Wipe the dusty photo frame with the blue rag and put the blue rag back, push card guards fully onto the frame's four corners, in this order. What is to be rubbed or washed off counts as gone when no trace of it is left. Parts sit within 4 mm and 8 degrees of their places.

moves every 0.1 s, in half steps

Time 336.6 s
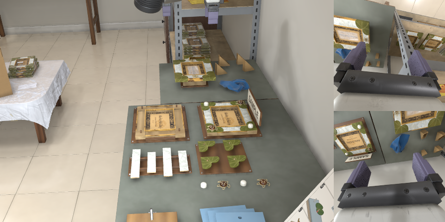C529 R542614640500600500497500600094e483573584 L495628727500600500497500600094e480603804

hold
B500498500
B500491500
B500482500
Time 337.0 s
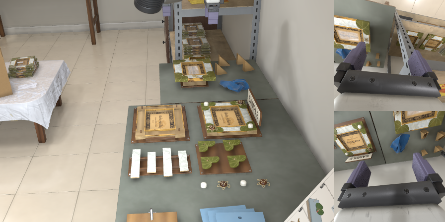C529 R542614639500600500497500600094e484573583 L495628725500600500497500600094e480603803

B500472500
B500463500
B501455500
B501448500
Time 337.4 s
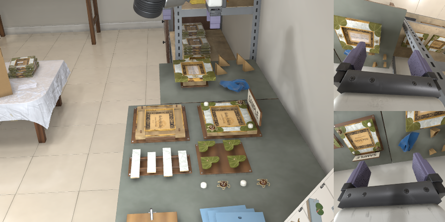C529 R543614623500600500497500600094e484573569 L496628709500600500497500600094e481603789

B500442500
B500437500
B501432499
B501429499
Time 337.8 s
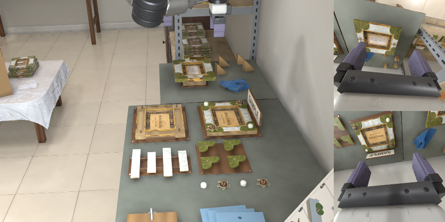C529 R544614596500600500497500600094e485573543 L497628682500600500497500600094e482603764

B500427500
B500426500
B501427500
B501428500
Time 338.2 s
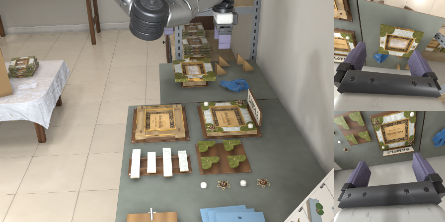C529 R545614565500600500497500600094e486573513 L498628651500600500497500600094e483603733

B501431500
B500435500
B500441499
B501447500
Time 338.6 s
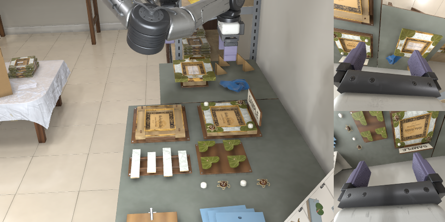C529 R546614538500600500497500600094e487573485 L499628625500600500497500600094e484603706

B501454500
B500461500
B500470500
B500479500
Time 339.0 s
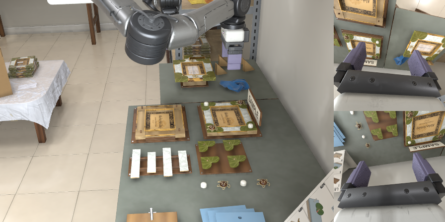C529 R547614523500600500497500600094e488573468 L499628610500600500497500600094e485603689

B500488500
B500496497
B500500488
B500501475
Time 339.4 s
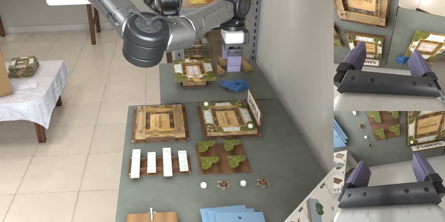C529 R545614520500600500499500600094e486573465 L500628607500600500499500600094e486603685

B500500461
B500499448
B500499437
B500500429
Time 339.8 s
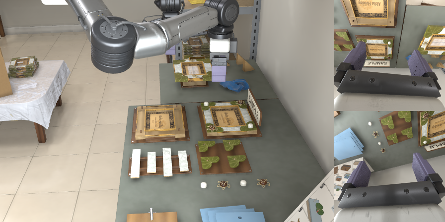C529 R533614501500600500515500599094e468573457 L501628595500600500515500599094e498603676

B500500423
B500500421
B500500421
B500500425
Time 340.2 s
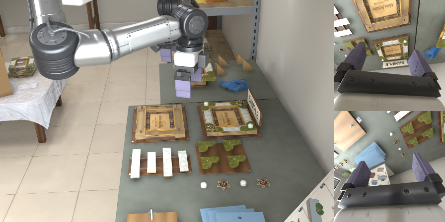C529 R510614479500600500537500593094e437573451 L500628577500600500537500593094e515603657

B500500432
B500500441
B500500451
B500500463
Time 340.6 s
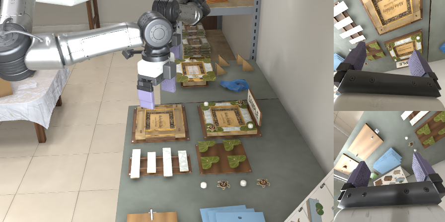C529 R490614467500600500551500586094e412573451 L497628565500600500551500586094e525603640

B500500478
hold
hold
hold
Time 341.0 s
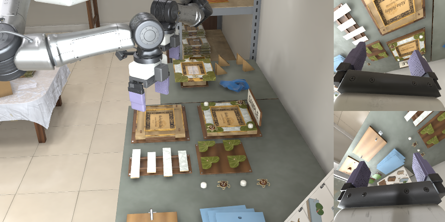C529 R487614465500600500553500585094e407573451 L496628563500600500553500585094e527603636

hold
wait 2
L506502500
L515508497499496502500e495504509
L531516495498492506500e490510518
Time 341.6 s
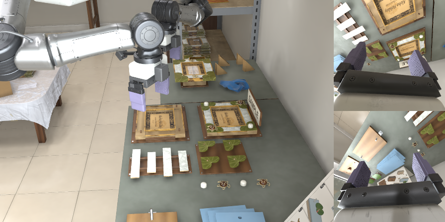C529 R487614465500600500553500585094e407573451 L497629563500600500553500585094e527603637

L545526497498490509500e484514528
L564534500496486507500e480514535
L578542507496482507500e476514543
L595552522496480507500e472516550
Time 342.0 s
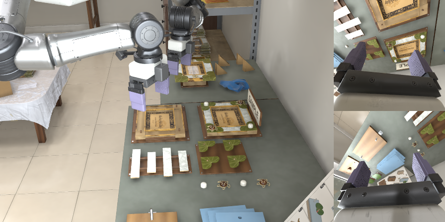C529 R487613465500600500553500585094e407573451 L507634562495600498545505589094e523606644

L609560539496478507500e469516558
L620568560495476506500e466514563
L628574585497476503500e464510569
L628578611499476502500e462506571
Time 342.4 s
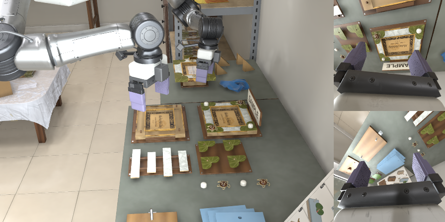C529 R487614465500600500553500585094e407573451 L534649574489599493528510595094e516608656

L625578637500474497500e461502572
L616574656501474496500e460498571
L603568671505478494500e462496568
L588560680507480492500e465492562
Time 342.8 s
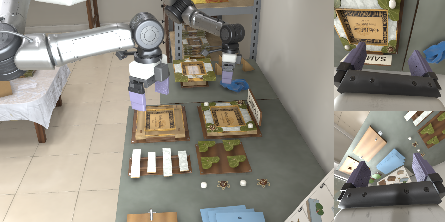C529 R487614465500600500553500585094e407573451 L555663600491599492513509599094e509608670

L571550678508482491500e467490559
L556538668508484491500e471486552
L542528650508486494500e476488543
L529518626508490494500e481488534
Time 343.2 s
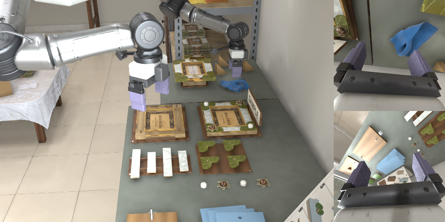C529 R487614465500600500553500585094e407573451 L569672635497600496501504600094e503606681

L518512595507492495500e485492527
L510506562e490494518
L505502531503498497500
hold
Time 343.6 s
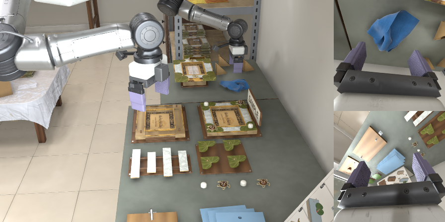C529 R487614465500600500553500585094e407573451 L572674653499600499497501600094e501604685

hold
hold
hold
L500512497500500500476
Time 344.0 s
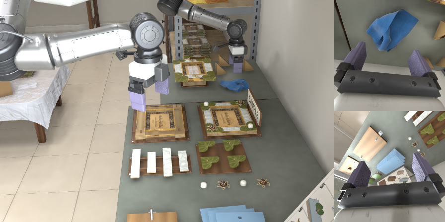C529 R487614465500600500553500585094e407573451 L572675654500600500496500600094e501604685

L500526497
L498546499
L500560500
L500568500
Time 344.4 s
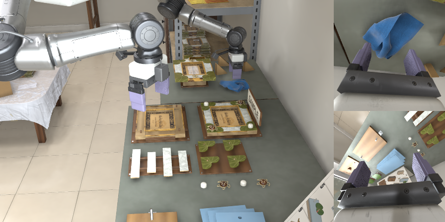C529 R487614465500600500553500585094e407573451 L572685653500600500496500600070e501607681

L498566499
L500554500
L500544500
L500530500
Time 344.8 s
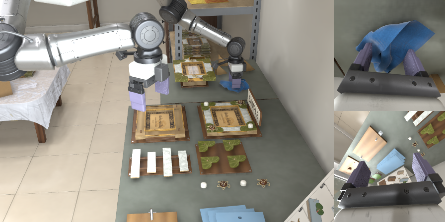C529 R487614465500600500553500585094e407573451 L572695653500600500496500600070e503610674

L500520500
hold
hold
hold
hold
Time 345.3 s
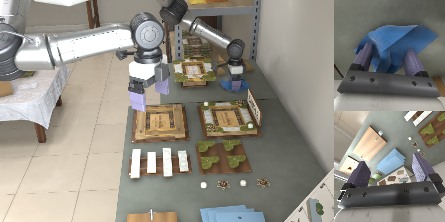C529 R487614465500600500553500585094e407573451 L573697653500600500496500600070e504610672

hold
L499502502502500501490
L499504502500500500490
L500504500500500500490
L497504500500500500490
L497504500502500501490
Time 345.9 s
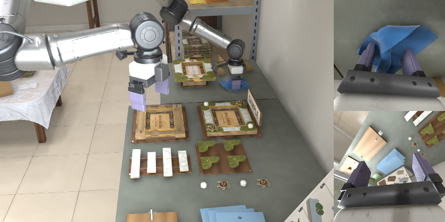C529 R487614465500600500553500585094e407573451 L573697653500600500497500600060e504610672

L497504500502500501490
L497504500502500501490
L497504503502500501490
L497504503502500501490
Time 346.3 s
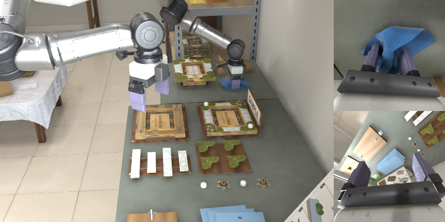C529 R487614465500600500553500585094e407573451 L573697653500600500497500600041e504610672

L499504502502500501490
L497504500500500500490
L496502502500500500490
L496502502502500501490
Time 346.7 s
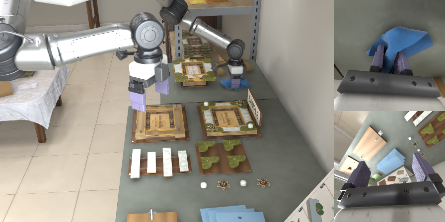C529 R487614465500600500553500585094e407573451 L573697653501600500497500600022e504610672

L499500502502500501490
L500486500500500500490
L496466502500500500494
L493436502500500500495
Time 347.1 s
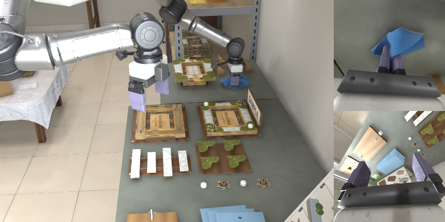C529 R487614465500600500553500585094e407573451 L572694653500600500497500600004e503610674

L489414506
L475404513
L460404518
L442416527499500502490
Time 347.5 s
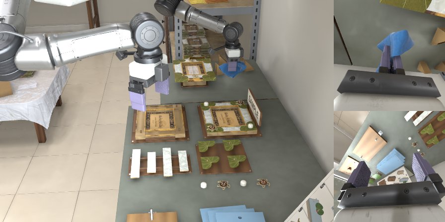C529 R487614465500600500553500585094e407573451 L567675656501600500497500600003e496604688

L429430533
L415450540
L405468545
L400488545
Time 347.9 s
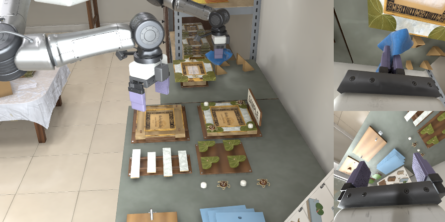C529 R487614465500600500553500585094e407573451 L551664663500600500497500600003e483596703

L400498545
L404508544
L411512542
L431512533
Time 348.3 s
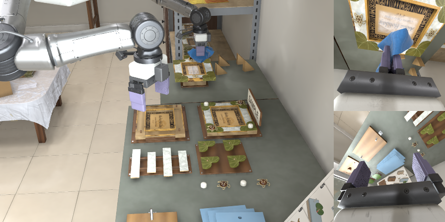C529 R487614465500600500553500585094e407573451 L531665673500600500497500600003e466589711

L455508522
L481504510
hold
hold
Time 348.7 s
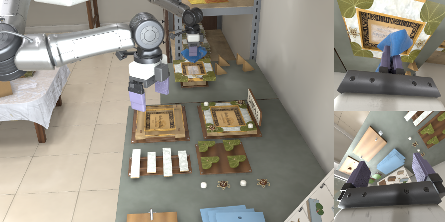C529 R487614465500600500553500585094e407573451 L525666676500600500497500600003e460587713

hold
hold
L502512494
L506526487
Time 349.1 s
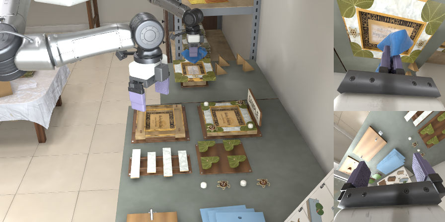C529 R487614465500600500553500585094e407573451 L526667675500600500497500600003e461588712

L512548474502498501500
L517562465
L518564460501500498500
L517554465
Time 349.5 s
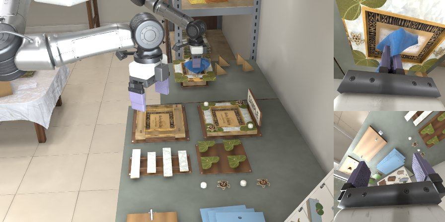C529 R487614465500600500553500585094e407573451 L529679668500600500496500600003e465597705

L513544479
L511532496
L505518528
L497512558
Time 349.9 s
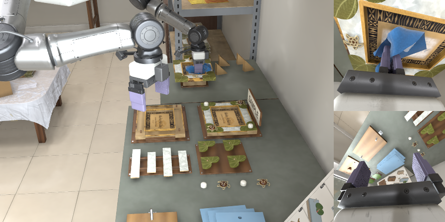C529 R487614465500600500553500585094e407573451 L531684669501600500496500600003e467600702

L494506580
L493506584
L485508575
L473508561
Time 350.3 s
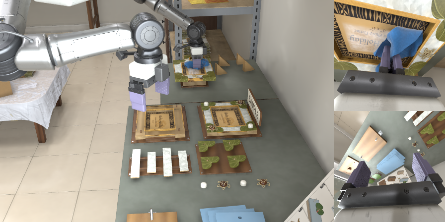C529 R487614465500600500553500585094e407573451 L530684684501600500496500600003e465594707

L451506535
L438506502
L452508464
L477506435
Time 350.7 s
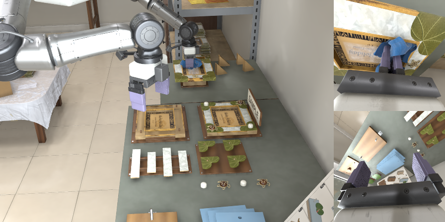C529 R487614465500600500553500585094e407573451 L521684684501600501496499600003e458592709

L494506421
L499506419
L505506425
L515506431
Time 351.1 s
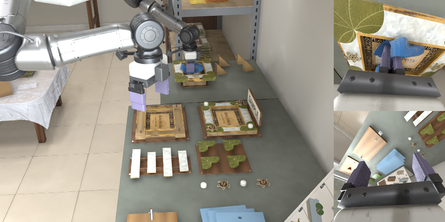C529 R487614465500600500553500585094e407573451 L522684669501600501496499600003e459598704

L537506458
L555506492
L545506534
L521506561
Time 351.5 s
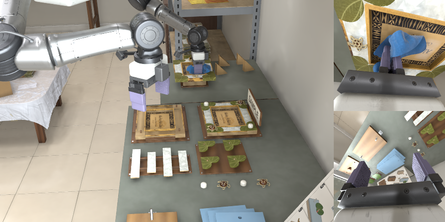C529 R487614465500600500553500585094e407573451 L531684666501600500496500600003e466601701

L498506578
L495506583
L491506580
L484506573
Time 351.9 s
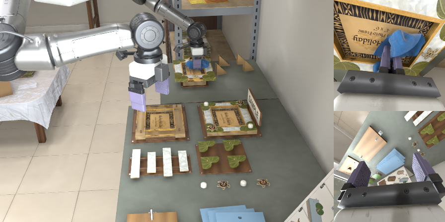C529 R487614465500600500553500585094e407573451 L530684683501600500496500600003e465595706

L460506550
L440506517
L446506474
L468506443
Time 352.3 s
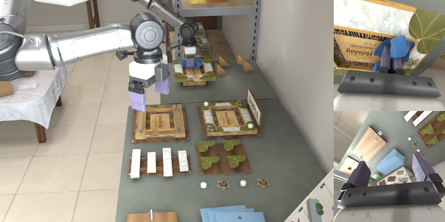C529 R487614465500600500553500585094e407573451 L522684685501600501496499600003e459592709

L488506426
L496506422
L500506421
L506506423
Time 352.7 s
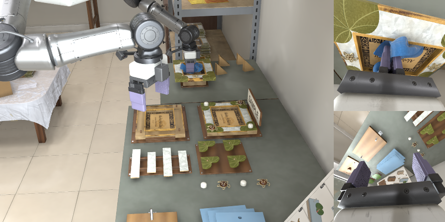C529 R487614465500600500553500585094e407573451 L522684669501600501496499600003e458598704

L527506447
L546506474
L548506494
L535506499
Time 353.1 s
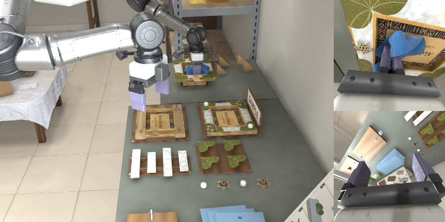C529 R487614465500600500553500585094e407573451 L530684664500600500496500600003e465602700

L516506500
hold
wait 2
L500490500
L503470500
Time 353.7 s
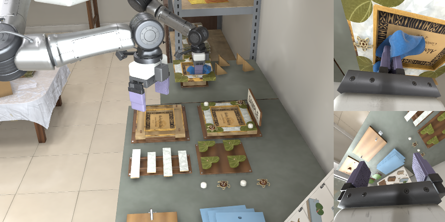C529 R487614465500600500553500585094e407573451 L531684663500600500496500600003e466603700

L513436498
L527410497
L548402491
L567412484
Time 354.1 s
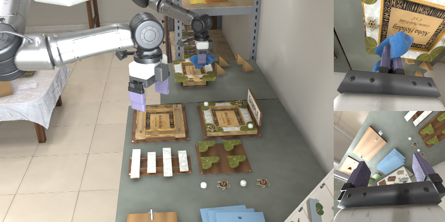C529 R487614465500600500553500585094e407573451 L535670663500600501496499600003e470598704

L588436478
L603466476
L605506474
L598540476
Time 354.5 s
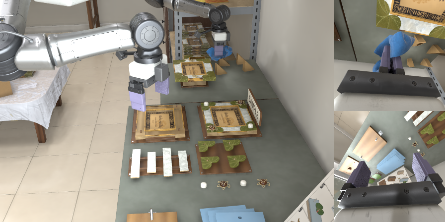C529 R487614465500600500553500585094e407573451 L556660658500600500496500600003e487599699

L581570480500500500500
L566590485
L545602488
L528606492
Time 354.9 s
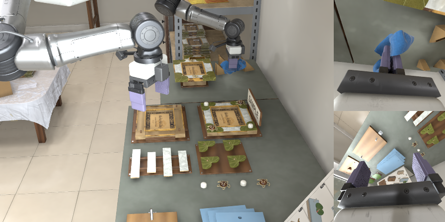C529 R487614465500600500553500585094e407573451 L570677654499600500496500600003e499606685

L515596495
L507580498
L501556498
L499536502
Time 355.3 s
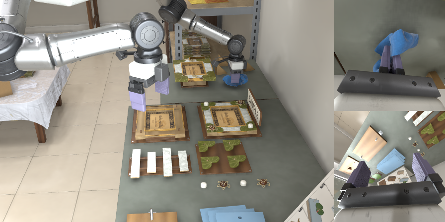C529 R487614465500600500553500585094e407573451 L573693653500600500496500600003e503610674

L499518502
hold
hold
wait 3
L500500500500500500540
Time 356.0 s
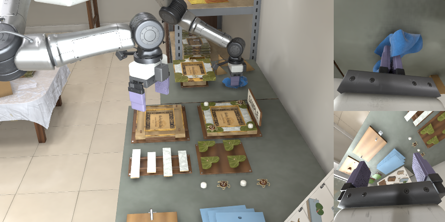C529 R487614465500600500553500585094e407573451 L572695654500600500496500600003e503610673

L500500500500500500540
L500500500500500500540
L500500500500500500540
L500500500500500500540
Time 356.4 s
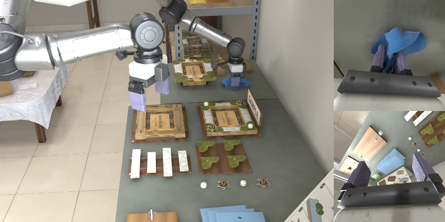C529 R487614465500600500553500585094e407573451 L572695654500600500496500600028e503610673

hold
hold
hold
hold
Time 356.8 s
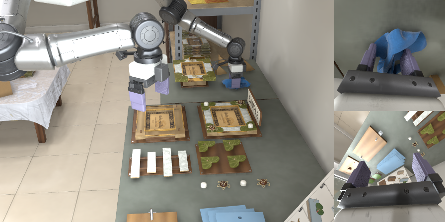C529 R487614465500600500553500585094e407573451 L572695654500600500496500600054e503610673

hold
L500490503
L498474509
L492456530500500497500
L482442564500498494500
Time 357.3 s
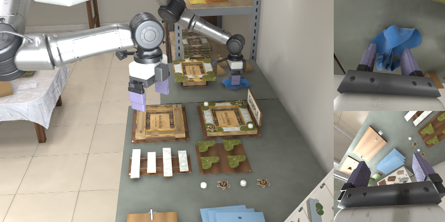C529 R487614465500600500553500585094e407573451 L572691656501600500496500600054e501609677

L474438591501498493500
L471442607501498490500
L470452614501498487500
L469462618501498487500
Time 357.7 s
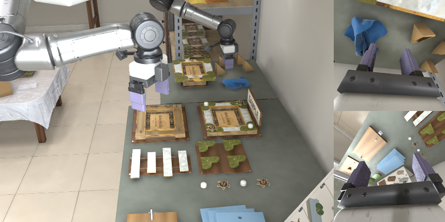C529 R487614465500600500553500585094e407573451 L566679677508600501494500600054e490600696

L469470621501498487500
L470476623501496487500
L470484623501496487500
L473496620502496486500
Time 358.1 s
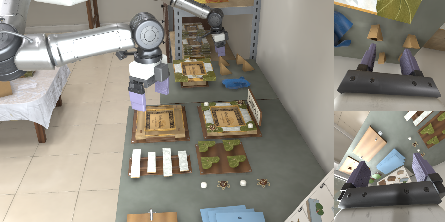C529 R487614465500600500553500585094e407573451 L560673702517599501492500600054e480591708

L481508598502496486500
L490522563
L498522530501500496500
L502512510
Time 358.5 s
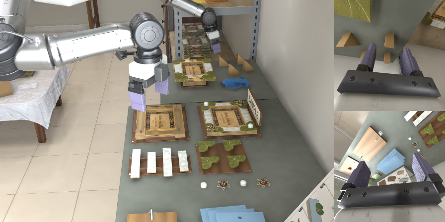C529 R487614465500600500553500585094e407573451 L558676716523597502491500600054e477590710

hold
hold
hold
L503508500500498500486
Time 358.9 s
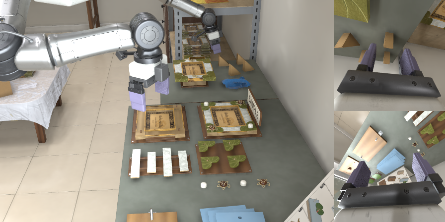C529 R487614465500600500553500585094e407573451 L558677717524597503491500600054e477590710

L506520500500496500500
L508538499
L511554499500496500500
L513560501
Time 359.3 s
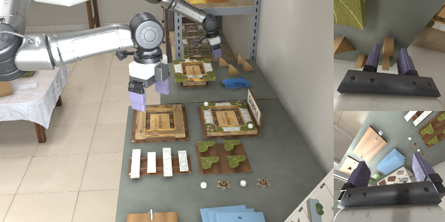C529 R487614465500600500553500585094e407573451 L560685717524597503488500599040e480595705

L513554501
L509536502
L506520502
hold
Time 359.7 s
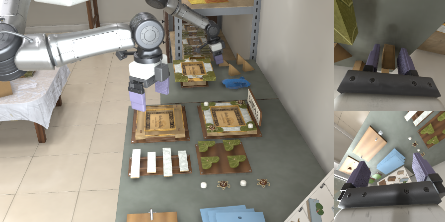C529 R487614465500600500553500585094e407573451 L561692717524597503488500599040e486599699

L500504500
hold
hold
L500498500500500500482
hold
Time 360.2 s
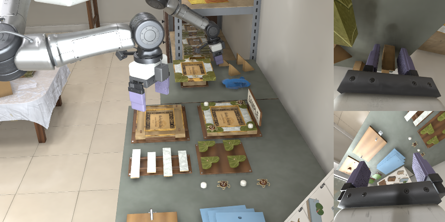C529 R487614465500600500553500585094e407573451 L561692717524597503488500599040e487600698

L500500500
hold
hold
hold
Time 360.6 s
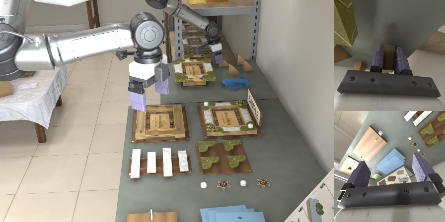C529 R487614465500600500553500585094e407573451 L561692717524597503488500599024e487600698

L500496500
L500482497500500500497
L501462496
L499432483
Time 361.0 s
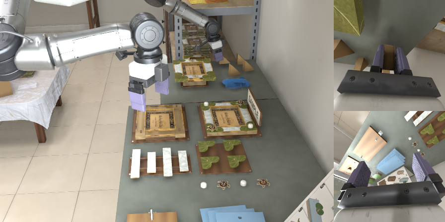C529 R487614465500600500553500585094e407573451 L561687716524597503488500599024e484598701

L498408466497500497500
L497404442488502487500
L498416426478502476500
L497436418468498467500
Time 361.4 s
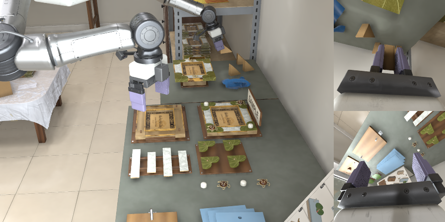C529 R487614465500600500553500585094e407573451 L561669704535594494489511599024e473591710

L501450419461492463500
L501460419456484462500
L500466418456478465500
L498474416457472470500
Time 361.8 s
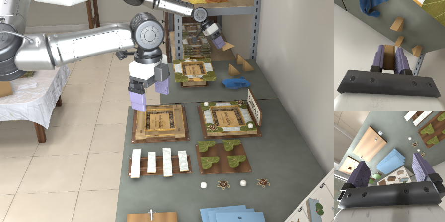C529 R487614465500600500553500585094e407573451 L561661688559577474484542589024e458597705

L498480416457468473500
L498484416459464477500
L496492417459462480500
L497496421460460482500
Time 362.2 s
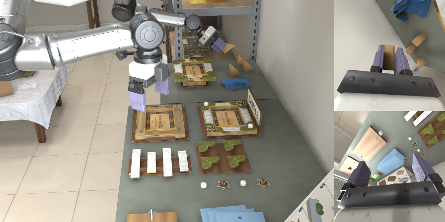C529 R487614465500600500553500585094e407573451 L560658671576558472472569567024e447610689

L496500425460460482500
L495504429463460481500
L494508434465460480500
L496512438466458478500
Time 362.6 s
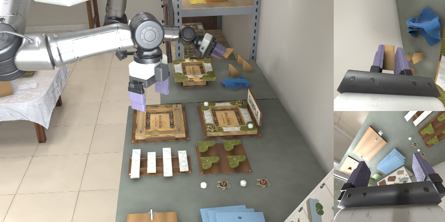C529 R487614465500600500553500585094e407573451 L559659656590540483468587537024e439621662

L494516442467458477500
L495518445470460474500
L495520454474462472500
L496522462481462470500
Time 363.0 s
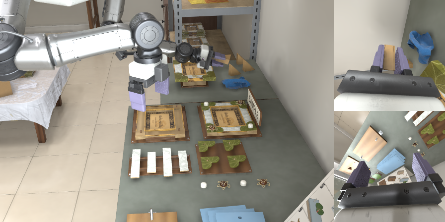C529 R487614465500600500553500585094e407573451 L558662647597524501476596512024e437623647

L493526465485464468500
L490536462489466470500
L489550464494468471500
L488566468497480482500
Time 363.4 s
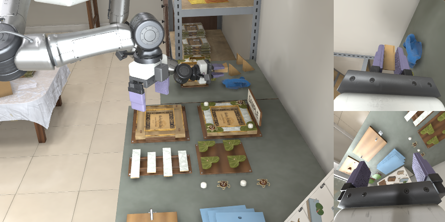C529 R487614465500600500553500585094e407573451 L556672638597502526498600500024e444625644

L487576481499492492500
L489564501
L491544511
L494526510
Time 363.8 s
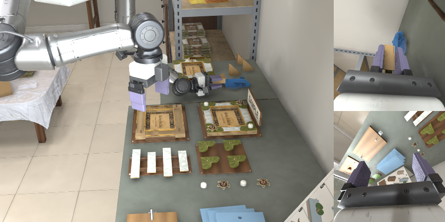C529 R487614465500600500553500585094e407573451 L554683637596500527500600500024e453627643

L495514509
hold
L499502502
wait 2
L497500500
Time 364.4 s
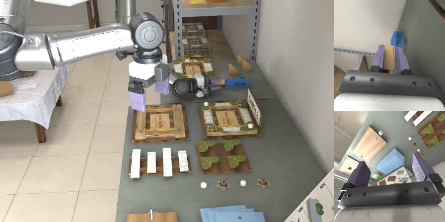C529 R487614465500600500553500585094e407573451 L553685639596500527500600500024e453627643

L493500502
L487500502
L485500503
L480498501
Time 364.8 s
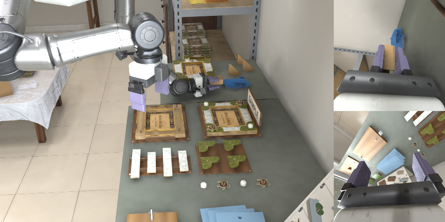C529 R487614465500600500553500585094e407573451 L552685639596500527500600500024e452627644

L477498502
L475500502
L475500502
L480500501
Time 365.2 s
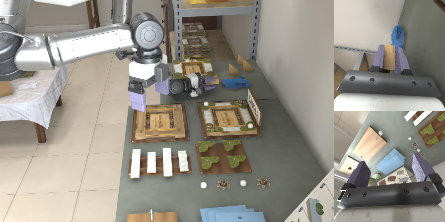C529 R487614465500600500553500585094e407573451 L546684639596500527500600500024e447626645

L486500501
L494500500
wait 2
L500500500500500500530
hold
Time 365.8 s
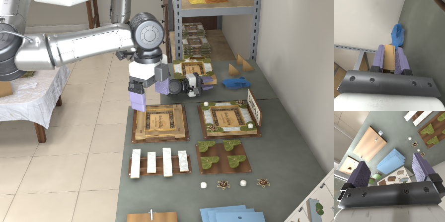C529 R487614465500600500553500585094e407573451 L544684639596500527500600500024e446626645

hold
hold
hold
hold
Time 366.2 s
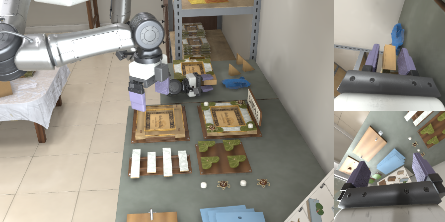C529 R487614465500600500553500585094e407573451 L544684639596500527500600500047e446626645

hold
hold
L500498497
L501494493
L502490483
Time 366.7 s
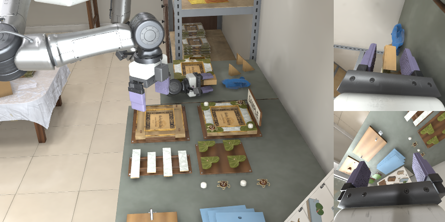C529 R487614465500600500553500585094e407573451 L544684639596500527500600500054e446626644

L504488471500502500500
L505480467
L507468474
L505464491
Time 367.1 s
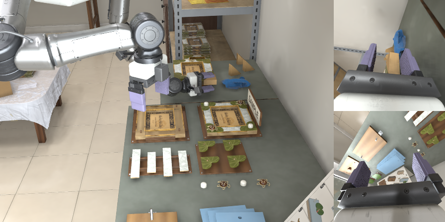C529 R487614465500600500553500585094e407573451 L545681634597500526500600500054e443625642

L504472514
L502484531
L501492538
L501496535
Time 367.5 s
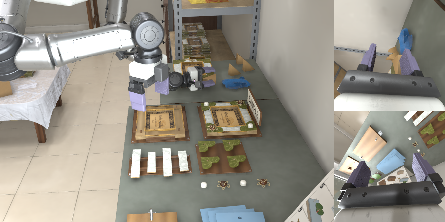C529 R487614465500600500553500585094e407573451 L546676637597500526500600500054e440625644

L498500527
L498502517
L499500510
L500500506
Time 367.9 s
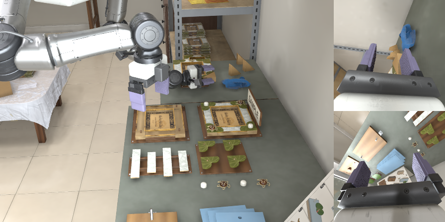C529 R487614465500600500553500585094e407573451 L546676642597500526500600500054e440624647

hold
hold
hold
L501496493
L501488487
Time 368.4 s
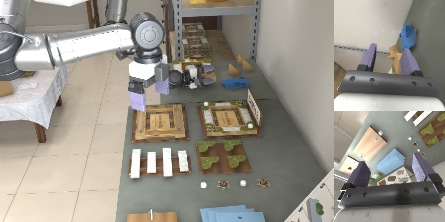C529 R487614465500600500553500585094e407573451 L546675642597500526500600500054e440624647

L505462491502502501500
L510438504500506506500
L516440522506518518500
L518458529513530527500
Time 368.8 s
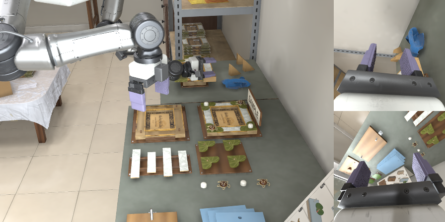C529 R487614465500600500553500585094e407573451 L548666642598506521494600501054e434622647

L518474531523538531500
L518482529530540526500
L519486530537540521500
L521490534539538516500
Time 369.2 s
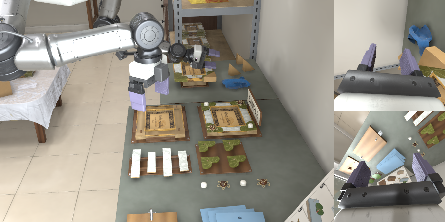C529 R487614465500600500553500585094e407573451 L551662648598521500479596521054e431620656

L521492537542538510500
L521496540543538505500
L523498541546538502500
L526500544546538502500
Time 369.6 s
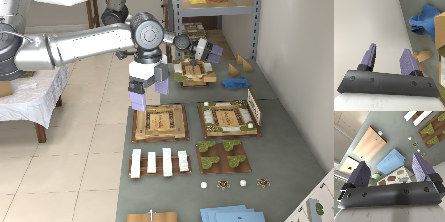C529 R487614465500600500553500585094e407573451 L556660656593531480486580558054e439614679

L526504546546536505500
L525508551545534510500
L525514551547528517500
L525518551548522524500
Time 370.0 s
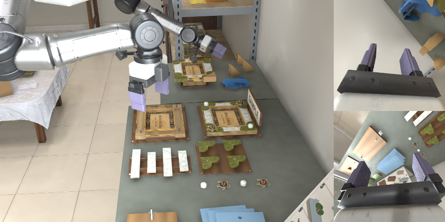C529 R487614465500600500553500585094e407573451 L561662667584546471499556583054e452603698

L522524545543512532500
L517524541540502540500
L514524539536494544500
L511524533530486547500
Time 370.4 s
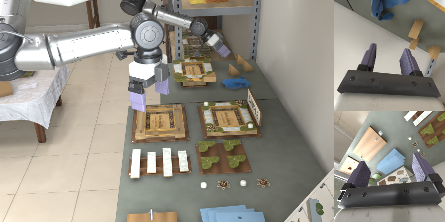C529 R487614465500600500553500585094e407573451 L565667675567572484491529595054e458606696

L508524531525480551500
L505522525519476551500
L503524524513474549500
L503526521509474545500
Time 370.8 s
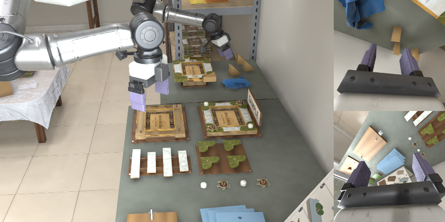C529 R487614465500600500553500585094e407573451 L567671681539592505470508595054e471609692

L504528517505482534500
L506528511501490520500
L503520505501496508500
hold
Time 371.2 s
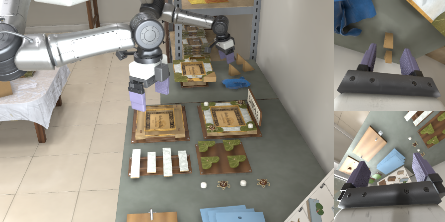C529 R487614465500600500553500585094e407573451 L568676684522597509461500592054e479609689

hold
hold
R500502500
R500508500e500506500 L500498500e497508500
R500516500e500516500 Le496514502
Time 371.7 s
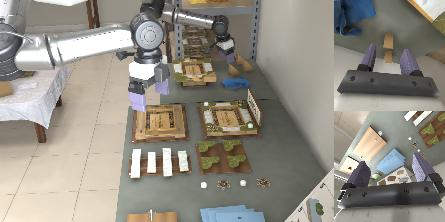C529 R487614465500600500553500585094e407573451 L568676684522597510461500592054e479610689

R500524500e500524500 Le496520507
R500528500e500530500 Le495522512
R500534500e500536500 Le495528515
R500538500e500540500 Le495530515
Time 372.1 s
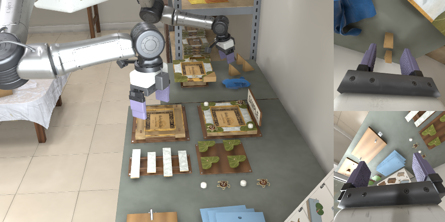C529 R487620465500600500553500585094e407579451 L568676684522597510461500592054e478614691

R500540500e500542500 Le497532516
R500540500e500540500 Le498530514
R500538500e500538500 Le498530511
R500534500e500534500 L500500500e499526510
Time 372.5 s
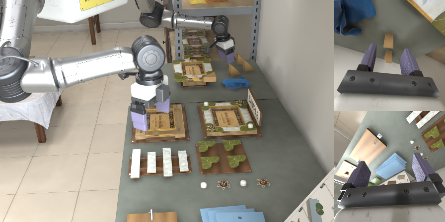C529 R487629465500600500553500585094e407588451 L568676684522597510461500592054e478621694

R500528500e500530500 L500502500e499522510
R500522500e500522500 Le501516508
R500514500e500514500
hold
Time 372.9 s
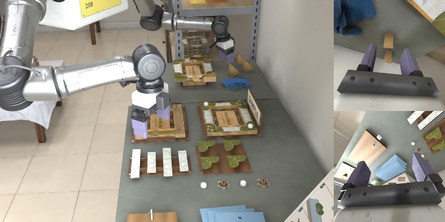C529 R487633465500600500553500585094e407593451 L568677684522597510461500592054e478624695

hold
L500502500500498500486
L503510500
L504520501500498500500
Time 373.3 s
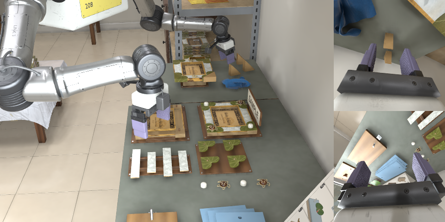C529 R487633465500600500553500585094e407593451 L568678684522597510460500592054e478625695

L509538502500498500500
L513554503500498500500
L515560505
L513554506
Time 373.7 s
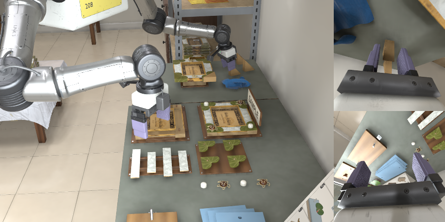C529 R487633465500600500553500585094e407593451 L571688685522597510459500591040e481627691

L509538505
L503522503
L502510501
hold
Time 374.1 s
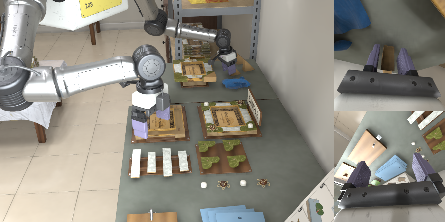C529 R487633465500600500553500585094e407593451 L571693685522597510459500591040e482628689

hold
hold
L500498500500500500482
hold
L500500500
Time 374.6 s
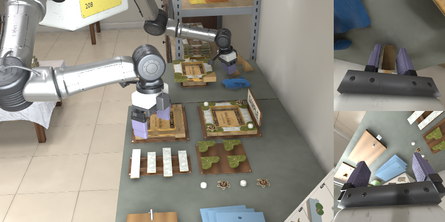C529 R487633465500600500553500585094e407593451 L572692685522597510459500591032e482628689

hold
hold
hold
L498498499
L498484499500500500497
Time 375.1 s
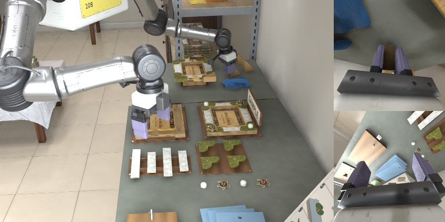C529 R487633465500600500553500585094e407593451 L571692685522597510459500591024e482628689

L497464497
L485434493
L471414485497500500500
L450408475490502496500
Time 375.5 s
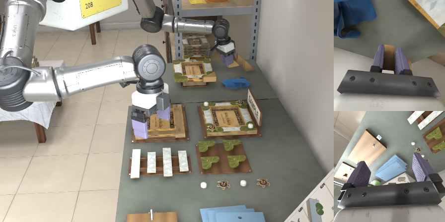C529 R487633465500600500553500585094e407593451 L567678683522597509459501591024e478626694

L436416463481504491500
L425434456466508487500
L423448452456512483500
L420460449449514482500
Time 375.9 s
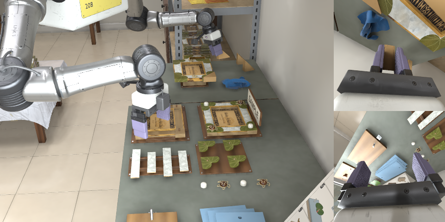C529 R487633465500600500553500585094e407593451 L554666675530595488465523591024e460625697

L417466446449514482500
L412474445448512484500
L408480444447512485500
L408488444447514485500
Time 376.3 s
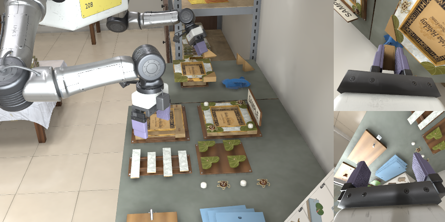C529 R487633465500600500553500585094e407593451 L534659663538577449479561576024e438624692

L407494446447514485500
L408500447447512488500e414496444
L409506450445512490500e425500437
L413512451445514490500e442504439
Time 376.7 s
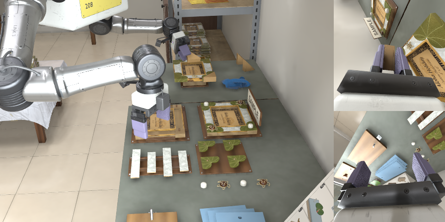C529 R487633465500600500553500585094e407593451 L515659652538548421491587549024e419623682

L417518455447514491500e458506445
L425524459447514494500e475510449
L429532462446514495500
L434550466453512496500
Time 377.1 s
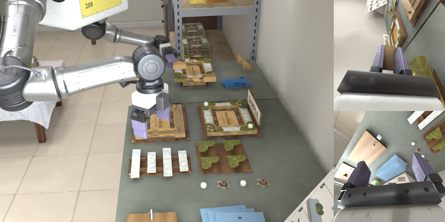C529 R487633465500600500553500585094e407593451 L500665644531513406499599514024e413624671

L440566472462510498500
L458576482477506499500
L481576494
L502558504500502500500
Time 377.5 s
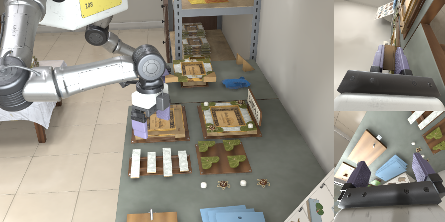C529 R487633465500600500553500585094e407593451 L492680641528499404500600499024e417629666

L509538508
L509522508
L506514505
hold
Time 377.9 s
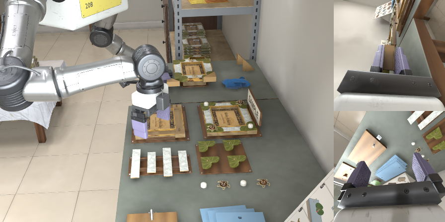C529 R487633465500600500553500585094e407593451 L494685642527500404500600500024e422632666

hold
hold
L502500501
L502498504
L504498511
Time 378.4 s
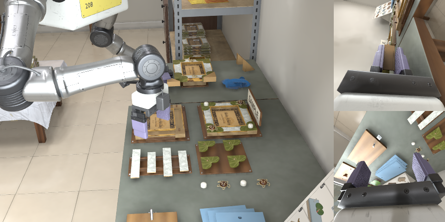C529 R487633465500600500553500585094e407593451 L494684643527500404500600500024e422632667

L503498515
L501500520
L502500523
L502500525
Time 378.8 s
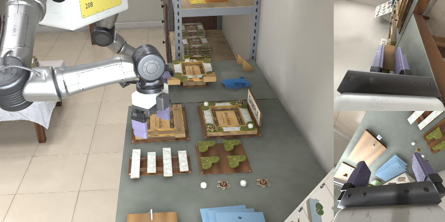C529 R487633465500600500553500585094e407593451 L495684647527500404499600500024e423632669

L502500525
L500500521
L499500513
L500500506
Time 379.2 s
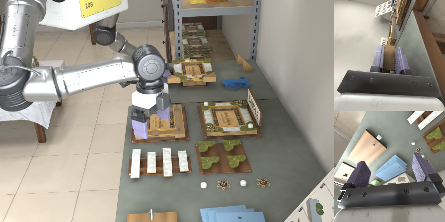C529 R487633465500600500553500585094e407593451 L495684651527500404500600500024e425631671

hold
hold
hold
L500500500500500500530
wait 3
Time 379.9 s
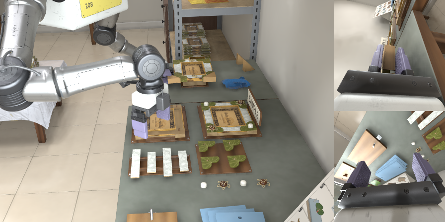C529 R487633465500600500553500585094e407593451 L495684651527500404500600500033e425631671

hold
hold
hold
hold
L497498500
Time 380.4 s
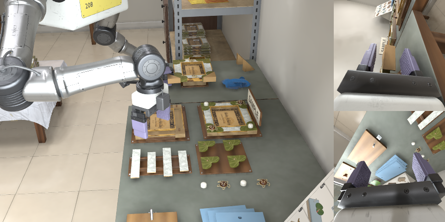C529 R487633465500600500553500585094e407593451 L495684651527500404500600500054e425631671

L493494502
L484490500
L471486496
L466480494
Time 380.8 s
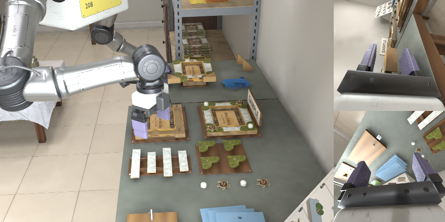C529 R487633465500600500553500585094e407593451 L492683651527500404500600500054e421630671

L471470494
L491466495
L514470496
L531480498
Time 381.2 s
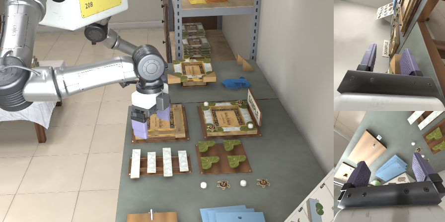C529 R487633465500600500553500585094e407593451 L488677649527500404499600500054e416627670

L540492500
L536498502
L526500501
L516500500
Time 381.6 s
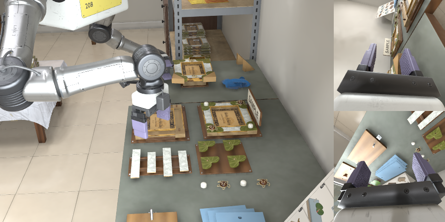C529 R487633465500600500553500585094e407593451 L495675649527500404500600500054e420629671

L510500501
L506500500
L503500500
hold
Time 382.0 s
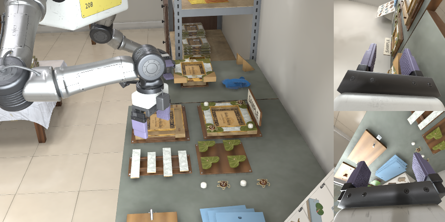C529 R487633465500600500553500585094e407593451 L497675649527500404499600500054e421629672

hold
L494498500
L487488502
L492462506
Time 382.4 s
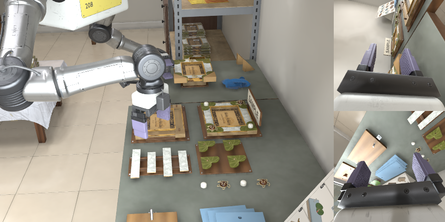C529 R487633465500600500553500585094e407593451 L496674650527500404499600500054e420629671

L505434515503502500500
L535426536514500499500
L563432555526500501500
L583450566538498502500
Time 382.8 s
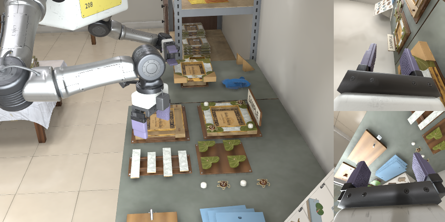C529 R487633465500600500553500585094e407593451 L505660658527513404499599513054e418624679

L590466573550498501500
L593480576552498501500
L596488578551498502500
L598496580548498502500
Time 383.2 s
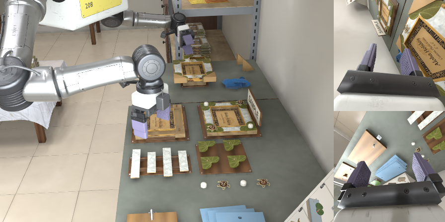C529 R487634465500600500553500585094e407593451 L521656671527542414498590544054e431619695

L596500581548498502500
L596506581548498502500
L596510581548498502500
L596516581547498501500
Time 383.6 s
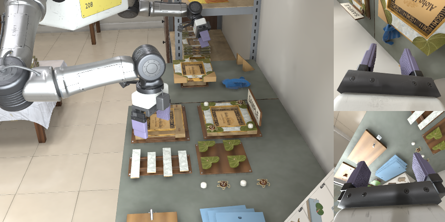C529 R487633465500600500553500585094e407593451 L544657690527572436496567574054e449612707

L596520581548498502500
L596524581550498504500
L595528583551498505500
L592536580553496503500
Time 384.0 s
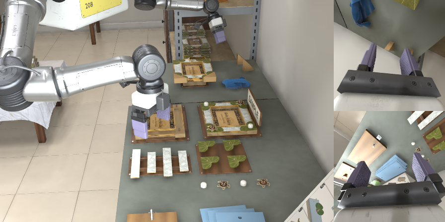C529 R487633465500600500553500585094e407593451 L564662707526590465494537593054e470606713

L588544576556496503500
L580552567554498505500
L571556559549498505500
L548552539531498503500
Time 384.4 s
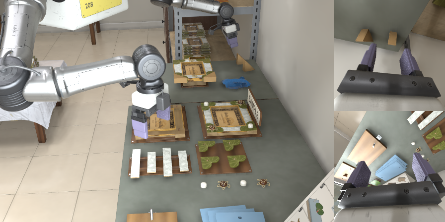C529 R487633465500600500553500585094e407593451 L579671719524597496492506599054e490602711

L525544519514500502500
L506530505
hold
hold
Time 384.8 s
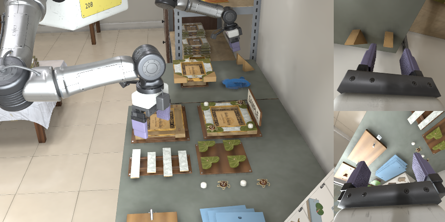C529 R487633465500600500553500585094e407593451 L583676722524597502492500600054e496604708

hold
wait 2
L500502500
hold
hold
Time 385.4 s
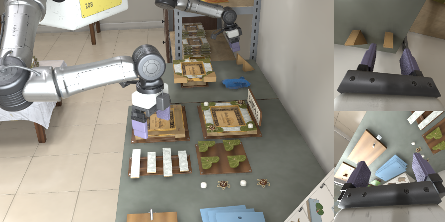C529 R487633465500600500553500585094e407593451 L583677722524597502492500600054e496604708

hold
L500508500500498497486
L501518498500494497500
L505538497500492500500
L510554498500494500500
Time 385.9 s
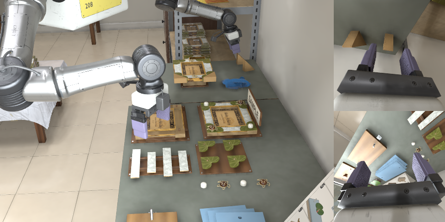C529 R487634465500600500553500585094e407593451 L583681722524597503489500599049e497606706

L514560499
L511554502
L510538501
L506522500
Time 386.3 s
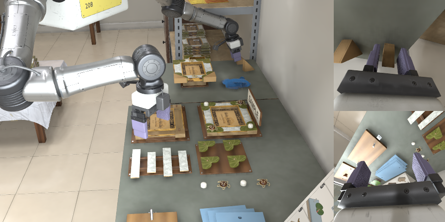C529 R487633465500600500553500585094e407593451 L586691721525597503488500599040e504611697

hold
hold
hold
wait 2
L502498501
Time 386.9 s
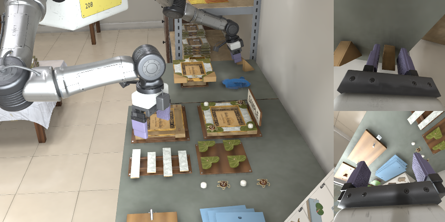C529 R487633465500600500553500585094e407593451 L586692721525597503488500599040e505611697

hold
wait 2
L499500502500500500482
hold
L500500500
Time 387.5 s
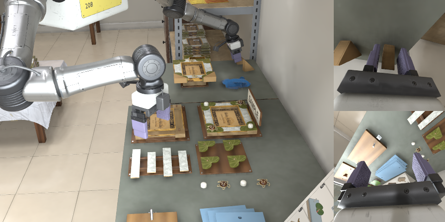C529 R487633465500600500553500585094e407593451 L586692722525597503488500599040e505611697

hold
hold
hold
L500498500
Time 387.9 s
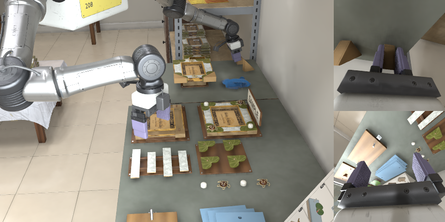C529 R487633465500600500553500585094e407593451 L586692722525597503488500599024e505611697

L497484500
L494466500
L485450503504510501500
L475442502510522501500
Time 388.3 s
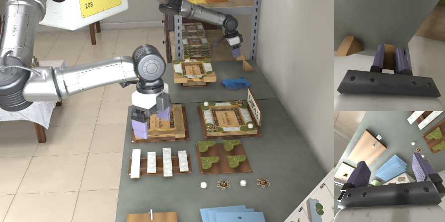C529 R487633465500600500553500585094e407593451 L584685722525597504492498600024e500609702

L473454500518536500500
L479472500521546500500
L484486500524550497500
L487486499524550494500
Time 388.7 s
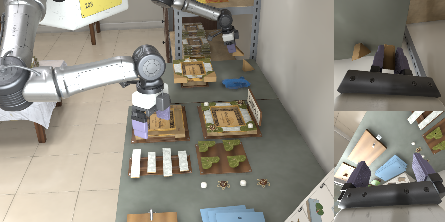C529 R487633465500600500553500585094e407593451 L580679722527596510519484597024e493602710

L484488500525550493500
L486488501525550490500e474470527
L486490501525548487500
L484490500523548486500
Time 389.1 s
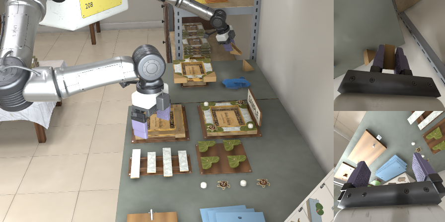C529 R487633465500600500553500585094e407593451 L577676722541590516552463577024e487596716

L480490499523548483500
L480490499523546480500
L481490497521544476500
L481492497521544473500
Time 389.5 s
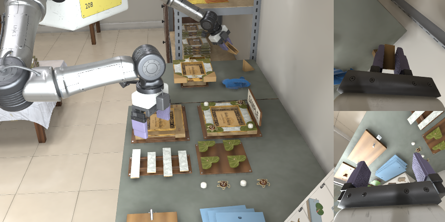C529 R487633465500600500553500585094e407593451 L573674722556582514566446553024e478593719

L477494496518544470500
L476494495518542468500
L474494493515540465500
L474496493514538462500
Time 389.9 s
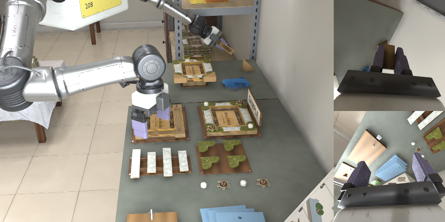C529 R487633465500600500553500585094e407593451 L568673720575566503563426525024e466596719

L473496495511536460500
L472498492511534457500
L468500491508530454500
L468504491506526450500
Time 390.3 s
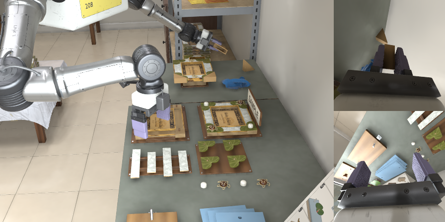C529 R487633465500600500553500585094e407593451 L562672719590541487541409505024e457604715

L468506491503518447500
L468512491502512446500
L465530488501508456500
L464548487501504469500
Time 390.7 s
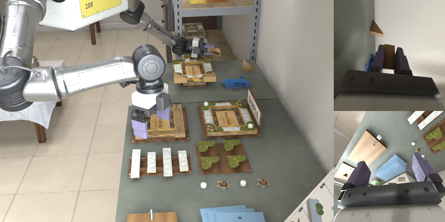C529 R487633465500600500553500585094e407593451 L555676717597508478508400500024e454618703

L473546485500500482500
L485536484
L492522488
L495512493
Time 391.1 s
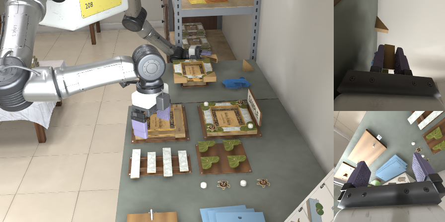C529 R487633465500600500553500585094e407593451 L551684714597499478499400500024e457625696

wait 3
L500500500
hold
L498502499
L496502499
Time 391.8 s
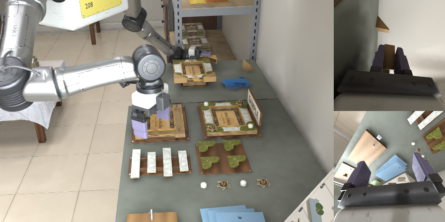C529 R487633465500600500553500585094e407593451 L551684714597500478500400500024e457625696

L489502498502498501500
L483500498
L479500497
L479500497
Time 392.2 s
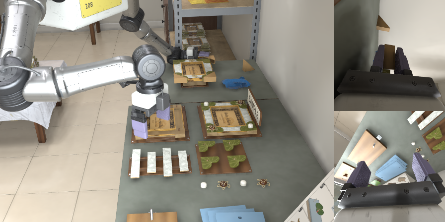C529 R487633465500600500553500585094e407593451 L548685713598500479500400500024e454625696

L476500497
L471500496
L477500496
L486500498
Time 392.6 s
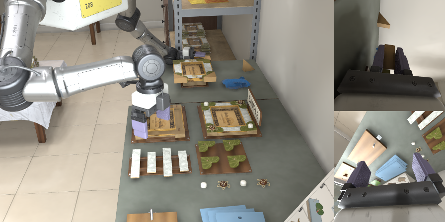C529 R487633465500600500553500585094e407593451 L543685713598501479500400500024e449624696

hold
hold
hold
L500500500500502500530
hold
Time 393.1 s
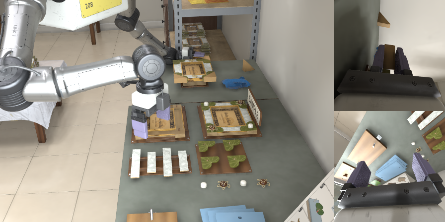C529 R487633465500600500553500585094e407593451 L542685713598500478500400500024e449624696

hold
hold
hold
hold
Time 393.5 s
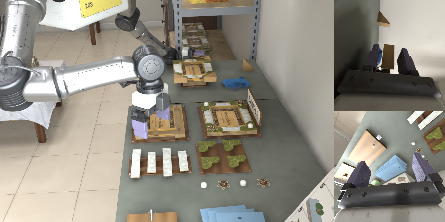C529 R487633465500600500553500585094e407593451 L542685713597500478500400500047e449624696

hold
hold
L500498503
L502494504
L504488514
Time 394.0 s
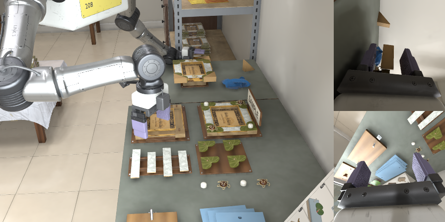C529 R487633465500600500553500585094e407593451 L542684713597500478500400500054e449624696

L505486528500498500500
L507480532e507482522
L509468526e499476526
L506464508
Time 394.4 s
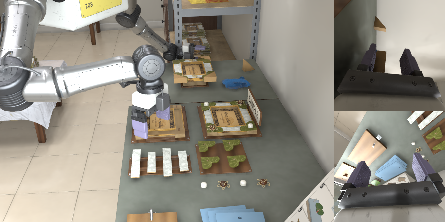C529 R487633465500600500553500585094e407593451 L544680718598500479500400500054e449620700

L503470487
L501484469
L502494462
L502500464
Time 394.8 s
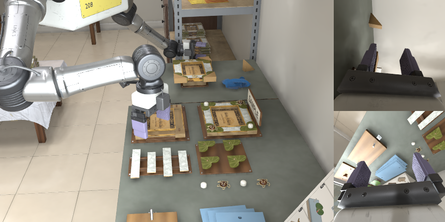C529 R487633465500600500553500585094e407593451 L544676714598501479501400500054e444619700

L501500474
L500500484
L499500492
L500500494
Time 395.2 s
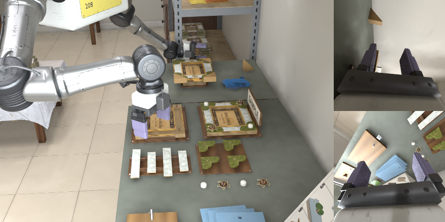C529 R487633465500600500553500585094e407593451 L544676710598500479500400500054e443620699

hold
hold
hold
L499496507
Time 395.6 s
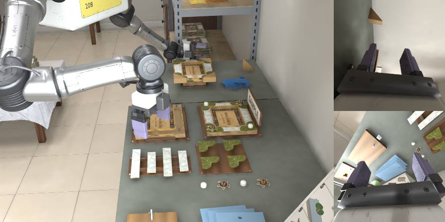C529 R487633465500600500553500585094e407593451 L544675710598500479500400500054e443620699

L502488513
L511460512499500502500
L522434506499498507500
L534438498495494524500
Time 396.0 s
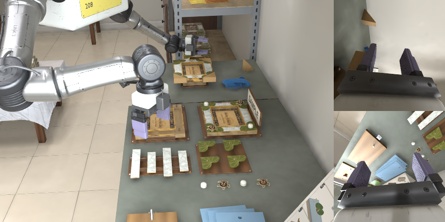C529 R487633465500600500553500585094e407593451 L547666711598504480504400500054e440615702

L542458489488486538500
L544474483480480544500
L544484483475474544500
L543492484470468540500
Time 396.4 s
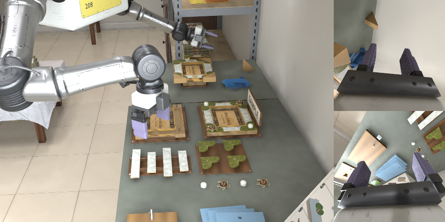C529 R487634465500600500553500585094e407593451 L556661708594532491533407518054e440608708

L544496486469464536500
L543500484468460531500
L543502484468458528500
L542504486468456525500
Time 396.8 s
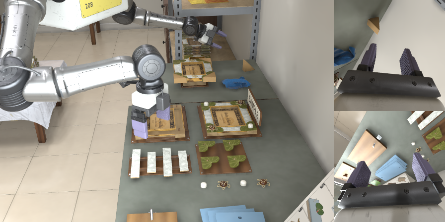C529 R487633465500600500553500585094e407593451 L565661705585552508542424549054e445618702

L540506487469456523500
L537508487470454522500
L536512489469454521500
L533514489470454519500
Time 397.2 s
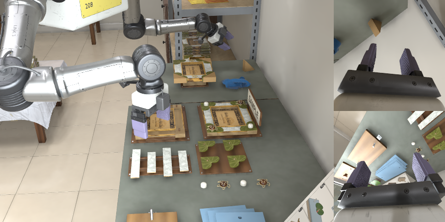C529 R487633465500600500553500585094e407593451 L573663702572567520531444576054e457631688

L533514489472454520500
L529514488470452522500
L528516490469452521500
L525518490469454521500e579516449
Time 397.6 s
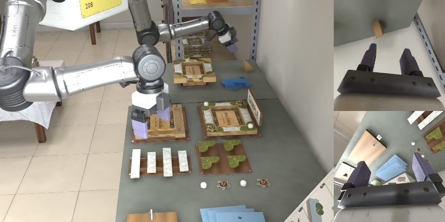C529 R487633465500600500553500585094e407593451 L579666700553581525509465593054e472637677

L523518488469456521500
L522518487468456522500
L519520490466456521500
L521524491466458521500
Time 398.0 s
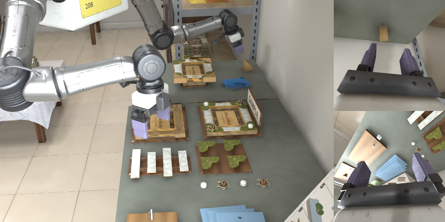C529 R487633465500600500553500585094e407593451 L583670698533593517482488598054e488638668

L521528491467464519500
L519530493475476513500
L514530496486486507500
L507520498
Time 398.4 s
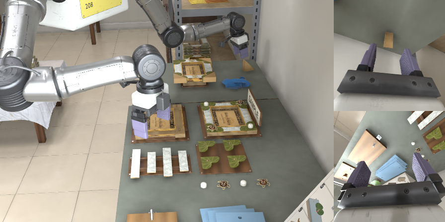C529 R487633465500600500553500585094e407593451 L587676696523597507467500594054e499635665

hold
hold
L499500502
hold
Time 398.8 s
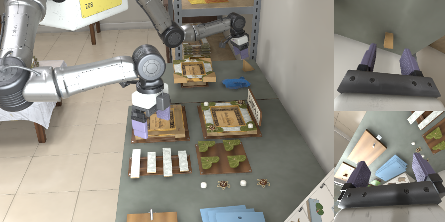C529 R487633465500600500553500585094e407593451 L587677696523597508467500594054e500635665

hold
L503508500500500500486
L504520501500498500500
L509538502
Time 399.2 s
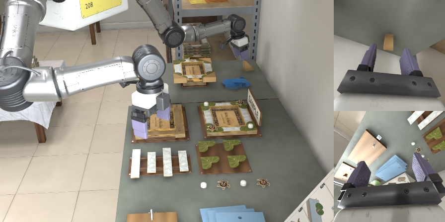C529 R487633465500600500553500585094e407593451 L588679697523597508466500594049e500635665

L513552503
L515558505
L513554503
L509538502
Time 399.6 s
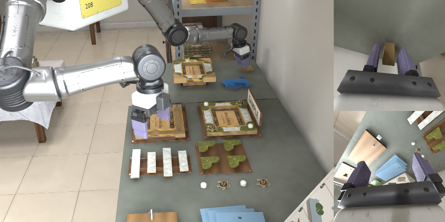C529 R487633465500600500553500585094e407593451 L590690697523597508466500594040e504633664

L506520502
L503506503
hold
hold
L498502499500500500482
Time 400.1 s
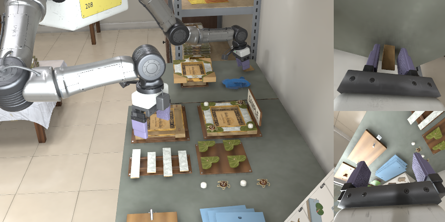C529 R487633465500600500553500585094e407593451 L591692698523597508466500594040e506632664

hold
L500500500
hold
hold
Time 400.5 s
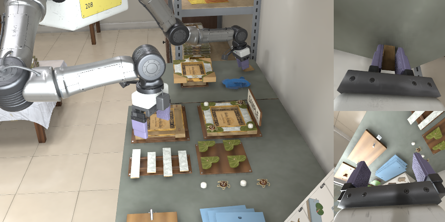C529 R487633465500600500553500585094e407593451 L591692698523597508466500594024e505632664

hold
L500498500
L500484500
L494464500500500500497
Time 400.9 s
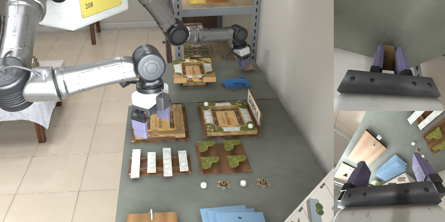C529 R487633465500600500553500585094e407593451 L591690698523597508466500594024e505633664

L480434501
L462414504502500501500
L440410509507500504500
L420420510518504507500
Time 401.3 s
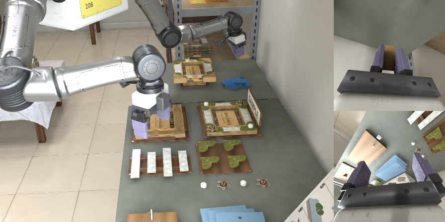C529 R487633465500600500553500585094e407593451 L582673699522597512467496594024e497636666

L406434514532508512500
L399448516545510515500e409518519
L393458516551510515500
L388466516552510516500
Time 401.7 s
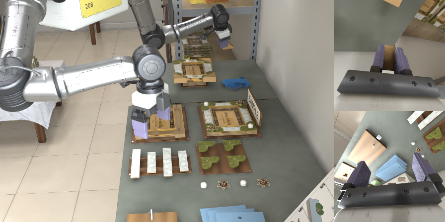C529 R487633465500600500553500585094e407593451 L561662702515590540475465590024e478640670

L382474520553512515500
L382482520553512515500
L379490517553510512500
L381494516553510512500
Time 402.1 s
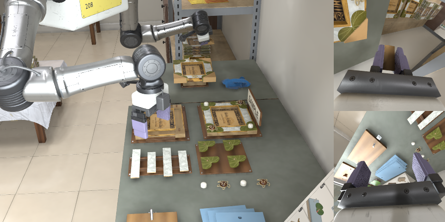C529 R487633465500600500553500585094e407593451 L537659706512571570486432572024e453638676

L382500514555512510500
L386506515555512510500e380458513
L390514513554512507500e393454508
L397518512553510506500e408458499
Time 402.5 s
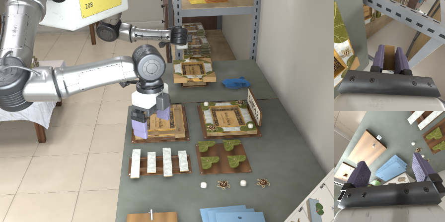C529 R487633465500600500553500585094e407593451 L516660708515544589495411545024e429630679

L406526508554510505500e426466491
L414534505554510505500e444474488
L419550501548510502500e463484484
L428564498538508502500e482498481
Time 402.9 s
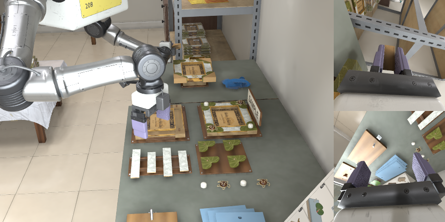C529 R487633465500600500553500585094e407593451 L497667709521510597499401510024e417624676

L450574496523506501500
L476576495
L498558493
L509538489
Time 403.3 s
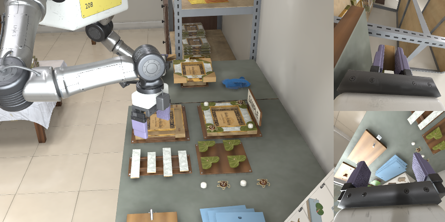C529 R487633465500600500553500585094e407593451 L491681708524500597500400500024e419628672

L511522494
L508512497
L504506498
L501502498
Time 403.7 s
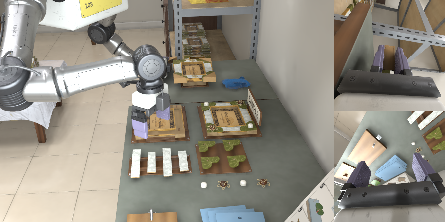C529 R487633465500600500553500585094e407593451 L492685707523500597500400500024e421630671

hold
hold
L500498500500498500500
L501498496
L502500489
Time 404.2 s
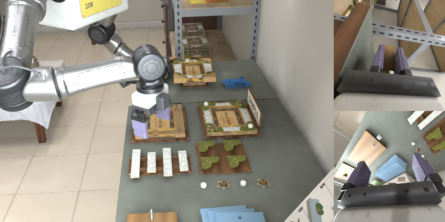C529 R487633465500600500553500585094e407593451 L492684707523500597500400500024e422630671

L502500483
L501500480
L503500479
L504500474
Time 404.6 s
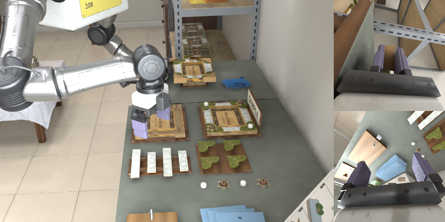C529 R487633465500600500553500585094e407593451 L493684702523500597500400500024e422631669

L504500474
L501500480
L501500487
hold
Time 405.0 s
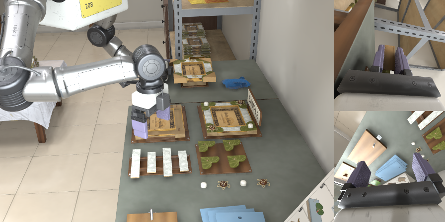C529 R487633465500600500553500585094e407593451 L493684699523500597500400500024e421632666

L501500498
hold
hold
L500500500500500500530
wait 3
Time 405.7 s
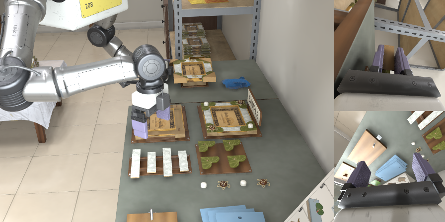C529 R487633465500600500553500585094e407593451 L493684699523500597500400500030e422632666

hold
hold
hold
hold
hold
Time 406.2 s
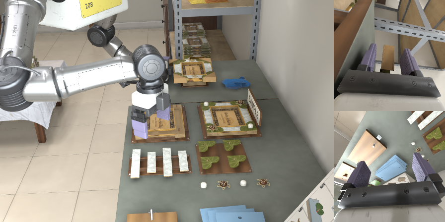C529 R487633465500600500553500585094e407593451 L493684699523500597500400500054e422632666

L496494502
L490488502
L473484506
L462482507
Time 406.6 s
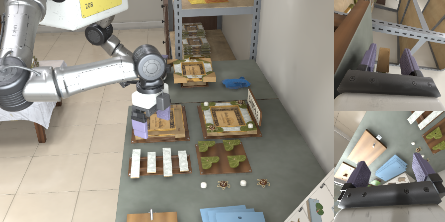C529 R487633465500600500553500585094e407593451 L490682699523500597500400500054e419630667

L472470508
L498458506
L529466504
L543486503
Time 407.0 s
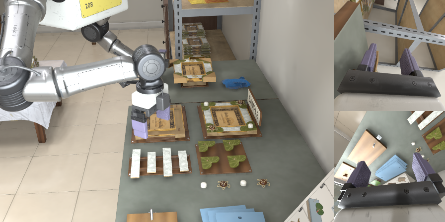C529 R487633465500600500553500585094e407593451 L490676700523500597500400500054e415627669

L541498501
L530500499
L518500500
L510500501
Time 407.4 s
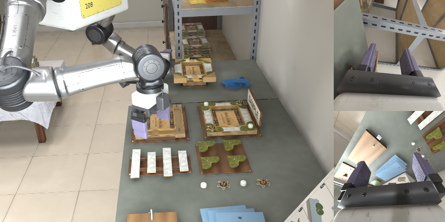C529 R487633465500600500553500585094e407593451 L496676700522500597500400500054e419630669

hold
hold
hold
L496496499
L487488499e488490508
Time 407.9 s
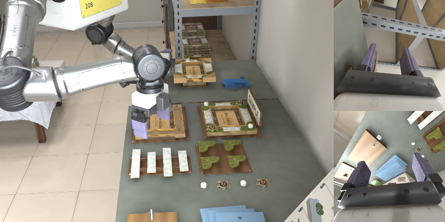C529 R487633465500600500553500585094e407593451 L496675700523500597500400500054e419630669

L486466498e478482513
L489440498e471476515
L502418494e474476512
L515408489e483480514
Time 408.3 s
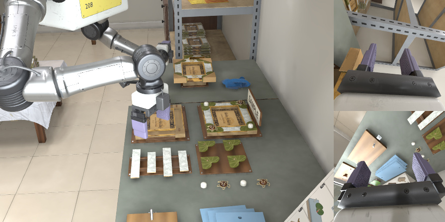C529 R487633465500600500553500585094e407593451 L495662699523501597500400501054e414625672

L525404487
L526412485
L520432489
L512454492
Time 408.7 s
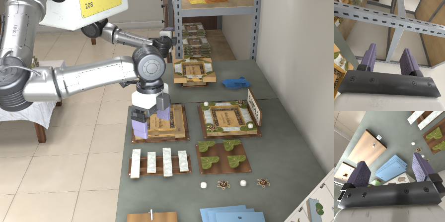C529 R487633465500600500553500585094e407593451 L500646697523501597500400501054e413624673

L505476497
hold
hold
hold
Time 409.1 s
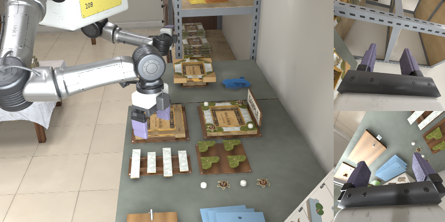C529 R487633465500600500553500585094e407593451 L500644697523500597500400500054e413624674

hold
hold
hold
hold
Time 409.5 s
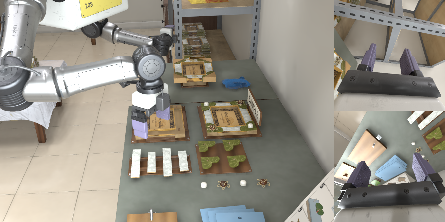C529 R487633465500600500553500585094e407593451 L500644697523500597500400500054e413624674

hold
hold
hold
hold
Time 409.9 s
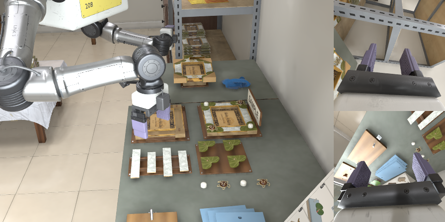C529 R487633465500600500553500585094e407593451 L500644697523500597500400500054e413624674

done
